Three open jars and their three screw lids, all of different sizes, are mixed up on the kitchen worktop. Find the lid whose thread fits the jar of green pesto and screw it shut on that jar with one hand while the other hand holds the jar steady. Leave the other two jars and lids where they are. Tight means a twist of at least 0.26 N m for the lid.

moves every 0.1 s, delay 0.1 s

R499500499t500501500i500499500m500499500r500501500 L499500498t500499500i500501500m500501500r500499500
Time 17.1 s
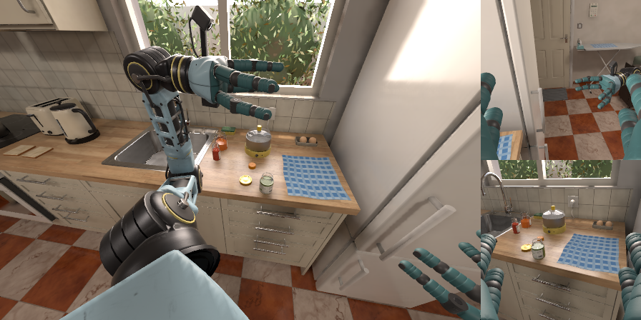C538 R582572273477507597597503523112t519434631i519566631m481566631r481434631e574620168 L514523317596507474474502403112t519566631i519434631m481434631r481566631e460595335

R497499502t500512500i500488500m500488500r500512500 L495506503497498503500t500488500i500512500m500512500r500488500
R493498508 L487515510491495508500
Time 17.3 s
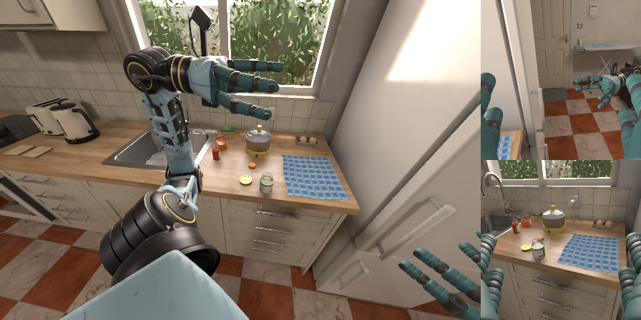C538 R582572273477507597597503523112t519435631i519565631m481565631r481435631e574620168 L514523317596507474474502403112t519565631i519435631m481435631r481565631e460595335

R489497515t500511500i500489500m500489500r500511500 L477528520484491514500t500489500i500511500m500511500r500489500
R485496521500499499500t500500499i500499500m500499500r500501500 L467540529477487520500t500489500i500511500m500511500r500489500e478514486
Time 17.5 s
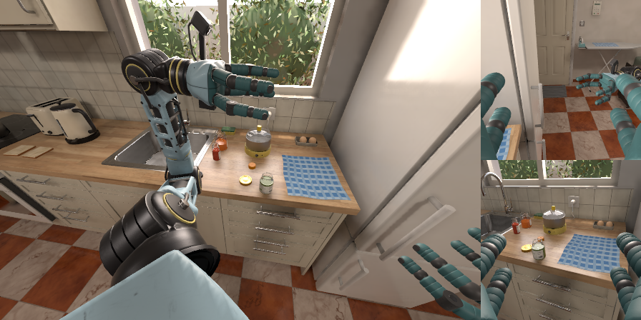C538 R581571275477507597597503523095t519445631i519556632m481556632r481444632e574620169 L512525319597510477477496403095t519555631i519444631m481444631r481556631e459595334

R481495526t500510501i500485501m500485501r500515501 L461550535473483523500t500489500i500511500m500511500r500489500e461516477
R478494530500498499500t500503500i500496500m500496500r500504500 L458555538470479525500t500489500i500511500m500511500r500489500e446515468
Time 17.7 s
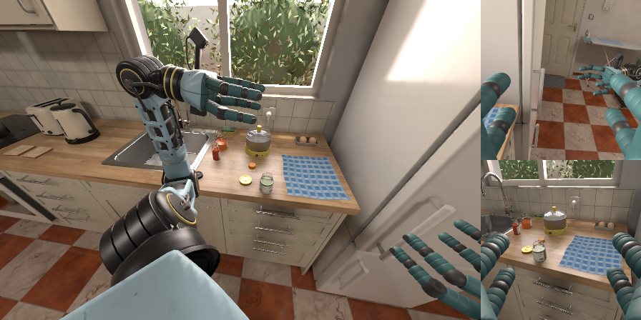C538 R579571278476507597597503523092t519446631i519554632m481554632r481446632e575620172 L507532324597517482485481403084t519549631i519449631m481449631r481551631e457598332

R477494532t500511501i500484501m500484501r500516501 L457557538470476525500t500497500i500506500m500506500r500494500e438512460
R476494533t500522498i500468496m500468496r500532496 L457558537469473524500t500485499i500524498m500524498r500476498e437507454
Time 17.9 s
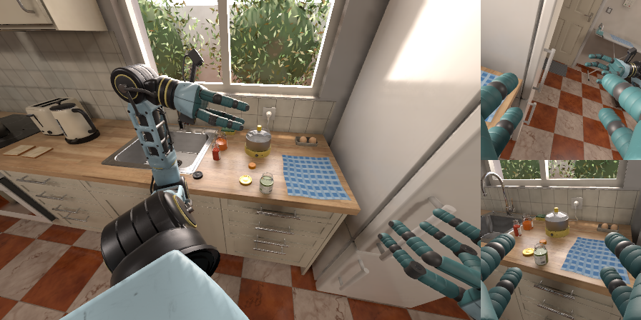C538 R575570284475507597597503524079t519451632i519547632m481547632r481453632e576620176 L500542331595528489500463407071t519543631i519455631m481455631r481545631e450601327

R477494533500499500500t500498499i500504499m500504499r500496499 L458559536470471522500t500495500i500507500m500507500r500493500e438502448
R477494533 L458560536470468521500t500484497i500523496m500523496r500477496e439495443
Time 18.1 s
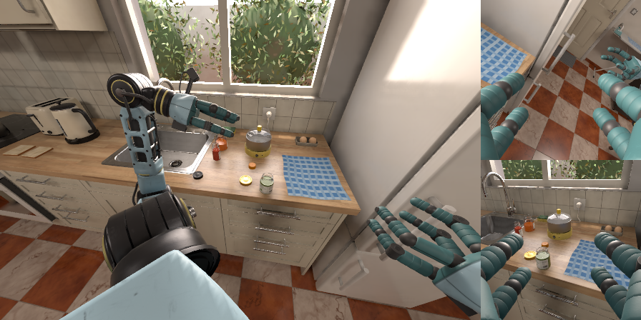C538 R572569289475508596597502525051t519464632i519531632m481531632r481469632e577620182 L493552337592538497519449416056t519537631i519465631m481465631r481535631e440603320

R477494533500498499500 L458560536471466520500t500506500i500491500m500491500r500509500e441486439
R476494533 L458561536472463519500i500490500m500490500r500510500e449481442
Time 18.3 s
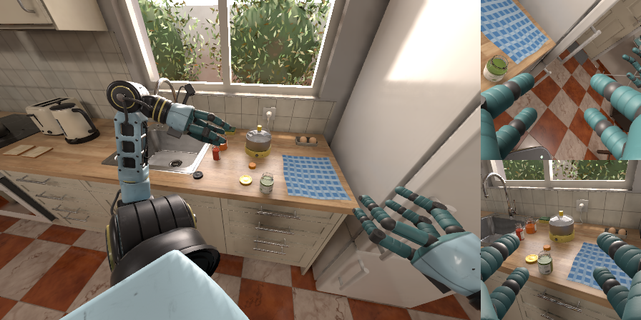C538 R568568295474508596597503526075t519453631i519544632m481544632r481456632e577619188 L487562344587548505538439431043t519531630i519472630m481472630r481528630e430603311

R476494532 L459561536473459517500e462483449
R477494532500499499500 L459562535474456516500
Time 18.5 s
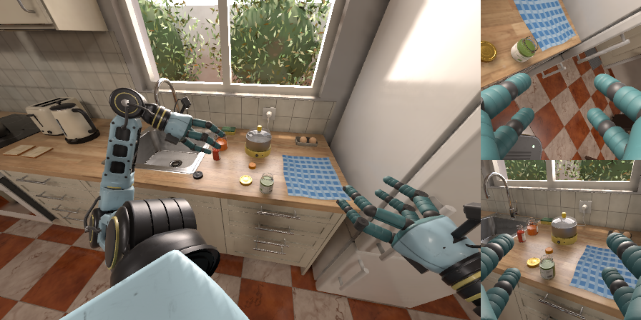C538 R564567301473508596596502527082t519451631i519549631m481549631r481451631e577619194 L480572350580559513557434451059t519539631i519463631m481463631r481537631e421601301

R477494533 L461563535476452514500e487497468
R478494534500499499500 L462563534477449512500e494502474
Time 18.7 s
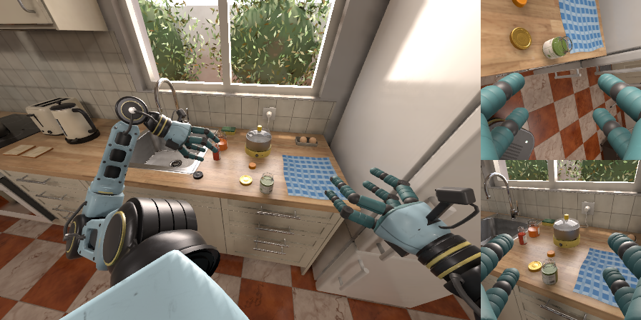C538 R561567306473508596596501527083t519450631i519550631m481550631r481450631e576618199 L473582356570568522571434477065t519541631i519460631m481460631r481540631e417599294

R477495533500499500500 L465561532480446510500
R477494533500498500500 L468558530483444508500
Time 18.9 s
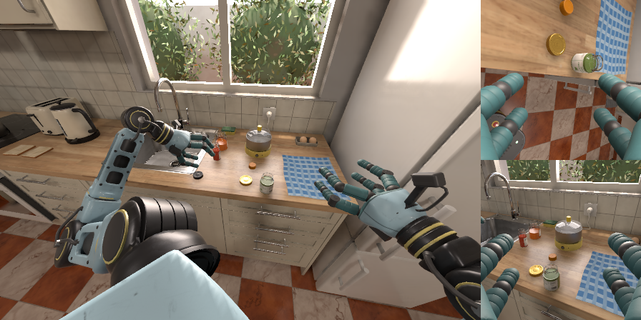C538 R557566312472508596596501528083t519450631i519550631m481550631r481450631e575616205 L467593362558575531578437507066t519541631i519459631m481459631r481541631e415599290

R477494531e488490530 L471554527487443506500
R479494529e488490528 L475550524491442504500
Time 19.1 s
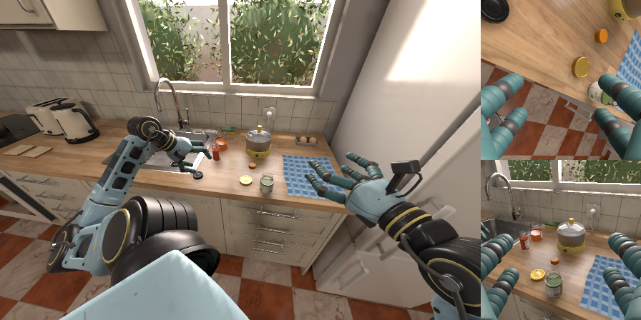C538 R553565318471509595596501529083t519450631i519550631m481550631r481450631e574614209 L461603368544581539573443537066t519541631i519459631m481459631r481541631e415599286

R481495527501499499500e488490525 L480544520496444502500
R482496525 L485538516499446501500
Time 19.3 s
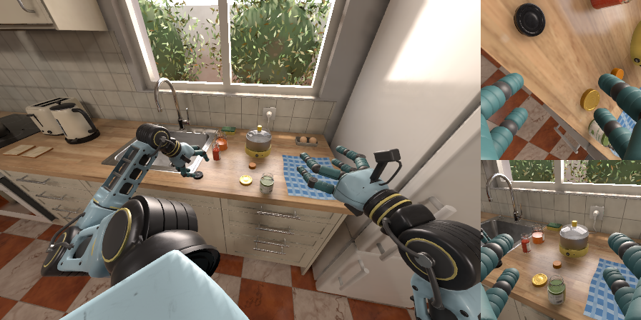C538 R549564323470509595595501530083t519450631i519550631m481550631r481450631e572613214 L457611372528584545559447561066t519541631i519459631m481459631r481541631e415599284

R485496522 L490530513502452500500
R486496519500499500500e502486515 L494522509504458500500
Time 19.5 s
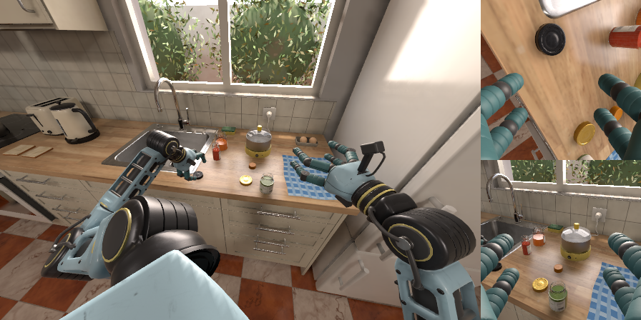C538 R547564327470508595595500530083t519450631i519550631m481550631r481450631e570611218 L454617375513585551538448577066t519541631i519459631m481459631r481541631e415601283

R489496516e506486512 L497516507505465499500
R490497513e505488510 L499511504505472499500e504503508
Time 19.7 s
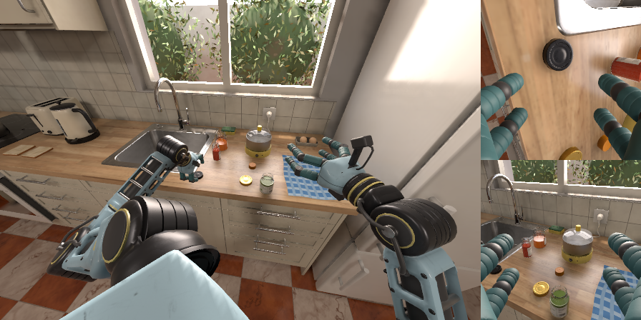C538 R544563330469509595595500531083t519450631i519550631m481550631r481450631e569609221 L453621377501584554519447582066t519541631i519459631m481459631r481541631e417602284

R493498508 L500507502504481499500
hold
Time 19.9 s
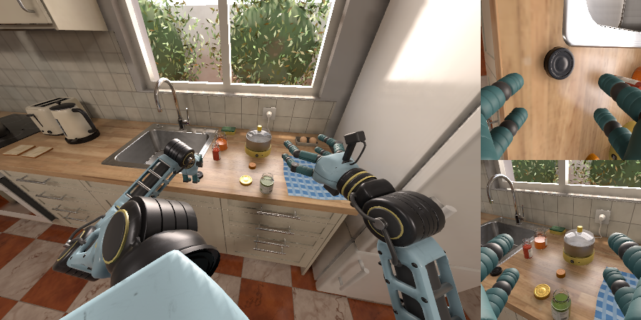C538 R543563333469509595595500531083t519450631i519550631m481550631r481450631e571607222 L452623377493583556506444583066t519541631i519459631m481459631r481541631e418603285

R498499500 L499501499501496500500
hold
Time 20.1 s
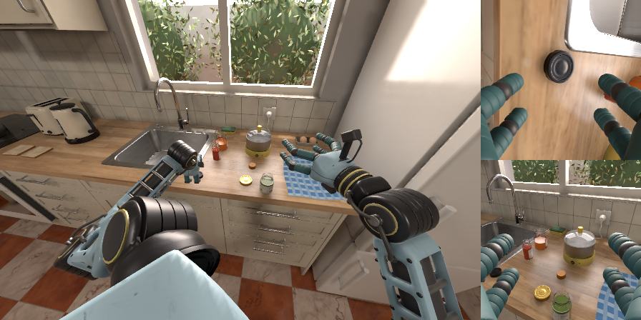C538 R542562334469509595595500531083t519450631i519550631m481550631r481450631e571606223 L452624378490582557501443582066t519541631i519459631m481459631r481541631e418603286

hold
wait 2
L500499498
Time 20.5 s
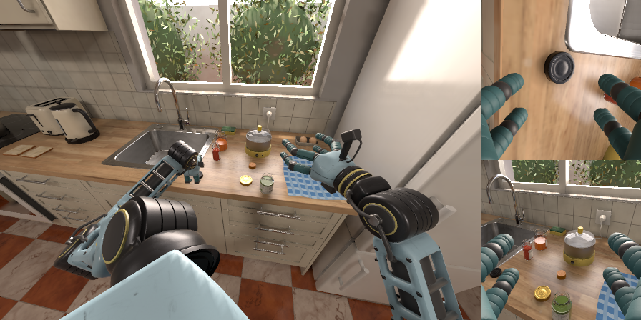C538 R542562334469509595595500531083t519450631i519550631m481550631r481450631e571606223 L452624378490582557501443582066t519541631i519459631m481459631r481541631e418603286

R500499497
L500498497
R500499497
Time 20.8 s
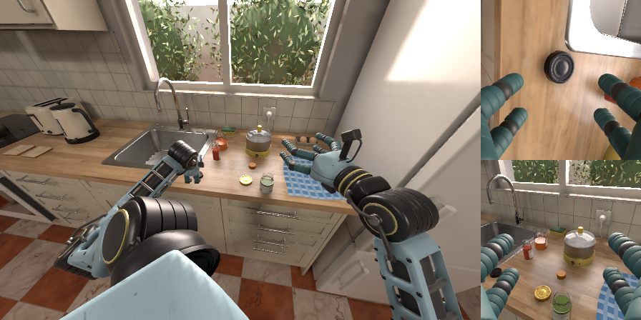C538 R542562334469509595595500531083t519450631i519550631m481550631r481450631e571606223 L452624378490582557501443582066t519541631i519459631m481459631r481541631e418603286

hold
hold
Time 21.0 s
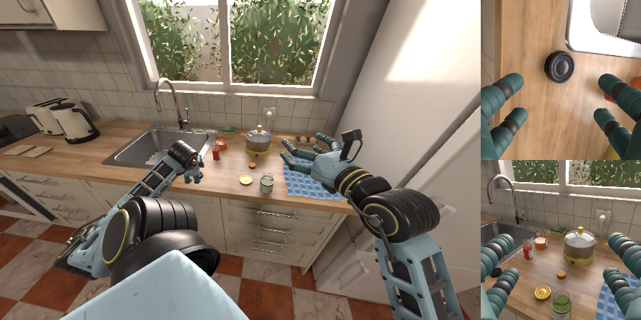C538 R542562333469509595595500531083t519450631i519550631m481550631r481450631e571606223 L452624377490582557501443582066t519541631i519459631m481459631r481541631e418603286

L497506510492505502500t500499500i500501500m500501500r500499500
L495512521483511504500t500494500i500509500m500509500r500491500
L493517530474518505500t500497500i500503500m500503500r500497500
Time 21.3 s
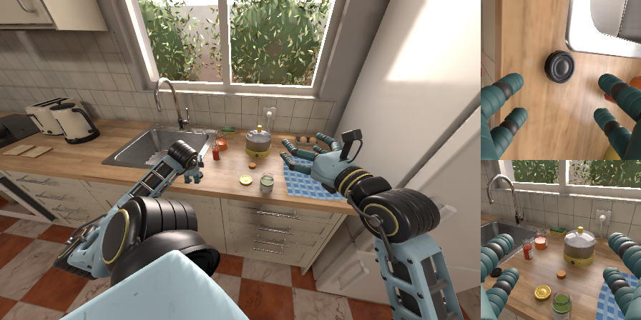C538 R542562333469509595595500531083t519450631i519550631m481550631r481450631e571606223 L452624378490583555502444583065t519541631i519459631m481459631r481541631e418603287

L493519530470522504500t500493499i500511499m500511499r500489499
L494519525468524503500t500501500i500498500m500498500r500502500
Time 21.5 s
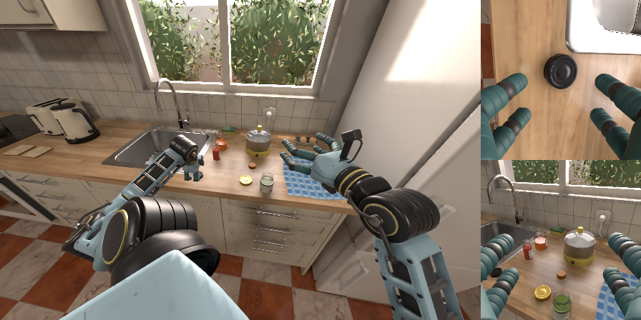C538 R542562334469509595595500531083t519450631i519550631m481550631r481450631e571606223 L451627383492589545511456589057t519537631i519464631m481464631r481536631e418599295

L496517518469525501500
L497516512473523499500
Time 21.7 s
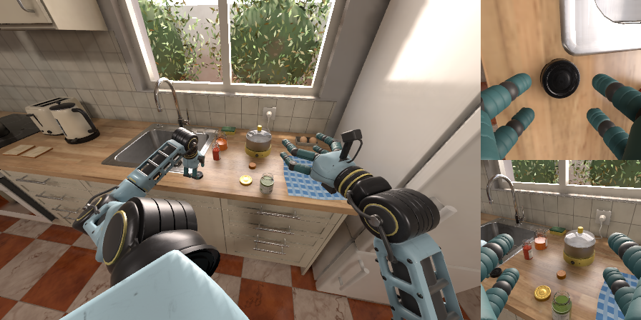C538 R542562333469509595595500531083t519450631i519550631m481550631r481450631e571606223 L450631387495596528524474593052t519535631i519467631m481467631r481533631e419594304

L498515507478519498500
L498516503487512498500i500499500m500499500r500501500
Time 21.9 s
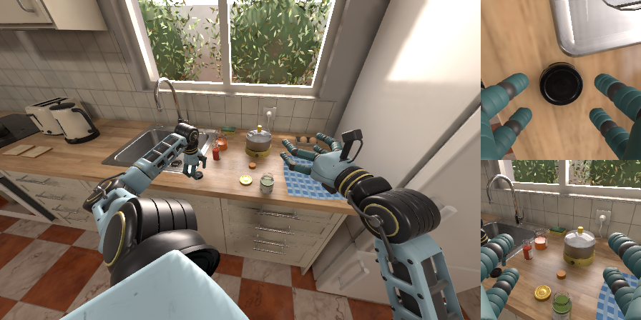C538 R542562333469509595595500531083t519450631i519550631m481550631r481450631e571606223 L450634389498599512537490592059t519538631i519463631m481463631r481537631e421590312

L499516501
L499511499
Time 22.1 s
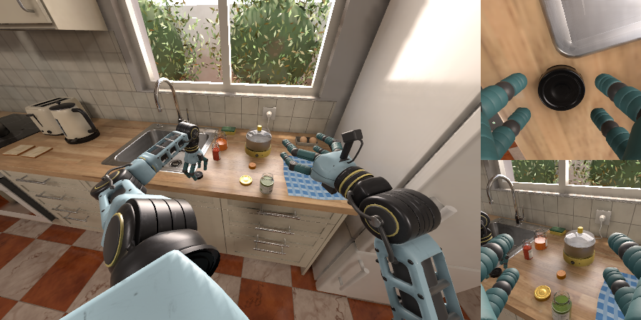C538 R542562333469509595595500531083t519450631i519550631m481550631r481450631e571606223 L449637390500600501545499589060t519538631i519462631m481462631r481538631e423587317

L500506498500500500500
hold
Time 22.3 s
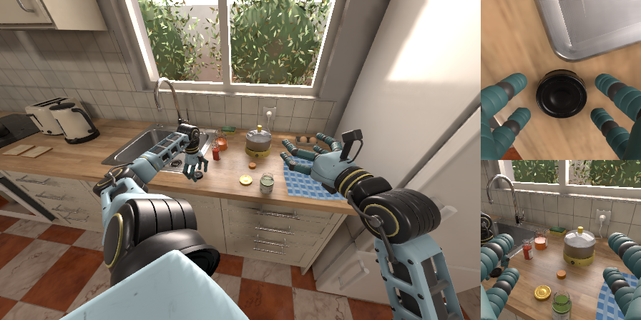C538 R542562333469509595595500531083t519450631i519550631m481550631r481450631e571606223 L449640390500600500547500588060t519538631i519462631m481462631r481538631e424586318

hold
hold
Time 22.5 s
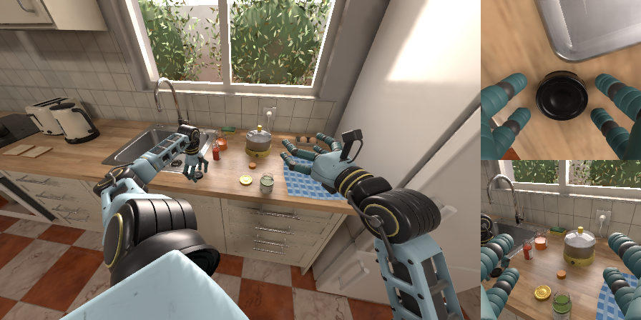C538 R542562333469509595595500531083t519450631i519550631m481550631r481450631e571606223 L449640390500600500546500589060t519538631i519462631m481462631r481538631e424587318

L499500499t500495500i500505500m500505500r500495500
L499500499
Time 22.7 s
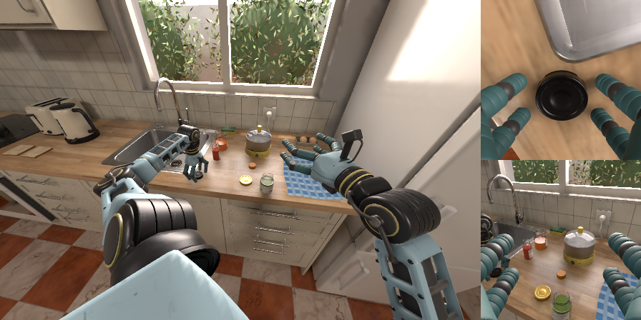C538 R542562333469509595595500531083t519450631i519550631m481550631r481450631e571606223 L449640390500600500546500589059t519538631i519462631m481462631r481538631e424587318

Lt500495500i500505500m500505500r500495500
Lt500495500i500505500m500505500r500495500
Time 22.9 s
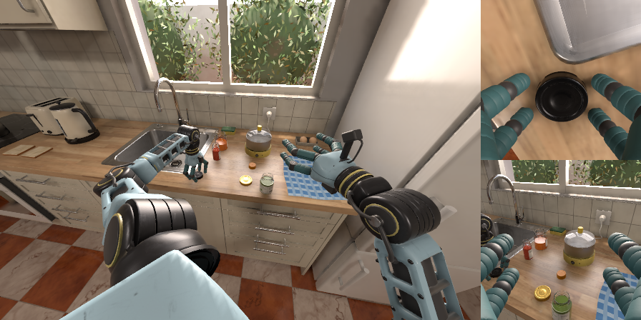C538 R542562333469509595595500531083t519450631i519550631m481550631r481450631e571606223 L449641390500600500546500589052t519534631i519466631m481466631r481534631e424587318

Lt500495500i500505500m500505500r500495500
Lt500495500i500505500m500505500r500495500
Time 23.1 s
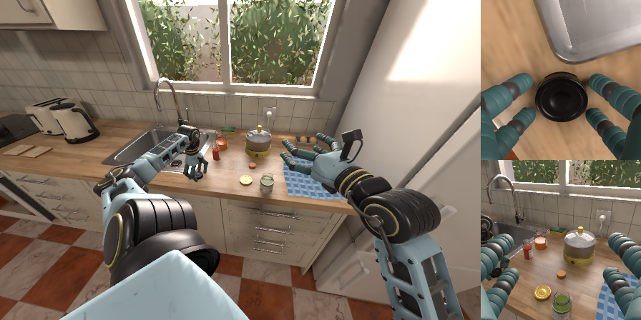C538 R542562333469509595595500531083t519450631i519550631m481550631r481450631e571606223 L449641390500600500546500589047t519531631i519468631m481468631r481532631e424587318

Lt500495500i500505500m500505500r500495500
Lt500495500i500505500m500505500r500495500
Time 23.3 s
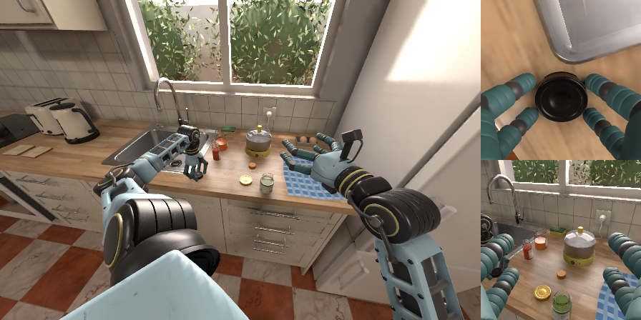C538 R542562333469509595595500531083t519450631i519550631m481550631r481450631e571606223 L449641390500600500546500589042t519529631i519471631m481471631r481529631e424587318

Lt500495500i500505500m500505500r500495500
Lt500498500i500505500m500502500r500495500
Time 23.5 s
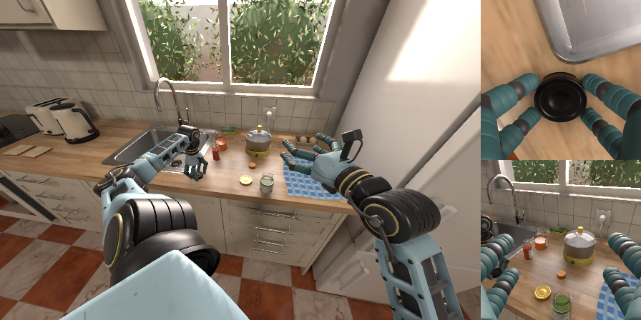C538 R542562333469509595595500531083t519450631i519550631m481550631r481450631e571606223 L449641390500600500546500589037t519526631i519473631m481473631r481527631e424587318

Lt500494498i500509498m500509498r500491498
L501498498t500482494i500526490m500527490r500474490
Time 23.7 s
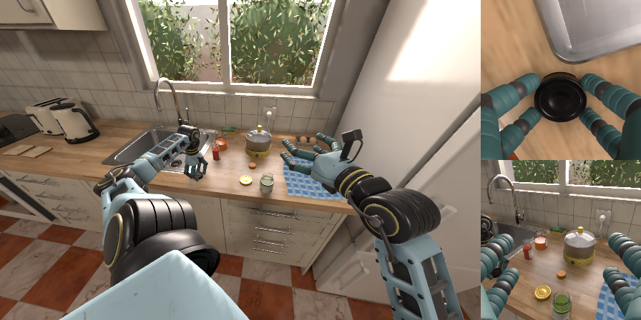C538 R542562333469509595595500531083t519450631i519550631m481550631r481450631e571606223 L449641390500600500546500589035t519526631i519474631m481473631r481526631e424587318

L504487497501500500500t500472487i500541478m500542478r500459478
L510475496504497500500t500470486i500543474m500544474r500457474
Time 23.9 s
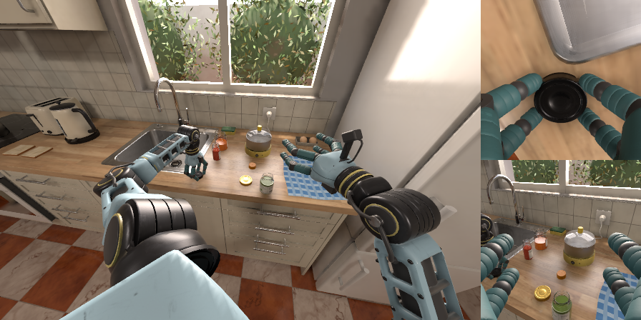C538 R542562333469509595595500531083t519450631i519550631m481550631r481450631e571606223 L449640390500600500546500589030t519523630i519476631m481476631r481524631e424587318

L519466492510486500500r500458475
L527465489518474499500t499473487
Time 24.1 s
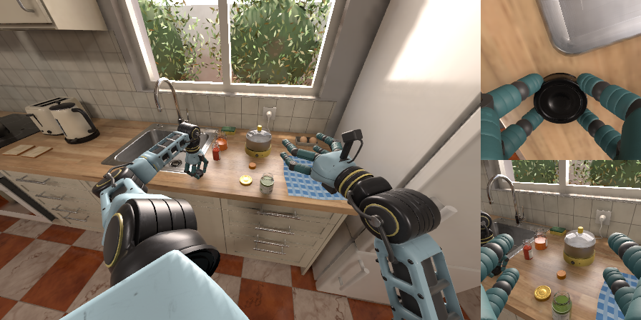C538 R542562333469509595595500531083t519450631i519550631m481550631r481450631e571606223 L451636390500600502545498589028t520521629i519477630m481477631r481523630e424586317

L535467486524465496500i500542475
L541470485528463493500
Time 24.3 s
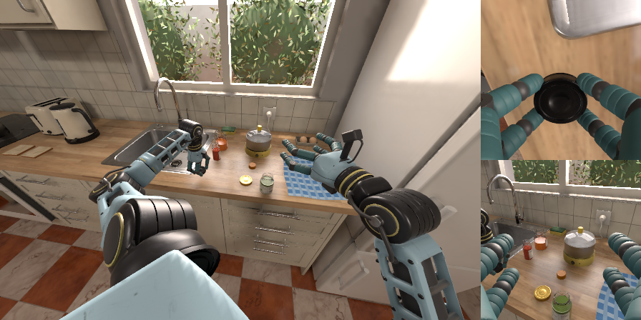C538 R542562333469509595595500531083t519450631i519550631m481550631r481450631e571606223 L456631388499599512531489594028t520521629i519477630m481477630r481523630e422588315

L548471483527462487500
L556472482524462482500
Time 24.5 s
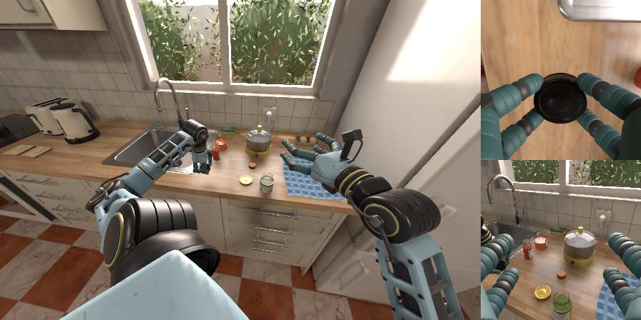C538 R542562333469509595595500531083t519450631i519550631m481550631r481450631e571606223 L462626387498596528510472596028t520521629i519477630m481477630r481523630e421592311

L562473480516463477500
L566474480507464475500
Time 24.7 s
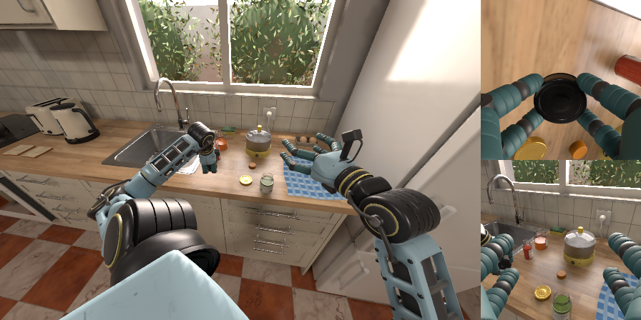C538 R542562333469509595595500531083t519450631i519550631m481550631r481450631e571606223 L471621384500591541487460590028t520521629i519477630m481477630r481523630e422595309

L569476481496465475500
L571478481487465477500e529480547
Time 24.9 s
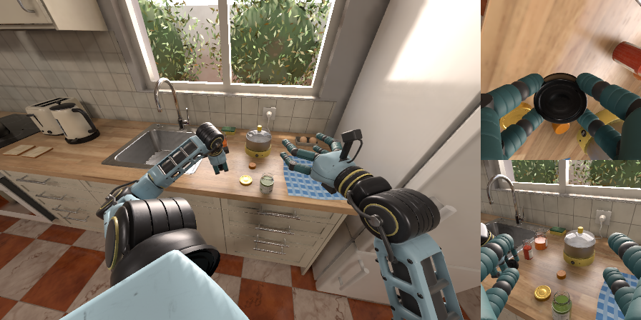C538 R542562333469509595595500531083t519450631i519550631m481550631r481450631e571606223 L482617381504589545463460584028t520521629i519477630m481477630r481523630e425598310

L572481481479465481500e536465556
L570483481474465487500e540453557
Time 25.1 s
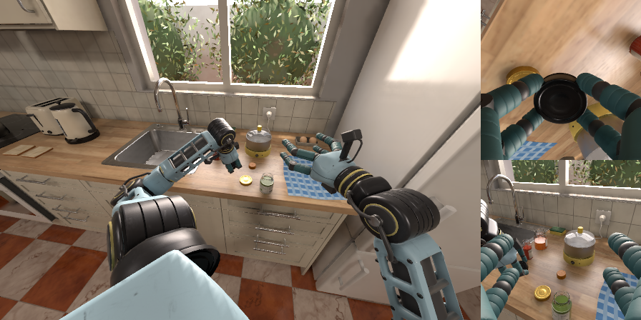C538 R542562333469509595595500531083t519450631i519550631m481550631r481450631e571606223 L494614378508592539443472577028t520521629i519477630m481477630r481523630e430596317

L561486484474467493500e544454550
L550488487476469497500e549470538
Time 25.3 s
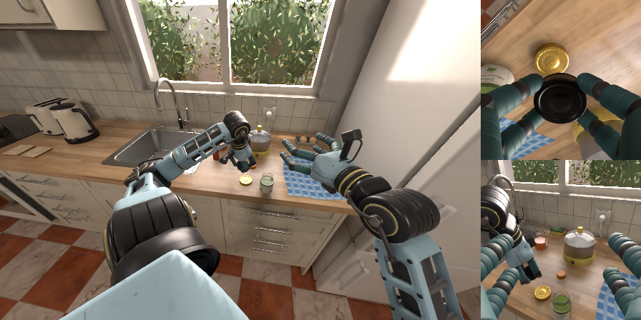C538 R542562333469509595595500531083t519450631i519550631m481550631r481450631e570606223 L506612375508596527427487567028t520521629i519477630m481477630r481523630e436589327

L543490489480471499500e553490526
L543491489483472501500t498474488i501542475m501543474r501459475e557499519
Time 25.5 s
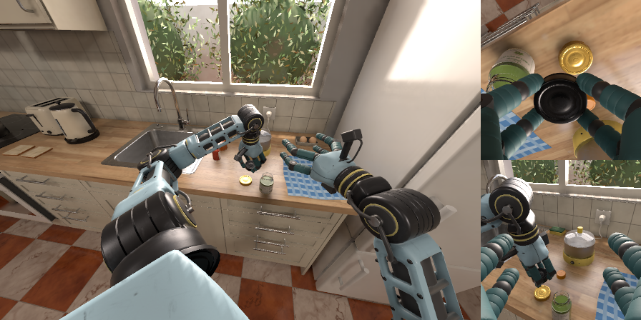C538 R542562333469509595595500531083t519450631i519550631m481550631r481450631e570606223 L514611373505599515416496555028t520521629i519477630m481477630r481523630e443582334

L543493488487474502500e554500514
L538495489492477502500e544496510
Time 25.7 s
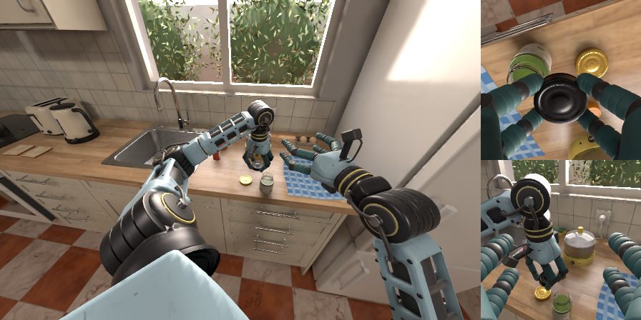C538 R542562333469509595595500531083t519450631i519550631m481550631r481450631e570606223 L521609371502600506409500541028t520521629i519477630m481477630r481523630e453583338

R500499498 L529496491496482501500e530496506
L517497493
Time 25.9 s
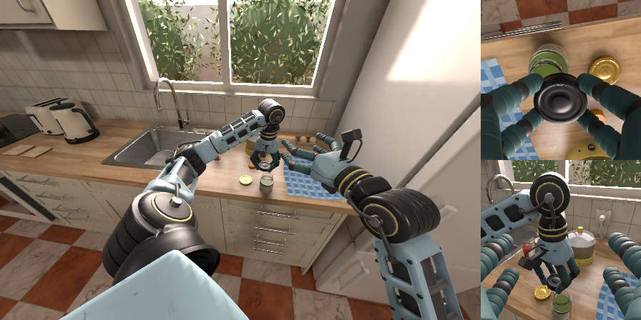C538 R542562333469509595595500531083t519450631i519550631m481550631r481450631e570606223 L527609369500600501404499529028t520521629i519477630m481477631r481523630e461582339

hold
hold
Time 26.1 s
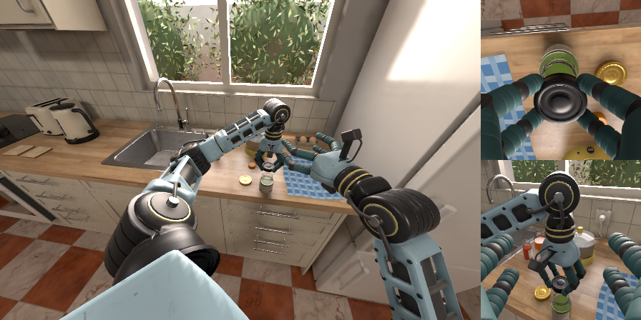C538 R542562333469509595595500531083t519450631i519550631m481550631r481450631e570606223 L530609368499600500403499523028t520521629i519477630m481477631r481523630e464582340

Li501542475m501542474r501459475
hold
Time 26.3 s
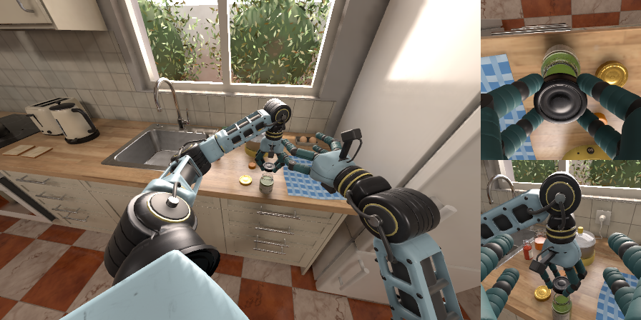C538 R542562333469509595595500531083t519450631i519550631m481550631r481450631e570606223 L530608368500600500403500522028t520521629i519477630m481477631r481523630e465582340

L500499499
R500500498
R500501498
R499504498e500504500 Le502503501
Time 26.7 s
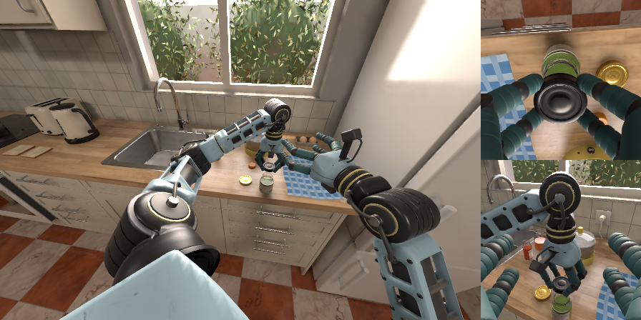C538 R542562333469509595595500531083t519450631i519550631m481550631r481450631e570606223 L530608368500600500403500522028t520521629i519477630m481477630r481523630e464582340

R500506498e500507501 Lt499474489i501542475m501542474r501459475
R500509498e500510501 Li501542475m501542474r501459475e503506502
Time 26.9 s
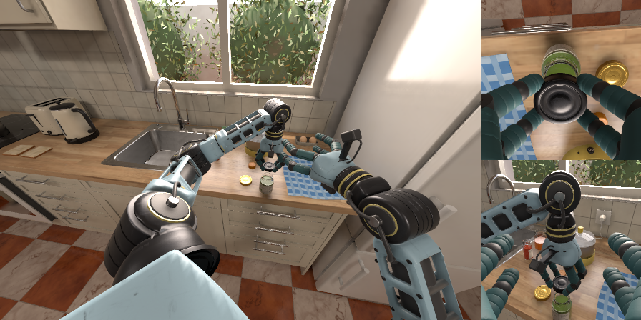C538 R542562333469509595595500531083t519450631i519550631m481550631r481450631e570606223 L530608368500600500403500522028t520521629i519477630m481477630r481523630e465581340

R500511498e500511501 Li501542475m501542474r501459475e503504503
R499513498e500513501 Li501542474m501542474r501459475e501502503
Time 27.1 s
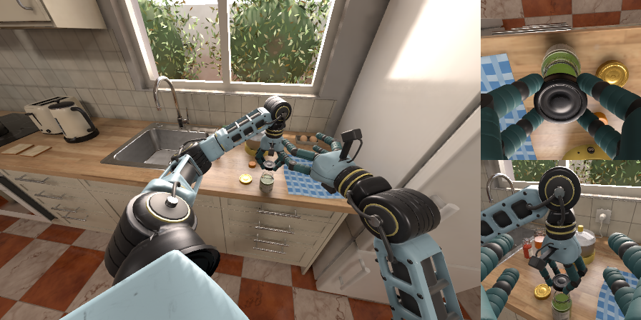C538 R542562333469509595595500531083t519450631i519550631m481550631r481450631e570606223 L530606368500600500403500522028t520521629i519477630m481477630r481523630e465580341

R499516498e500515500 Li501542474m501542474r501459475e501501504
R499518498e500518501 Li501542475m501542474r501459475e501502504
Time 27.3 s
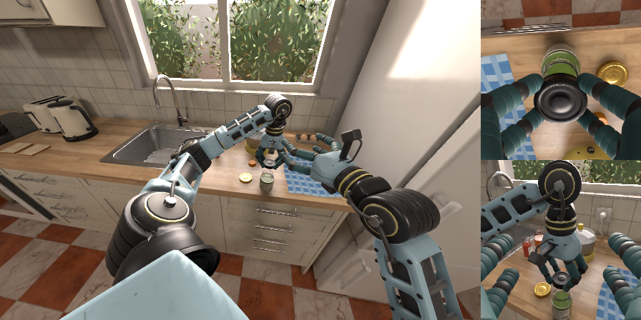C538 R542562333469509595595500531083t519450631i519550631m481550631r481450631e570606223 L530604368500600500403500522028t520521629i519477630m481477630r481523630e465579341

R500520498e500520501 Li501542475m501542474r502458475e501502504
R500521498e500522501 L499498499i502542475m502542474r502458475e501502504
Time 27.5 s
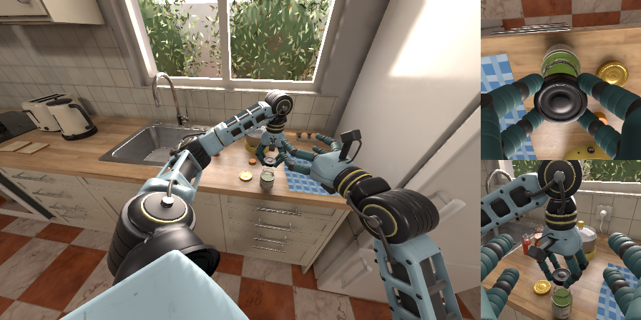C538 R542562333469509595595500531083t519450631i519550631m481550631r481450631e570605223 L530601368500600501403500523028t520521629i519477630m481477630r481523630e465576342

R500522498e500523501 Li502542475m502542474r502458475e501502504
R500524498e500524501 Li502542475m502542474r502458475e501502503
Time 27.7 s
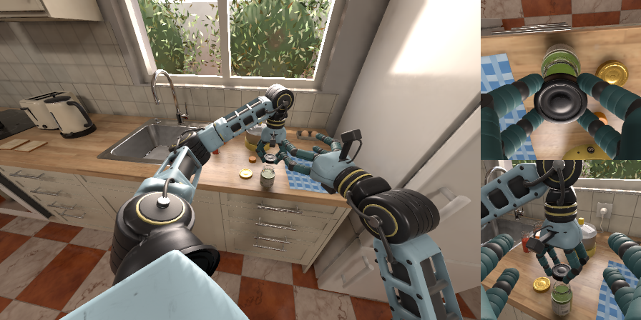C538 R542562333469509595595500531083t519450631i519550631m481550631r481450631e570605223 L530597368500600500403500523028t520521629i519477630m481477630r481523630e465572342

R500526498e500526500 Lt498474489i502542475m502542474r502458475e501501503
R500527498e500526500 Li502542475m502542474r502458475e501501502
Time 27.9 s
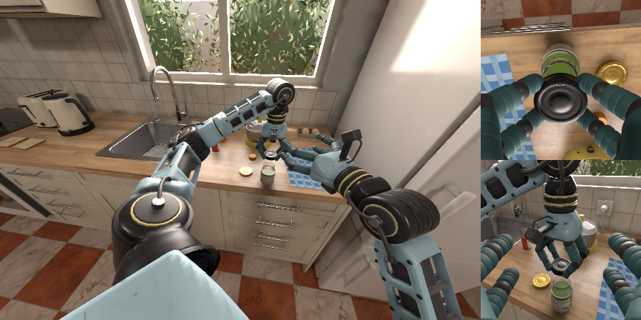C538 R542562333469509595595500531083t519450631i519550631m481550631r481450631e570605223 L530593369500600500403500522028t520521629i519477630m481477630r481523630e465569343

R500528498e500527500 L500499498i502542475m502542474r502458475e501500501
R500529499e500527500 Li502542475m502542474r502458475e501500500
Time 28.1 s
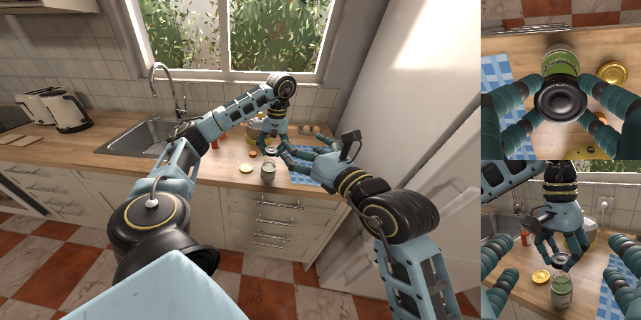C538 R542563333469509595595500531083t519450631i519550631m481550631r481450631e570605223 L530589369500600500403500523028t520521630i519477630m481477630r481523630e465564343

R499530499e500528499 Li502542475m502542474r502458475e502500500
R499530499e500528499 Li502542475m502542474r502458475e502500499
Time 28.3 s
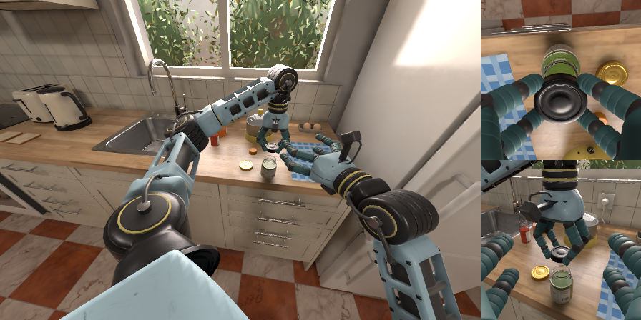C538 R542563333469509595595500531083t519450631i519550631m481550631r481450631e570605222 L530584368500600500403500523028t520521630i519477630m481477630r481523630e465560343

R499529498e500528499 Li502542475m502542474r502458475e503501498
R500528498e500527500 Li502542475m502542474r502458475e503501497
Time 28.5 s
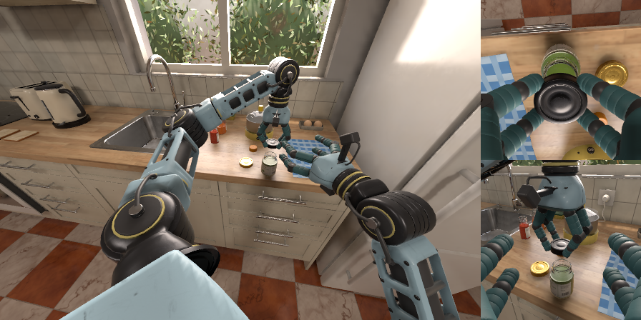C538 R542564333469508595595500531083t519450631i519550631m481550631r481450631e570606222 L530580368500600500403500523028t520521630i519477630m481477630r481523630e465556343

R500526498e501526501 Li502542475m502542474r502458475e504502497
R500526498e501526501 Li502542475m502542474r502458475e504502496
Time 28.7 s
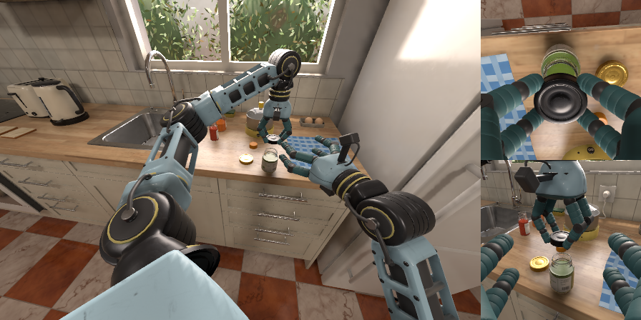C538 R542564333469508595595500531083t519450631i519550631m481550631r481450631e570606222 L530575368500600500403500522028t520521630i519477630m481477630r481523630e465552343

R500526498e500527501 Li502542475m502542474r502458475e505503495
R500527498e500527501 Li502542475m502542474r502458475e505503494
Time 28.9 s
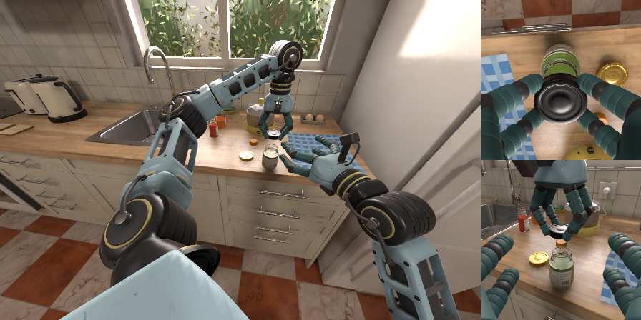C538 R542564333469509595595500531083t519450631i519550631m481550631r481450631e570606222 L530571369500600500403500522028t520521630i519477630m481477630r481523630e465547342

R500526498e500527501 Li502542475m502542474r502458475e505503493
R500525499e500526502 Li502542475m502542474r502458475e506503493
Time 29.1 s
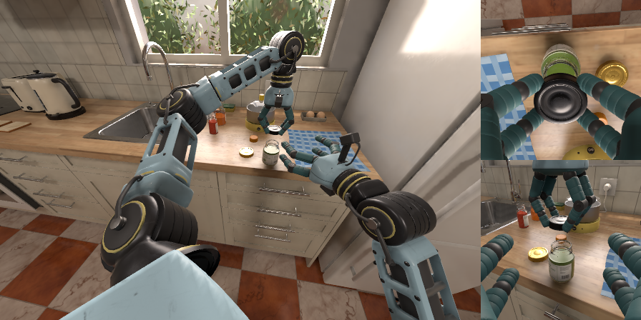C538 R542564333469509595595500531083t519450631i519550631m481550631r481450631e570606222 L530566368500600500403500523028t520521630i519477630m481477630r481523630e466543341

R500524499e500526502 Li502542475m502542474r502458475e506504492
R500522499e500525503 Li502542475m502542474r502458475e507505492
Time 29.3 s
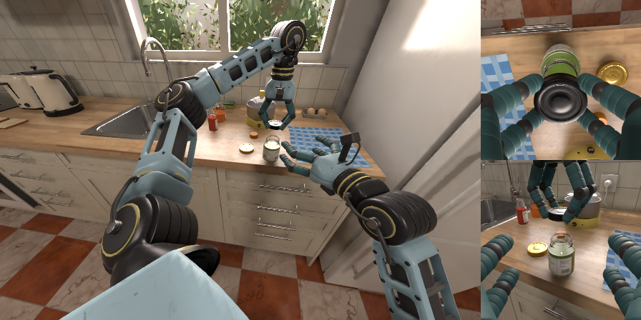C538 R542563333469509595595500531083t519450631i519550631m481550631r481450631e570606222 L530562369500600500403500523028t520521630i519477630m481477630r481523630e467539340

R499521498e500523503 Lt498474489i502542475m502542474r502458475e507505492
R499518498e500520502 Li502542475m502542474r502458475e507503492
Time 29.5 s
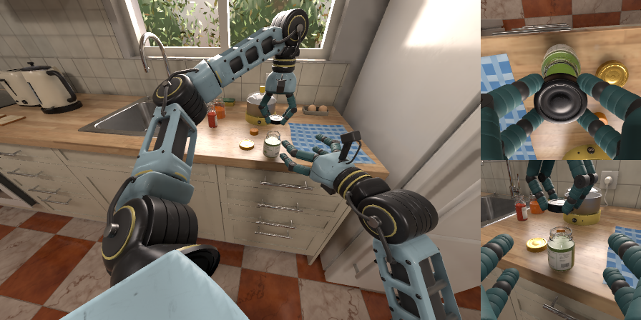C538 R542563333469509595595500531083t519450631i519550631m481550631r481450631e570605223 L530557369500600500403500523028t519521630i519477630m481477630r481523630e468535339

R499516498e500517501 L500500498i502542475m502542474r502458475e506502493
R500514498e500515501 Li502542475m502542474r502458475e505502493
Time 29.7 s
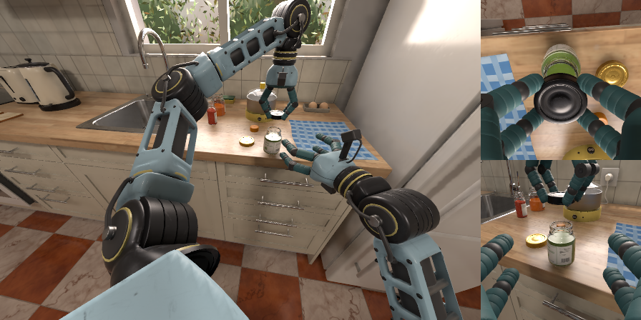C538 R542562333469509595595500531083t519450631i519550631m481550631r481450631e570605223 L530554369500600500403500522028t519522630i519477630m481477630r481523630e469532338

R500512499e500512500 Li502542475m502542474r502458475
R500510499e500510500 L499500499i502542475m502542474r502458475e504502495
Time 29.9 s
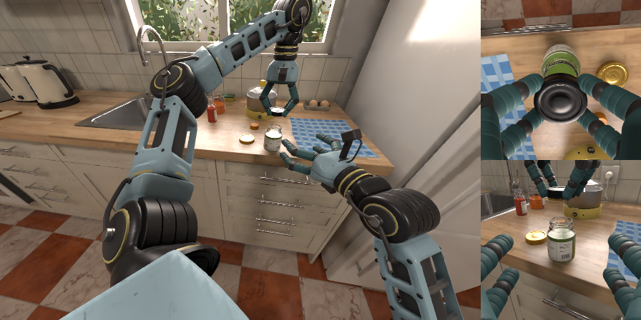C538 R542562333469509595595500531083t519450631i519550631m481550631r481450631e570606223 L530551369500600500403500523028t519522630i519477630m481477630r481523630e469530336

R499507499e500507500 Li502542475m502542474r502458475e503501496
R499505498 Li502542475m502542474r502458475
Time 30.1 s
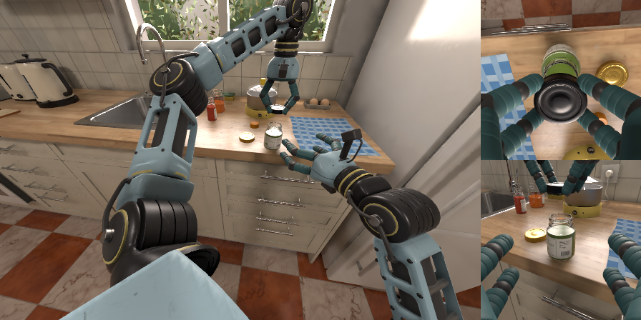C538 R542562333469509595595500531083t519450631i519550631m481550631r481450631e570606223 L530550369500600500403500522028t519522630i519477630m481477630r481523630e470529336

Li502542475m502542474r502458475
Li503542475m502542474r503458475
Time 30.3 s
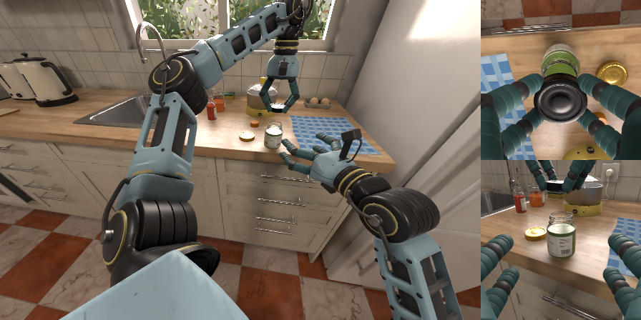C538 R542562333469509595595500531083t519450631i519550631m481550631r481450631e570606223 L530549369500600500403500522028t519522630i519477630m481477630r481523630e470528335

L500500498i503542475m503542474r503458475
Li503542475m503542474r503458475
Li503542475m503542474r503458475
Li503542475m503542474r503458475
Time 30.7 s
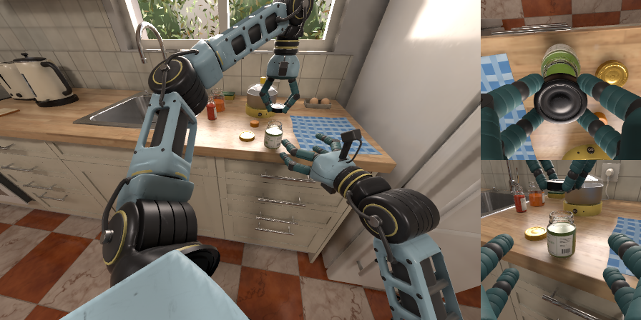C538 R542562333469509595595500531083t519450631i519550631m481550631r481450631e570606223 L530549369500600500403500522028t519522630i519477630m481477630r481523630e470528335

Li503542475m503542474r503458475
Re512494498 Li503542475m503542474r503458475
Re529484495 Li503542475m503542474r503458475
Re543472492 Li503542475m503542474r503458475
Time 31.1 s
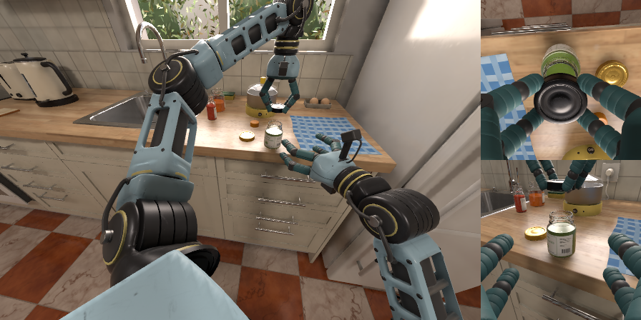C538 R542562333469509595595500531083t519450631i519550631m481550631r481450631e571606223 L530549369500600500403500522028t519522630i519477630m481477630r481523630e470528335

Re547464490 Li503542475m503542474r503458475
Re545457490 Li503542475m503542474r503458475
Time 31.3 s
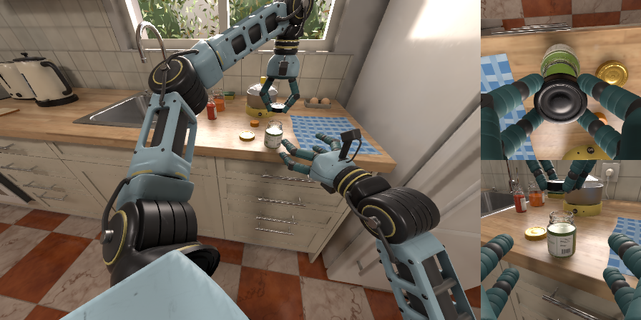C538 R541562333469509595595500531083t519450631i519550631m481550631r481450631e577602222 L530549369500600500403500522028t519522630i519477630m481477630r481523630e470528335

R499503504e533461495 L499500498i503542475m503542474r503458475
R496507513e515473504 L499502498i503542475m503542474r503458475
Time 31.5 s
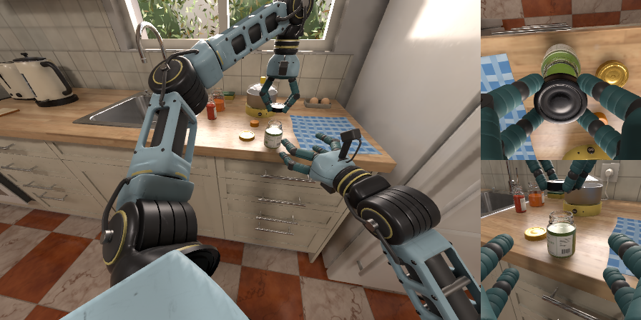C538 R541562333469508595595500531083t519450631i519550631m481550631r481450631e584596220 L530549369500600500403500522028t519522630i519477630m481477630r481523630e470528335

R493513525 L500504498i503542474m503542473r503458474e499499499
R489517534500499500500 L500506499i503542474m503542473r503458474e498498499
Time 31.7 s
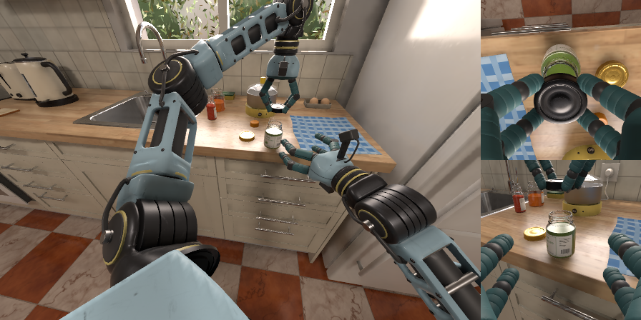C538 R541563335469508595595500531083t519450631i519550631m481550631r481450631e588591220 L530549369500600501403500523028t519522630i519477630m481477630r481523630e470528335

R487519540 L500507499i503542474m503542473r503458474e498498499
R486520542500499499500 L499507499t498474489i503542475m503542474r503458475
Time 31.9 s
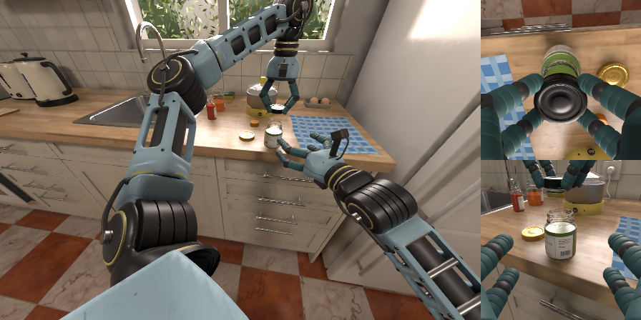C538 R540565340469508595595500531083t519450631i519550631m481550631r481450631e586589223 L530550368500600500403500522028t519522630i519477630m481477630r481523630e469528335

R485518543500499499500e476480530 L499506498i503542475m503542474r503458475
R485515542 L499506498499499500500i503542475m503542474r503458475
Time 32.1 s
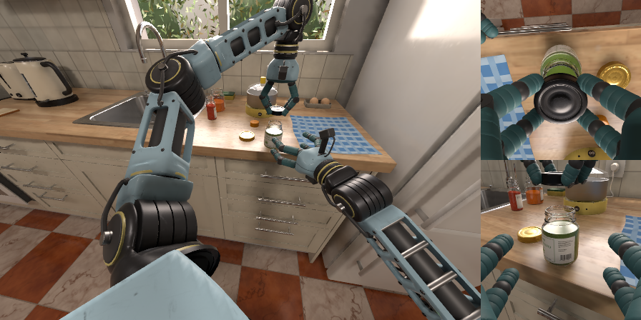C538 R537569347468509594595500532083t519450631i519550631m481550631r481450631e583587228 L530551369500600501403500522028t519522630i519477630m481477630r481523630e469528335

R486512539 L500505498i503542475m503542474r503458475
R487509534500500500500 L500505498i503542474m503542473r503458474
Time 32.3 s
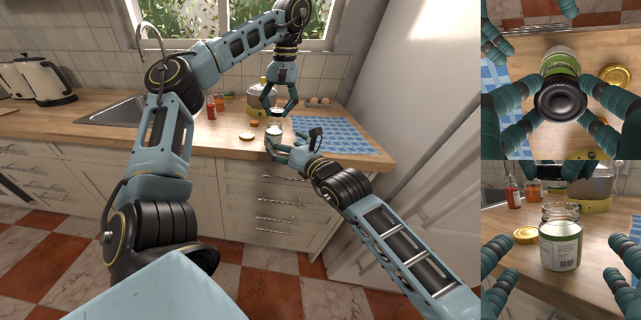C538 R535572355467509594594500533083t519450631i519550631m481550631r481450631e579583232 L530552368500600500403500522028t519522630i519477630m481477630r481523630e468528335

R489506528 L500505498i503542474m503542473r503458474
R492503521 L500504498i503542474m503542473r503458474
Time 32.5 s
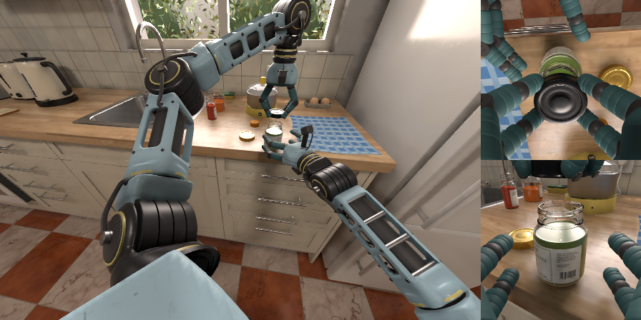C538 R533574361467509594594500533083t519450631i519550631m481550631r481450631e575579237 L530553368500600500402500522028t519522630i519477630m481477630r481523630e468529335

R495500514 L500503498i503542474m503542473r503458474
Li503542474m503542473r503458474
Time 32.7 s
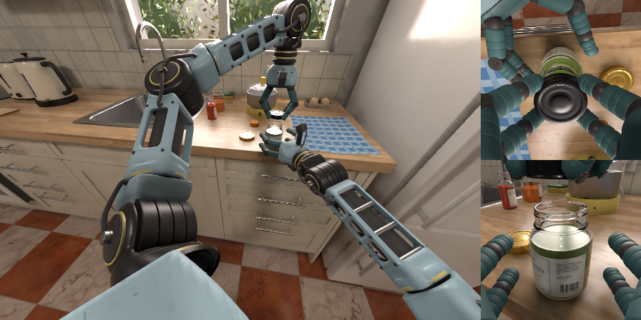C538 R531575365467509594594500533083t519450631i519550631m481550631r481450631e571575240 L530554368500600500402500522028t519522630i519477630m481477630r481523630e468529335

Li503542474m503542473r503458474
Li503542474m503542473r503458474
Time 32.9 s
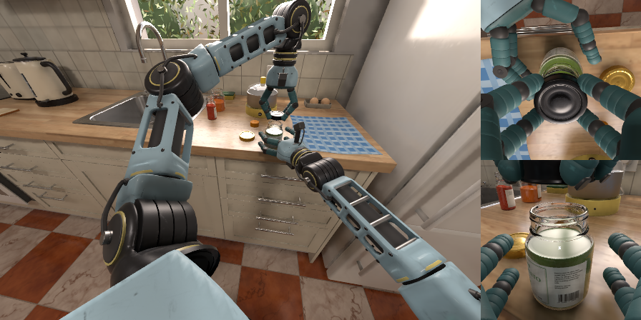C538 R531575367467509594594500533083t519450631i519550631m481550631r481450631e569573241 L530555368500600500402500522028t519522630i519477630m481477630r481523630e468529335

Li503542474m503542473r503458474
Li503542474m503542473r503458474
Li503542474m503542473r503458474
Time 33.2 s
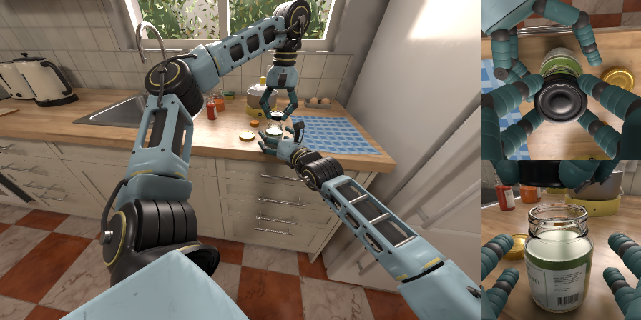C538 R531575367467509594594500533083t519450631i519550631m481550631r481450631e569572241 L530555368500600499402500522028t519522630i519477630m481477630r481523630e468529335

Li503542474m503542473r503458474
R498499497 Li503542474m503542473r503458474
Li503542474m503542473r503458474
Li503542474m503542473r503458474
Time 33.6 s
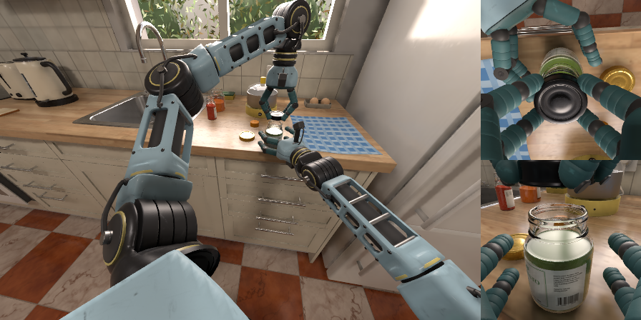C538 R531575367467509594594500533083t519450631i519550631m481550631r481450631e569572241 L530555368500600499402500522028t519522630i519477630m481477630r481523630e468529335

Li503542474m503542473r503458474
Li503542474m503542473r503458474
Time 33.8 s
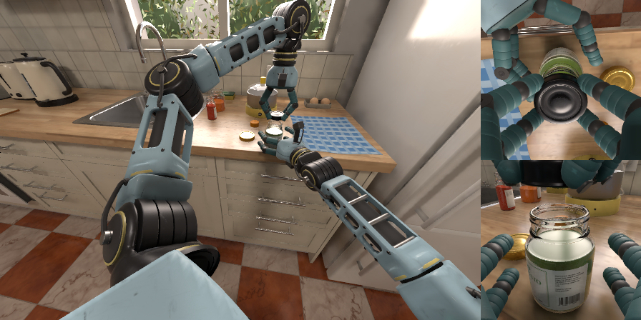C538 R531575367467509594594500533083t519450631i519550631m481550631r481450631e569573241 L530555368500600499402500522028t519522630i519477630m481477630r481523630e468529335

Li503542474m503542473r503458474
Li503542474m503542473r503458474
Rt500506500i500496500m500496500r500504500 Li503542474m503542473r503458474
Li503542474m503542473r503458474
Rt500506500i500496500m500496500r500504500 Li503542474m503542473r503458474
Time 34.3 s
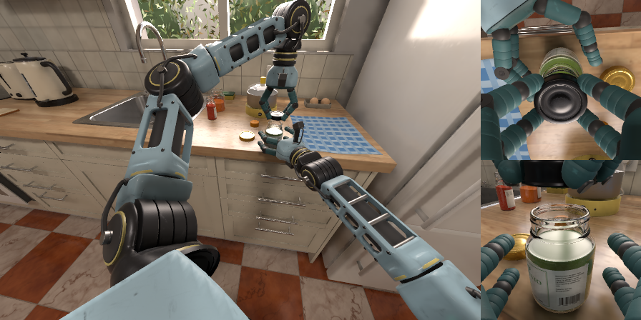C538 R531575367467509594594500533079t519453631i519549631m481549631r481451631e569573241 L530555368500600499402500522028t519522630i519477630m481477630r481523630e468529335

Rt500506500i500496500m500496500r500504500 Li503542474m503542473r503458474
Rt500506500i500496500m500496500r500504500 Li503542474m503542473r503458474
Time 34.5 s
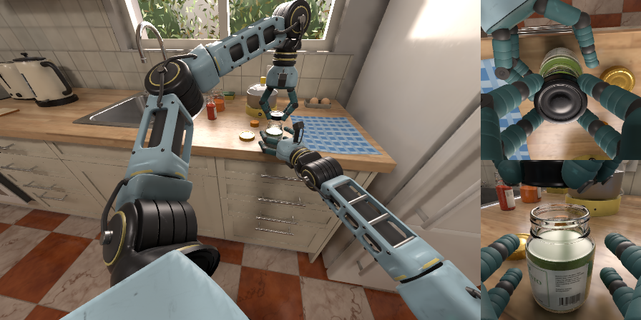C538 R531575367467509594594500533074t519456631i519546631m481546631r481454631e569573241 L530555368500600499402500522028t519522630i519477630m481477630r481523630e468529335

Rt500506500i500496500m500496500r500504500 Li503542474m503542473r503458474
Rt500505500i500496500m500496500r500504500 Li503542474m503542473r503458474
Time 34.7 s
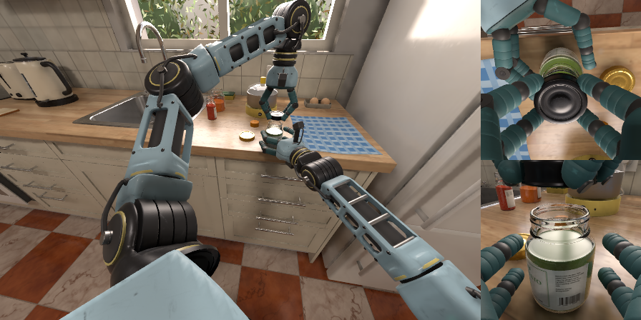C538 R531575367467509594594500533068t519460631i519544631m481544631r481456631e569573241 L530555368500600499402500522028t519522630i519477630m481477630r481523630e468529335

Rt500505500i500496500m500496500r500504500 Li503542474m503542473r503458474
Rt500505500i500495500m500495500r500505500 Li503542474m503542473r503458474
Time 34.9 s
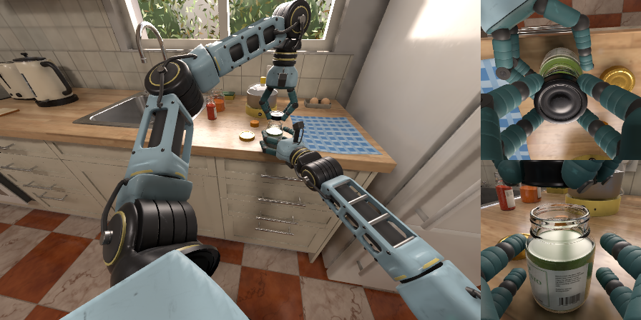C538 R531575367467509594594500533063t519463631i519542631m481542631r481458631e569573241 L530555368500600499402500522028t519522630i519477630m481477630r481523630e468529335

Rt500500501r500505500 Li503542474m503542473r503458474
Rt500499500i500495500m500495500r500505500 Li503542474m503542473r503458474
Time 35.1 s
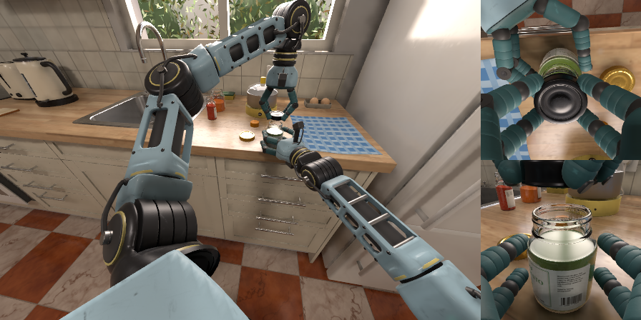C538 R531575367467509594594500533058t519465631i519540631m481540631r481460631e569573241 L530555368500600499402500522028t519522630i519477630m481477630r481523630e468529335

Ri500495500m500495500r500505500 Li503542474m503542473r503458474
Ri500495500m500495500r500505500 Li503542474m503542473r503458474
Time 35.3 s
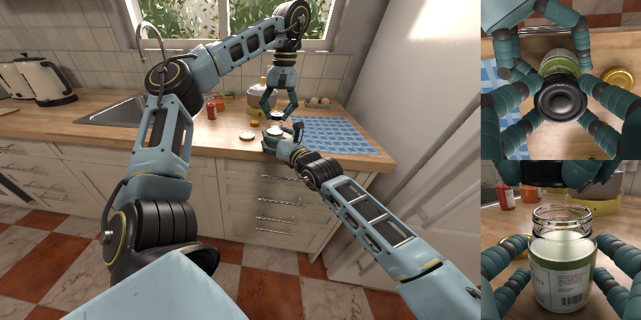C538 R531575367467509594594500533057t519464631i519538631m481538631r481463631e569573241 L530555368500600499402500522028t519522630i519477630m481477630r481523630e468529335

Ri500500499m500500499r500505500 Li503542474m503542473r503458474
Rt500506500i500492499m500492499r500508499 Li503542474m503542473r503458474
Rt500519496i500473493m500473493r500527493 Li503542474m503542473r503458474
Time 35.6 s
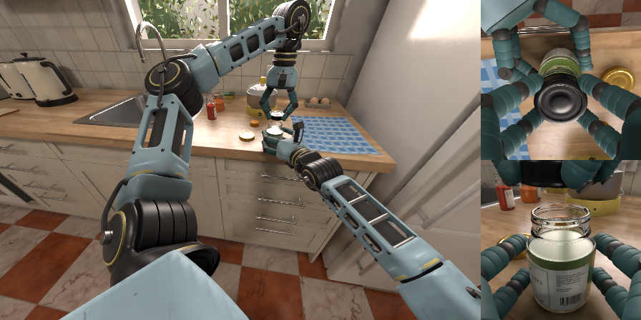C538 R531575367467509594594500533056t519464631i519536631m481536631r481465631e569573241 L530555368500600499402500522028t519522630i519477630m481477630r481523630e468529335

Rt500529491i500456484m500456484r500543483 Li503542474m503542473r503458474
R499499497t500532489i500452479m500452479r500547478 Li503542474m503542473r503458474
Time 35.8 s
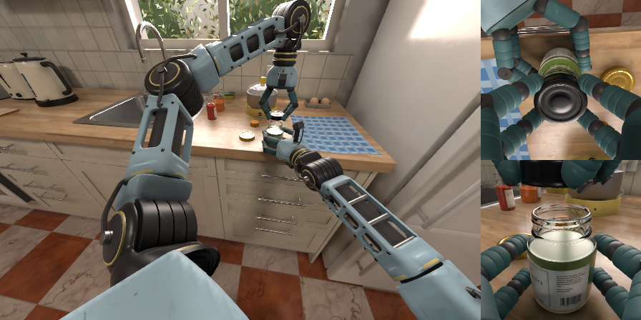C538 R531575367467509594594500533052t519467631i519535631m481535631r481467631e569573241 L530555368500600499402500522028t519522630i519477630m481477630r481523630e468529335

Li504542474m503542473r504458474
Li504542474m503542473r504458474
Ri500452478 Li504542474m503542473r504458474
Li504542474m503542473r504458474
Li504542474m504542473r504458474
Li504542474m504542473r504458474
Li504542474m504542473r504458474
L500502498i504542474m504542473r504458474
L500508498501500500500t498475490i504542475m504542473r504458474
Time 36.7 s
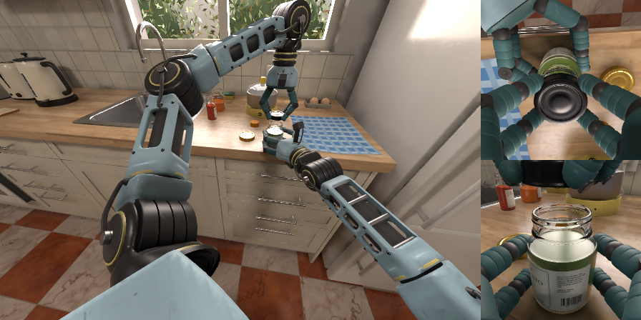C538 R531575367467509594594500533051t519468630i519535631m481535631r481468631e569573241 L530555368500600499402500522028t519522630i519477630m481477630r481523630e468529335

L500512498i504542475m504542473r504458474
L500514498i504542474m504542473r504458474
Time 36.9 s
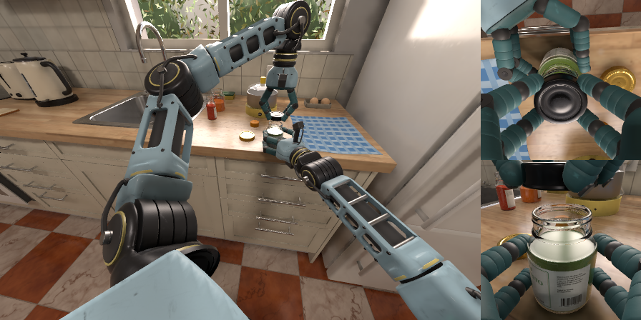C538 R531575367467509594594500533051t519468630i519535631m481535631r481468631e569573241 L530556368500600500402500522028t519522630i519477630m481477630r481523630e467530336

L500513498i504542474m504542473r504458474
L500511498i504541474m504542473r504458474
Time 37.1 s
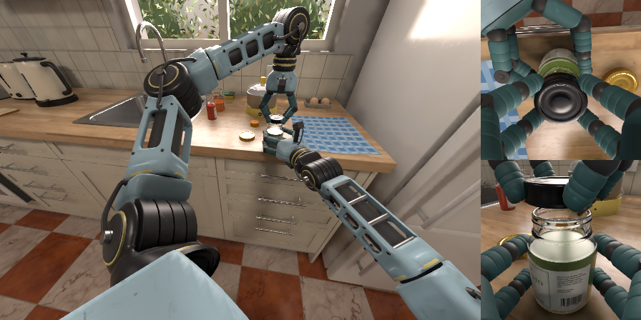C538 R531575367467509594594500533051t519468630i519535631m481535631r481468631e569573241 L530558368500600500402500522028t519522630i519477630m481477630r481523630e466531336

L500508499i504541474m504542473r504458474
L500507499i504541475m504542474r504458474
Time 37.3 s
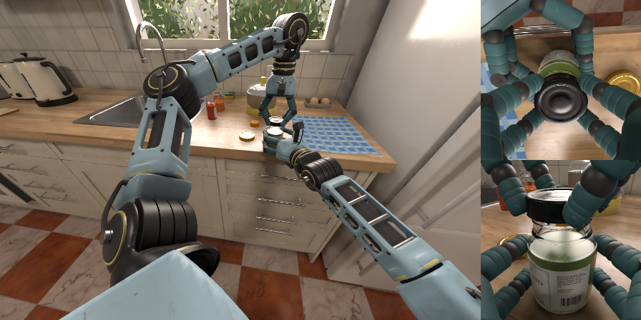C538 R531575367467509594594500533051t519468630i519535631m481535631r481468631e569573241 L530560368500600500402500522028t519522630i519478630m481478630r481523630e466531336

L500507499500502500500t498473489i504540476m504541475r504458474
L500507499500505501500i504540476m504540475r504457474
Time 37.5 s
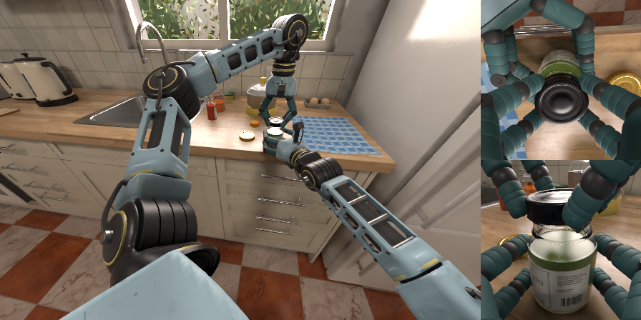C538 R531575367467509594594500533051t519468630i519535631m481535631r481468631e569573242 L531560368501600501402500522028t519523630i519478629m481478629r481523630e465532337

L500506500499513501500i504540476m504540475r504457474
L500506500499524502500i504540477m504540476r504457474
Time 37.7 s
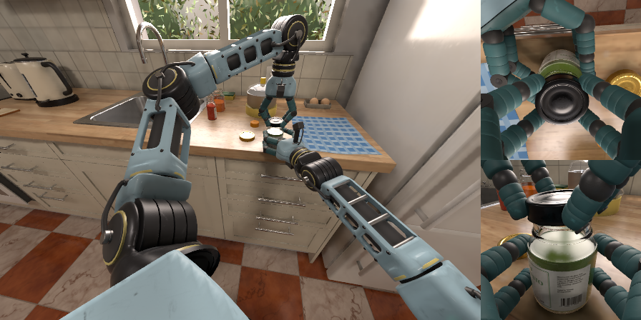C538 R531575367467509594594500533051t519468630i519535631m481535631r481468631e569573242 L531561368501600501403501523028t519523631i519479629m481478629r481524630e465532337

L499506499500539502500i504540477m504540476r504457474
L499502499500553501500i504540476m504541475r504457474
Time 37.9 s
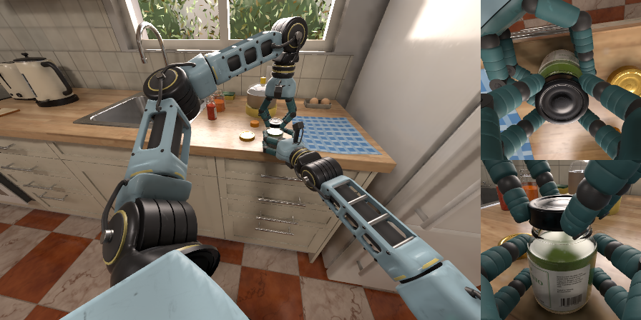C538 R531575367467509594594500533051t519468630i519535631m481535631r481468631e569573242 L531562368501600500406500533028t519523630i519478630m481478629r481523630e465533337

L499502499500563500500i504540476m504541475r504457474e500503501
L499502499500569500500i504540476m504541475r504457474
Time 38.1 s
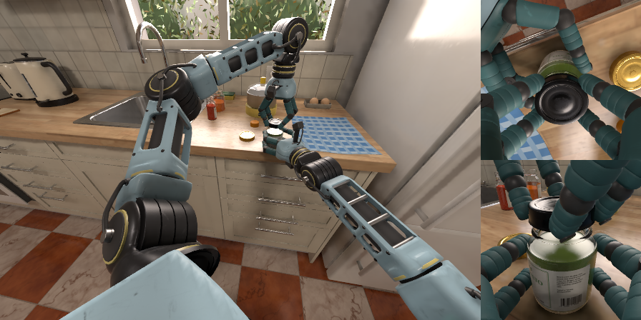C538 R531575367467509594594500533051t519468630i519534631m481535631r481468631e569573242 L530562368500600500417500556028t519523630i519478630m481478630r481523630e466533337

L500501499500570500500i504540476m504541475r504457474
L500501499500571500500i504540476m504541475r504457474
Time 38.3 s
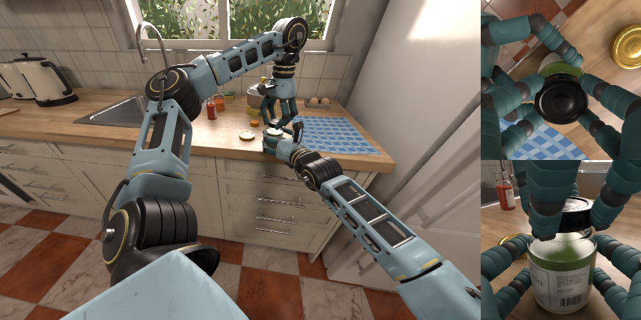C538 R531574367467509594594500533051t519468630i519535631m481535631r481468631e569573242 L530561368500600500444500583028t519523630i519478630m481478630r481523630e466533338

L500501499500571500500i504540476m504541475r504457474
L500501499500571500500i504540476m504541475r504457474e500503502
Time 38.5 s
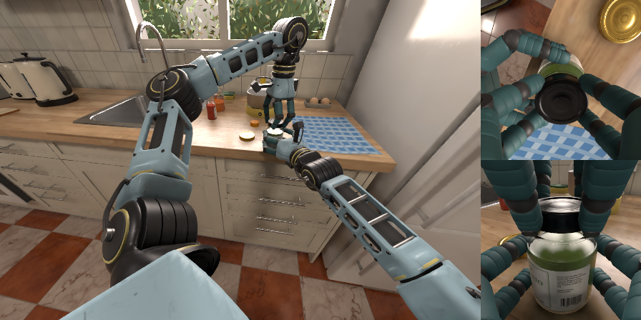C538 R531574367467509594594500533051t519468630i519535631m481535631r481468631e569573242 L531561368500600500480499598028t519523630i519478630m481478630r481523630e466534338

L500501499500571500500i504540476m504541475r504457473
L500501499500571500500i504540476m504541475r504457473
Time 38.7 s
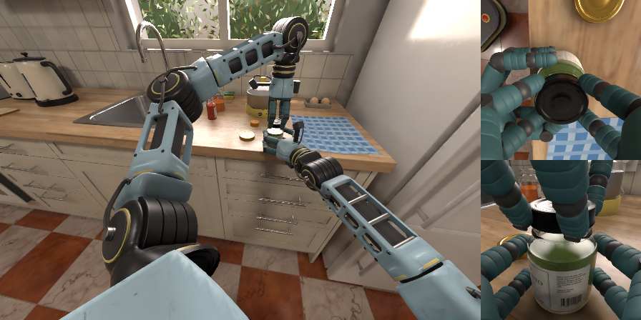C538 R531574367467509594594500533051t519468630i519535631m481535631r481468631e569573241 L531562368500600501519499598028t519523630i519478630m481478630r481523630e466534338

L500501499500571500500i504540476m504541475r504457473
L500501499500571500500i504540476m504541475r504457473
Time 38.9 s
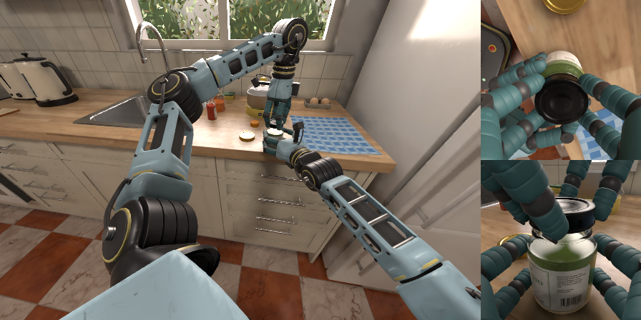C538 R531575367467509594594500533051t519468630i519535631m481535631r481468631e569573241 L531562368500600501556499583028t519523630i519478630m481478630r481523630e466535338

L500501499500570500500i504540476m504541475r504457473e501502501
L500501499500570501500i504540476m504541475r504457473
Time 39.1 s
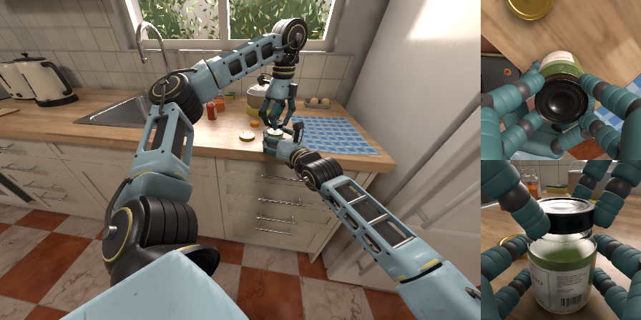C538 R531575367467509594594500533051t519468630i519535631m481535631r481468631e569573241 L531562368500600501583499555028t519523630i519478630m481478630r481523630e466536339

L500501498500571501500i504540476m504541475r504457473
L500501498500571501500i504540476m504541475r504457473
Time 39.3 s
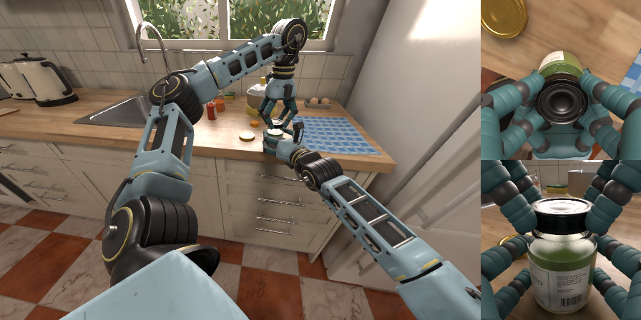C538 R531575367467509594594500533051t519468630i519535631m481535631r481468631e569573241 L531562368500600501598499519028t519523630i519478630m481478630r481523630e466536339

L500501498500571501500i504540476m504541475r504457473
L500501498500571501500i504540476m504541475r504457473
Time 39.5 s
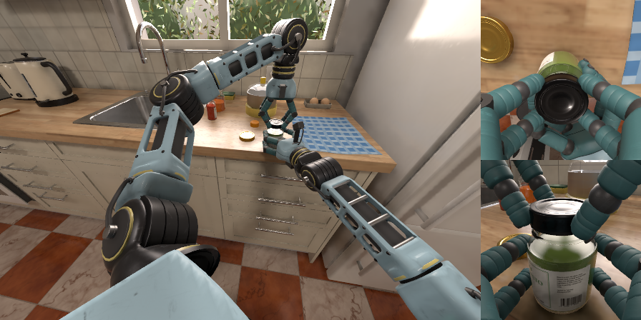C538 R531575367467509594594500533051t519468630i519535631m481535631r481468631e569573241 L531562368500600501598500480028t519523630i519478630m481478630r481523630e466537339

L500501498500571501500i504540476m504541475r504457473e501501500
L500500498500571501500i504540476m504541475r504457473
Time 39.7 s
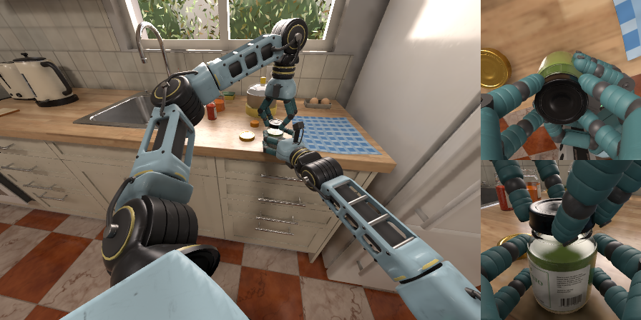C538 R531575367467509594594500533051t519468630i519535631m481535631r481468631e569573241 L531562368500600501583500444028t519523630i519478630m481478630r481523630e466537339

L499500498500568500500i504540476m504541475r504457473
L499500498500563501500i504540476m504541475r504457473
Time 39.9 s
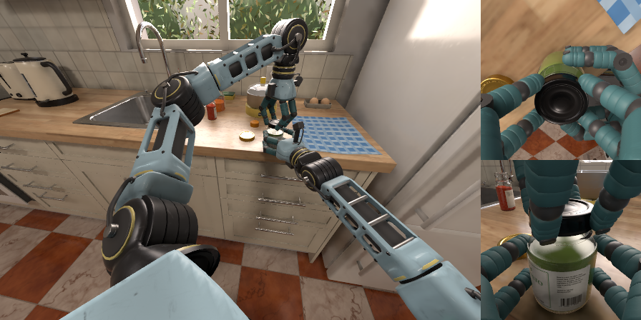C538 R531575367467509594594500533051t519468630i519535631m481535631r481468631e569573241 L531562368500600501554500416028t519523630i519478630m481478630r481523630e466537339

L499500498500554501500i504540476m504541475r504457473
L499500498500545501500i504540476m504541475r504457473
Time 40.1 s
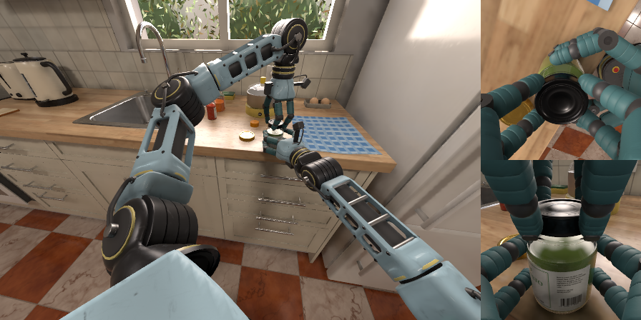C538 R531574367467509594594500533051t519468630i519534631m481535631r481468631e569573241 L531562368501600500520500402028t519523630i519478630m481478630r481523630e466538339

L500500498500537500500i504540476m504541475r504457473
L499500498500529500500i504540476m504541475r504457473
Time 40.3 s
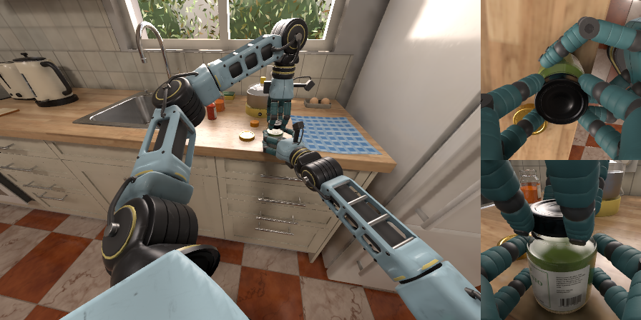C538 R531574367467509594594500533051t519467630i519534631m481534631r481468631e569573241 L531562368500600500493500400028t519523630i519478630m481478630r481523630e467538339

L499500498500521500500t498473488i504540476m504541475r504457473
Li504541476m504541475r504457473
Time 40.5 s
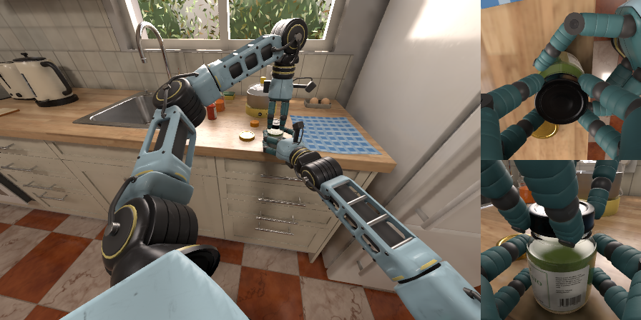C538 R531574367468509594595500532051t519467630i519534631m481534631r481467631e569574241 L531562368501600500476500403028t519522630i519478630m481478630r481523630e467538340

Li504541476m504541475r504457473
Li504541476m504541475r504457473
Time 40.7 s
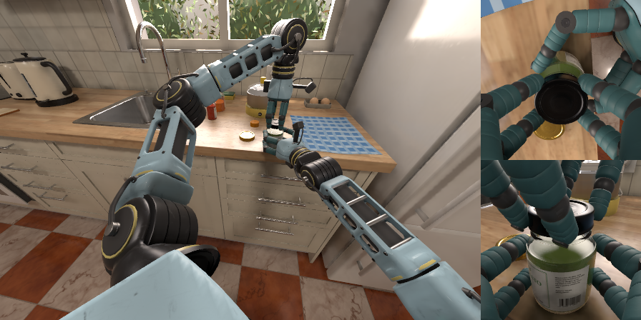C538 R531574368468509594595500532051t519467630i519534631m481534631r481467631e568574241 L531562368501600500468500405028t519522630i519478630m481478630r481523630e467539340

Li504541476m504541475r504458474
Li504541476m504541475r504458474
L499500497500503501500i504541476m504541475r504458474
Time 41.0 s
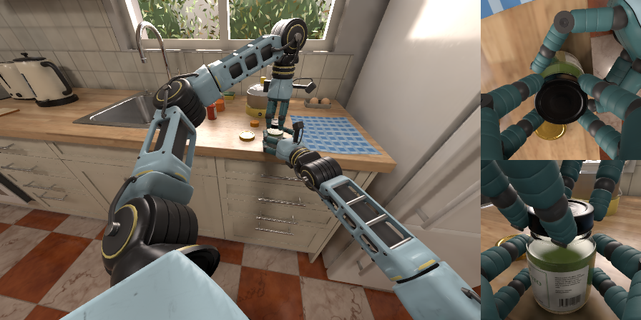C538 R531574368468509594595500532051t519467630i519534630m481534631r481467631e568574242 L531562369501600500467501406029t519522630i519478630m481478630r481523630e467539340

L499500497500506501500i504541476m504541475r504458474
L499500497500510501500i504541476m504541475r504458474
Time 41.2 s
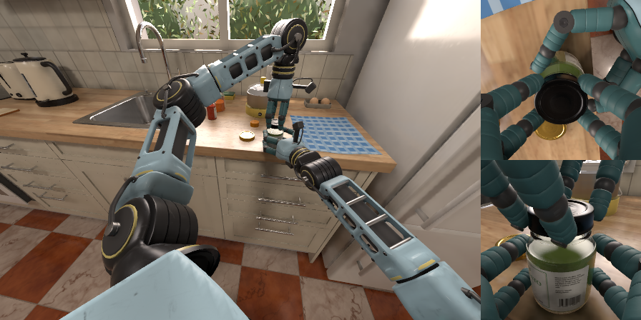C538 R531574368468509594595500532051t519467630i519534630m481534631r481467631e568574242 L531562369500600500467501406029t519522630i519478630m481478630r481523630e467539340

L499500498500513500500i504541476m504541476r504458474
Ri500454480 L499500498500514500500i504541476m504541476r504458474
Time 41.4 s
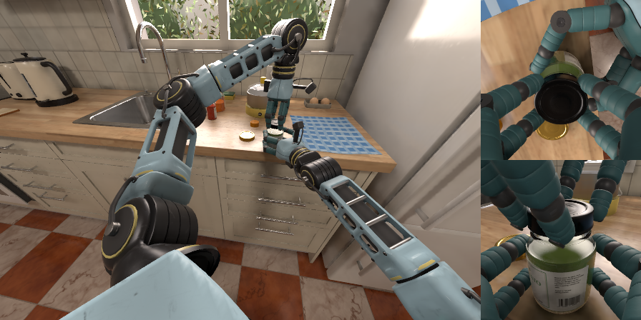C538 R531574368469509595595500532051t519467630i519533630m481534631r481467631e568574242 L531562369500600500462501407029t519522630i519477630m481478630r481523630e467539340

L499500497500512500500i504541475m504541475r504457473
Li504542475m504541475r504457473
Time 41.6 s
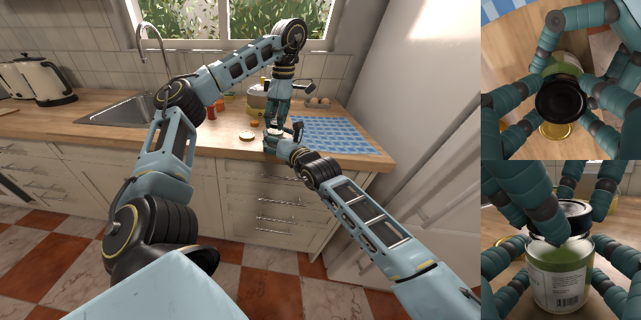C538 R531574368469509595595500531051t519466631i519533630m481533630r481466631e568574242 L531562369501600501457501410029t519522630i519477630m481477630r481523630e467539340

Ri500456481m500456481 Li504542475m504541474r504457473
Li504542476m504542475r504458474
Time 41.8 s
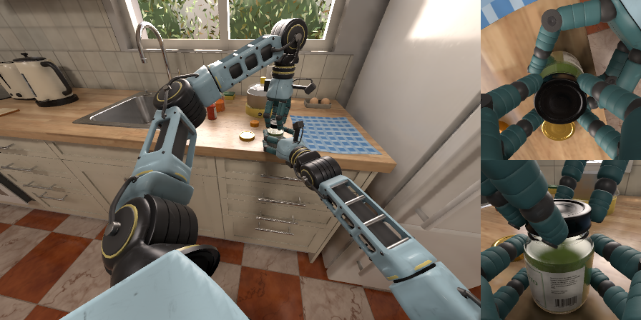C538 R532574368470509595595500530051t519465631i519532630m481532630r481465632e568575242 L531562369501600501455501411029t519522630i519477630m481477630r481523630e467539340

Li504542476m504542475r504458474
Li504542476m504542475r504458474
Rt500517496i500477494m500476494r500527493 Lt499486496i503524491m503524491r503476491
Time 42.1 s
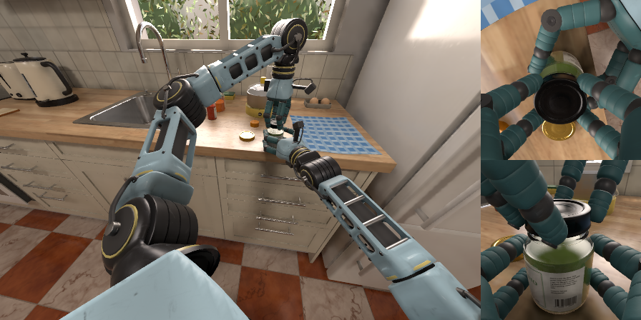C538 R532574368470509595595500530051t519465631i519532630m481532630r481465632e567575242 L531562369501600501455501411029t519521630i519477630m481477630r481523630e467539340

Rt500499500i500499500m500501500r500501500 Lt500501500i500501500m500501500r500501500
Rt500498500i500502500m500502500r500498500 Lt500502500i500498500m500498500r500502500
Rt500497500i500504500m500504500r500497500 Lt499505500i500497500m500497500r500504500
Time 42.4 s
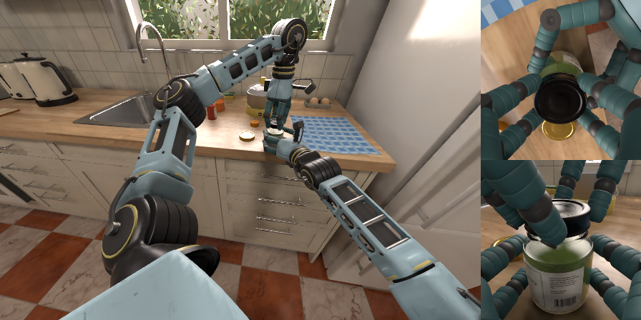C538 R532574368470509595595500530052t519464631i519532630m481532630r481464632e567575242 L531562369501600501454501411030t520522630i519475630m481476630r481523630e467539340

Rt500491500i500511500m500511500r500491499 L499500498t499512500i500490500m500490500r500510500
Rt500483500i500521501m500521501r500482499 Lt499524500i500477500m500477500r500524500
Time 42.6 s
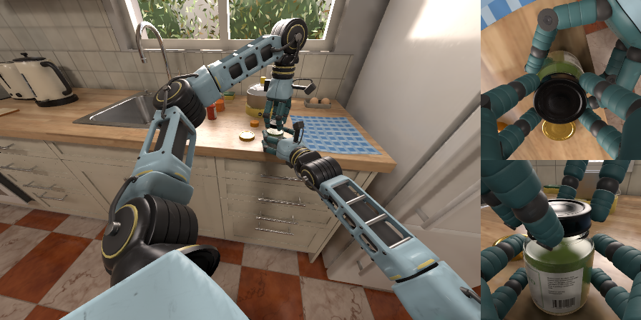C538 R531575368469509595595500532057t519462631i519535630m481535630r481462632e568574241 L531562368501600501453501412035t520524630i519473630m481474630r481525630e467539340

Rt500487500m500517501r500486499 Li500480500m500476500r500519501
Rt500493500i500510501m500510501r500492500 Lt500511500i500488500m500487500r500512500
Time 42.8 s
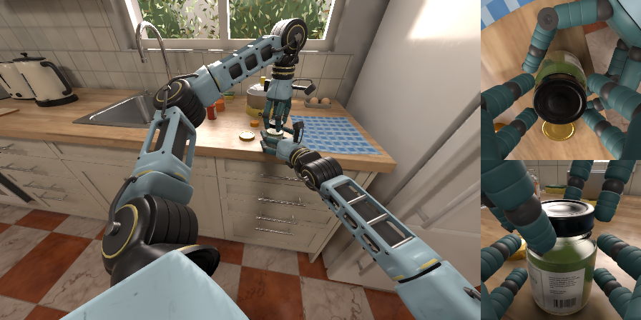C538 R531575367468509594595500532072t518454631i519543630m481543630r481456632e569573241 L531562368500600500452501412053t519535631i519466631m481466631r481533631e467539340

Rt500499500i500502500m500502500r500498500 Lt500502500i500497500m500497500
Lr500501500
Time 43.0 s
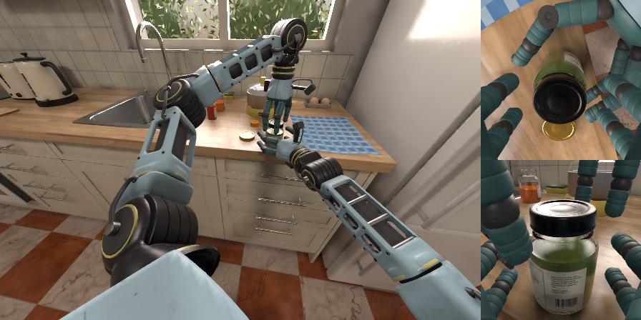C538 R531575367467509594594500533090t518448631i519553631m481552631r481448631e569573241 L531562368500600500452501413076t519546631i519454631m481453631r481545631e467539340

hold
hold
R500499493 L500493498m500501500e502492497
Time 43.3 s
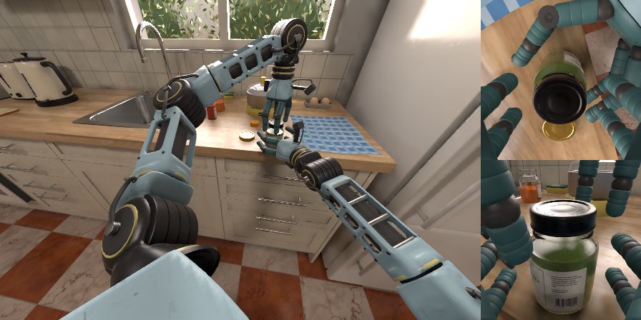C538 R531575367467509594594500533089t518447631i519552631m481552631r481448631e569573241 L531562368500600500451500413075t519546631i519454631m481454631r481546631e467539340

R503498486 L499482498e505485495
R506496477 L497470497504500498500e500482493
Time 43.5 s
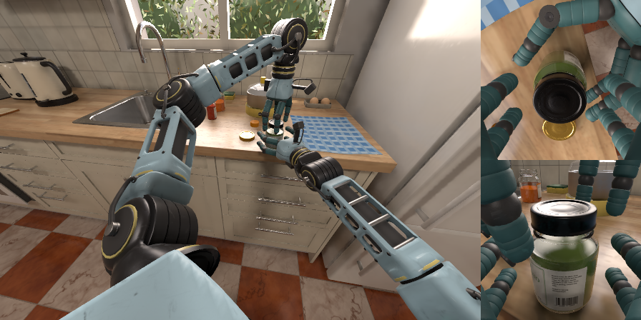C538 R531574367467509594594500533089t518447631i519552631m481552631r481448631e569573241 L531561368500600500451500413075t519546631i519454631m481454631r481546631e467538339

R509492469499500499500 L494463495510500494500
R511489465497500499500 L489464493517500489500
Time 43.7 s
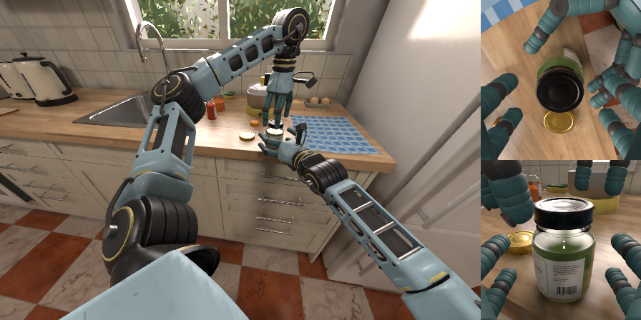C538 R532574363467509594594500533089t518447631i519552631m481552631r481448631e572577239 L530556368501600502451502413075t519546631i519454631m481454631r481546631e467535338

R511485464494500498500 L483470492521500486500
R509483467493500498500 L477477491523500485500
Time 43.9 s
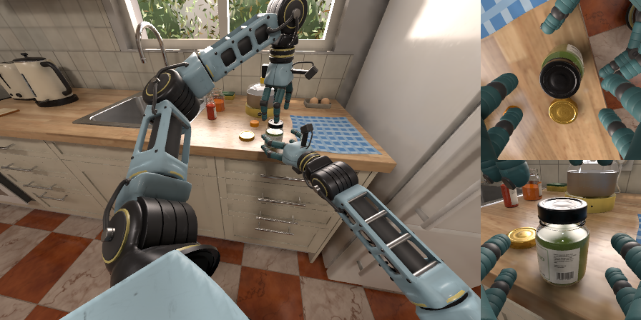C538 R534572358468511594595500532089t518447631i519552631m481552631r481448631e576580236 L528551367508599512452514413075t519546631i519454631m481454631r481546631e464534338

R508483471493500497500 L474484489522500486500
R507483476493499498500 L472489489519500488500
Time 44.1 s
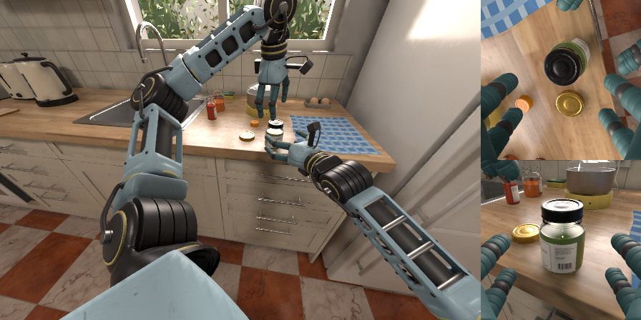C538 R536570353468515594595500532089t518447631i519552631m481552631r481448631e580580233 L525547367516596525454530416075t519546631i519454631m481454631r481546631e457536337

R506484480494499498500 L472494489516500490500
R504487485 L477497491511500492500
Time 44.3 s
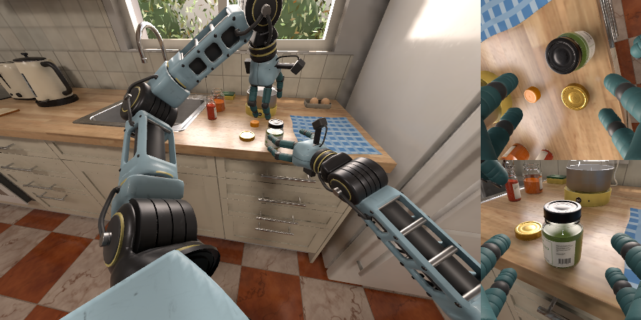C538 R537567349468519593595500532089t518447631i519552631m481552631r481448631e584579231 L521545365523591536456542420075t519546631i519454631m481454631r481546631e450540337

R502492490
R501496495499500499500 L494499496
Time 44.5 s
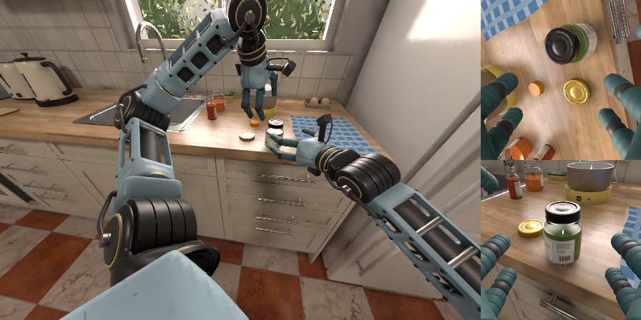C538 R538565347468522592595500533089t518447631i519552631m481552631r481448631e586576230 L517545364527587542458549424075t519546631i519454631m481454631r481546631e444545336

hold
L500499498
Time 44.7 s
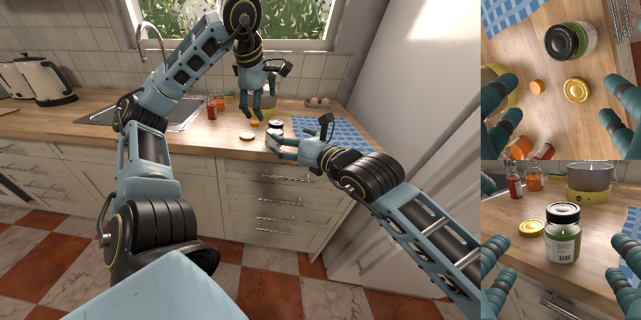C538 R538565346468522592595500533089t518447631i519552631m481552631r481448631e587576229 L516545364528586542459550424075t519546631i519454631m481454631r481546631e443546336

hold
hold
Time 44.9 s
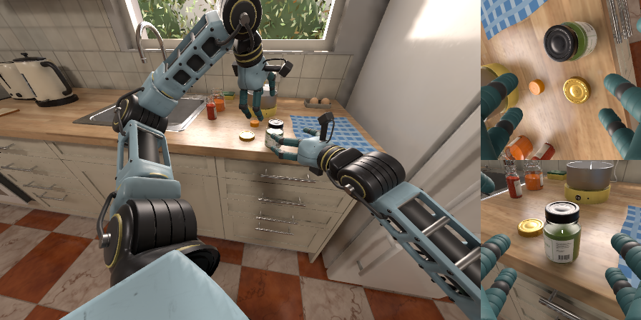C538 R538565346468523592595500533089t518447631i519552631m481552631r481448631e587576229 L516545364528586542459550424075t519546631i519454631m481454631r481546631e443546336

hold
R500499499
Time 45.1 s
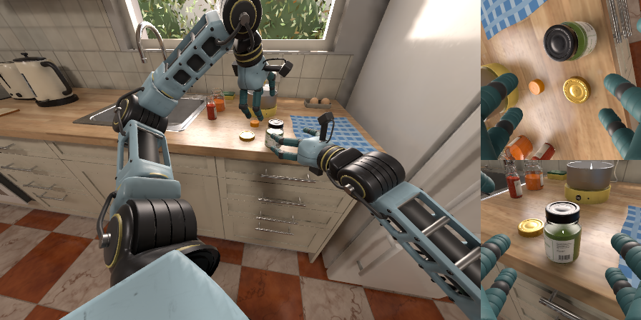C538 R538565346468523592595500533089t518447631i519552631m481552631r481448631e587575229 L516545364528587542459550424075t519546631i519454631m481454631r481546631e443546336

hold
hold
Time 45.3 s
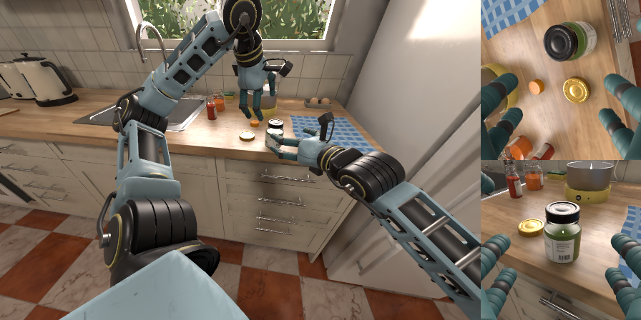C538 R538565346468523592595500533089t518447631i519552631m481552631r481448631e587575229 L516545364528587542459550424075t519546631i519454631m481454631r481546631e443546336

R500499499
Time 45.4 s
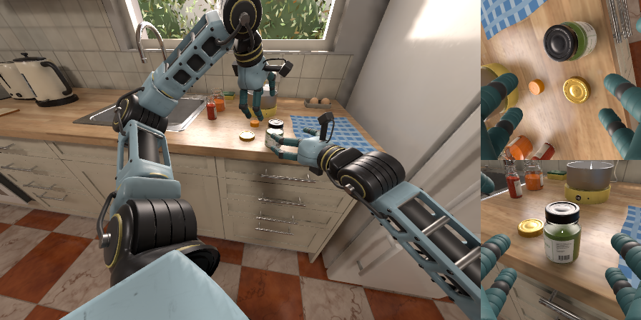C538 R538565346468523592595500533089t518447631i519552631m481552631r481448631e587575229 L516545364528587542459550424075t519546631i519454631m481454631r481546631e443546336

hold
hold
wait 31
done
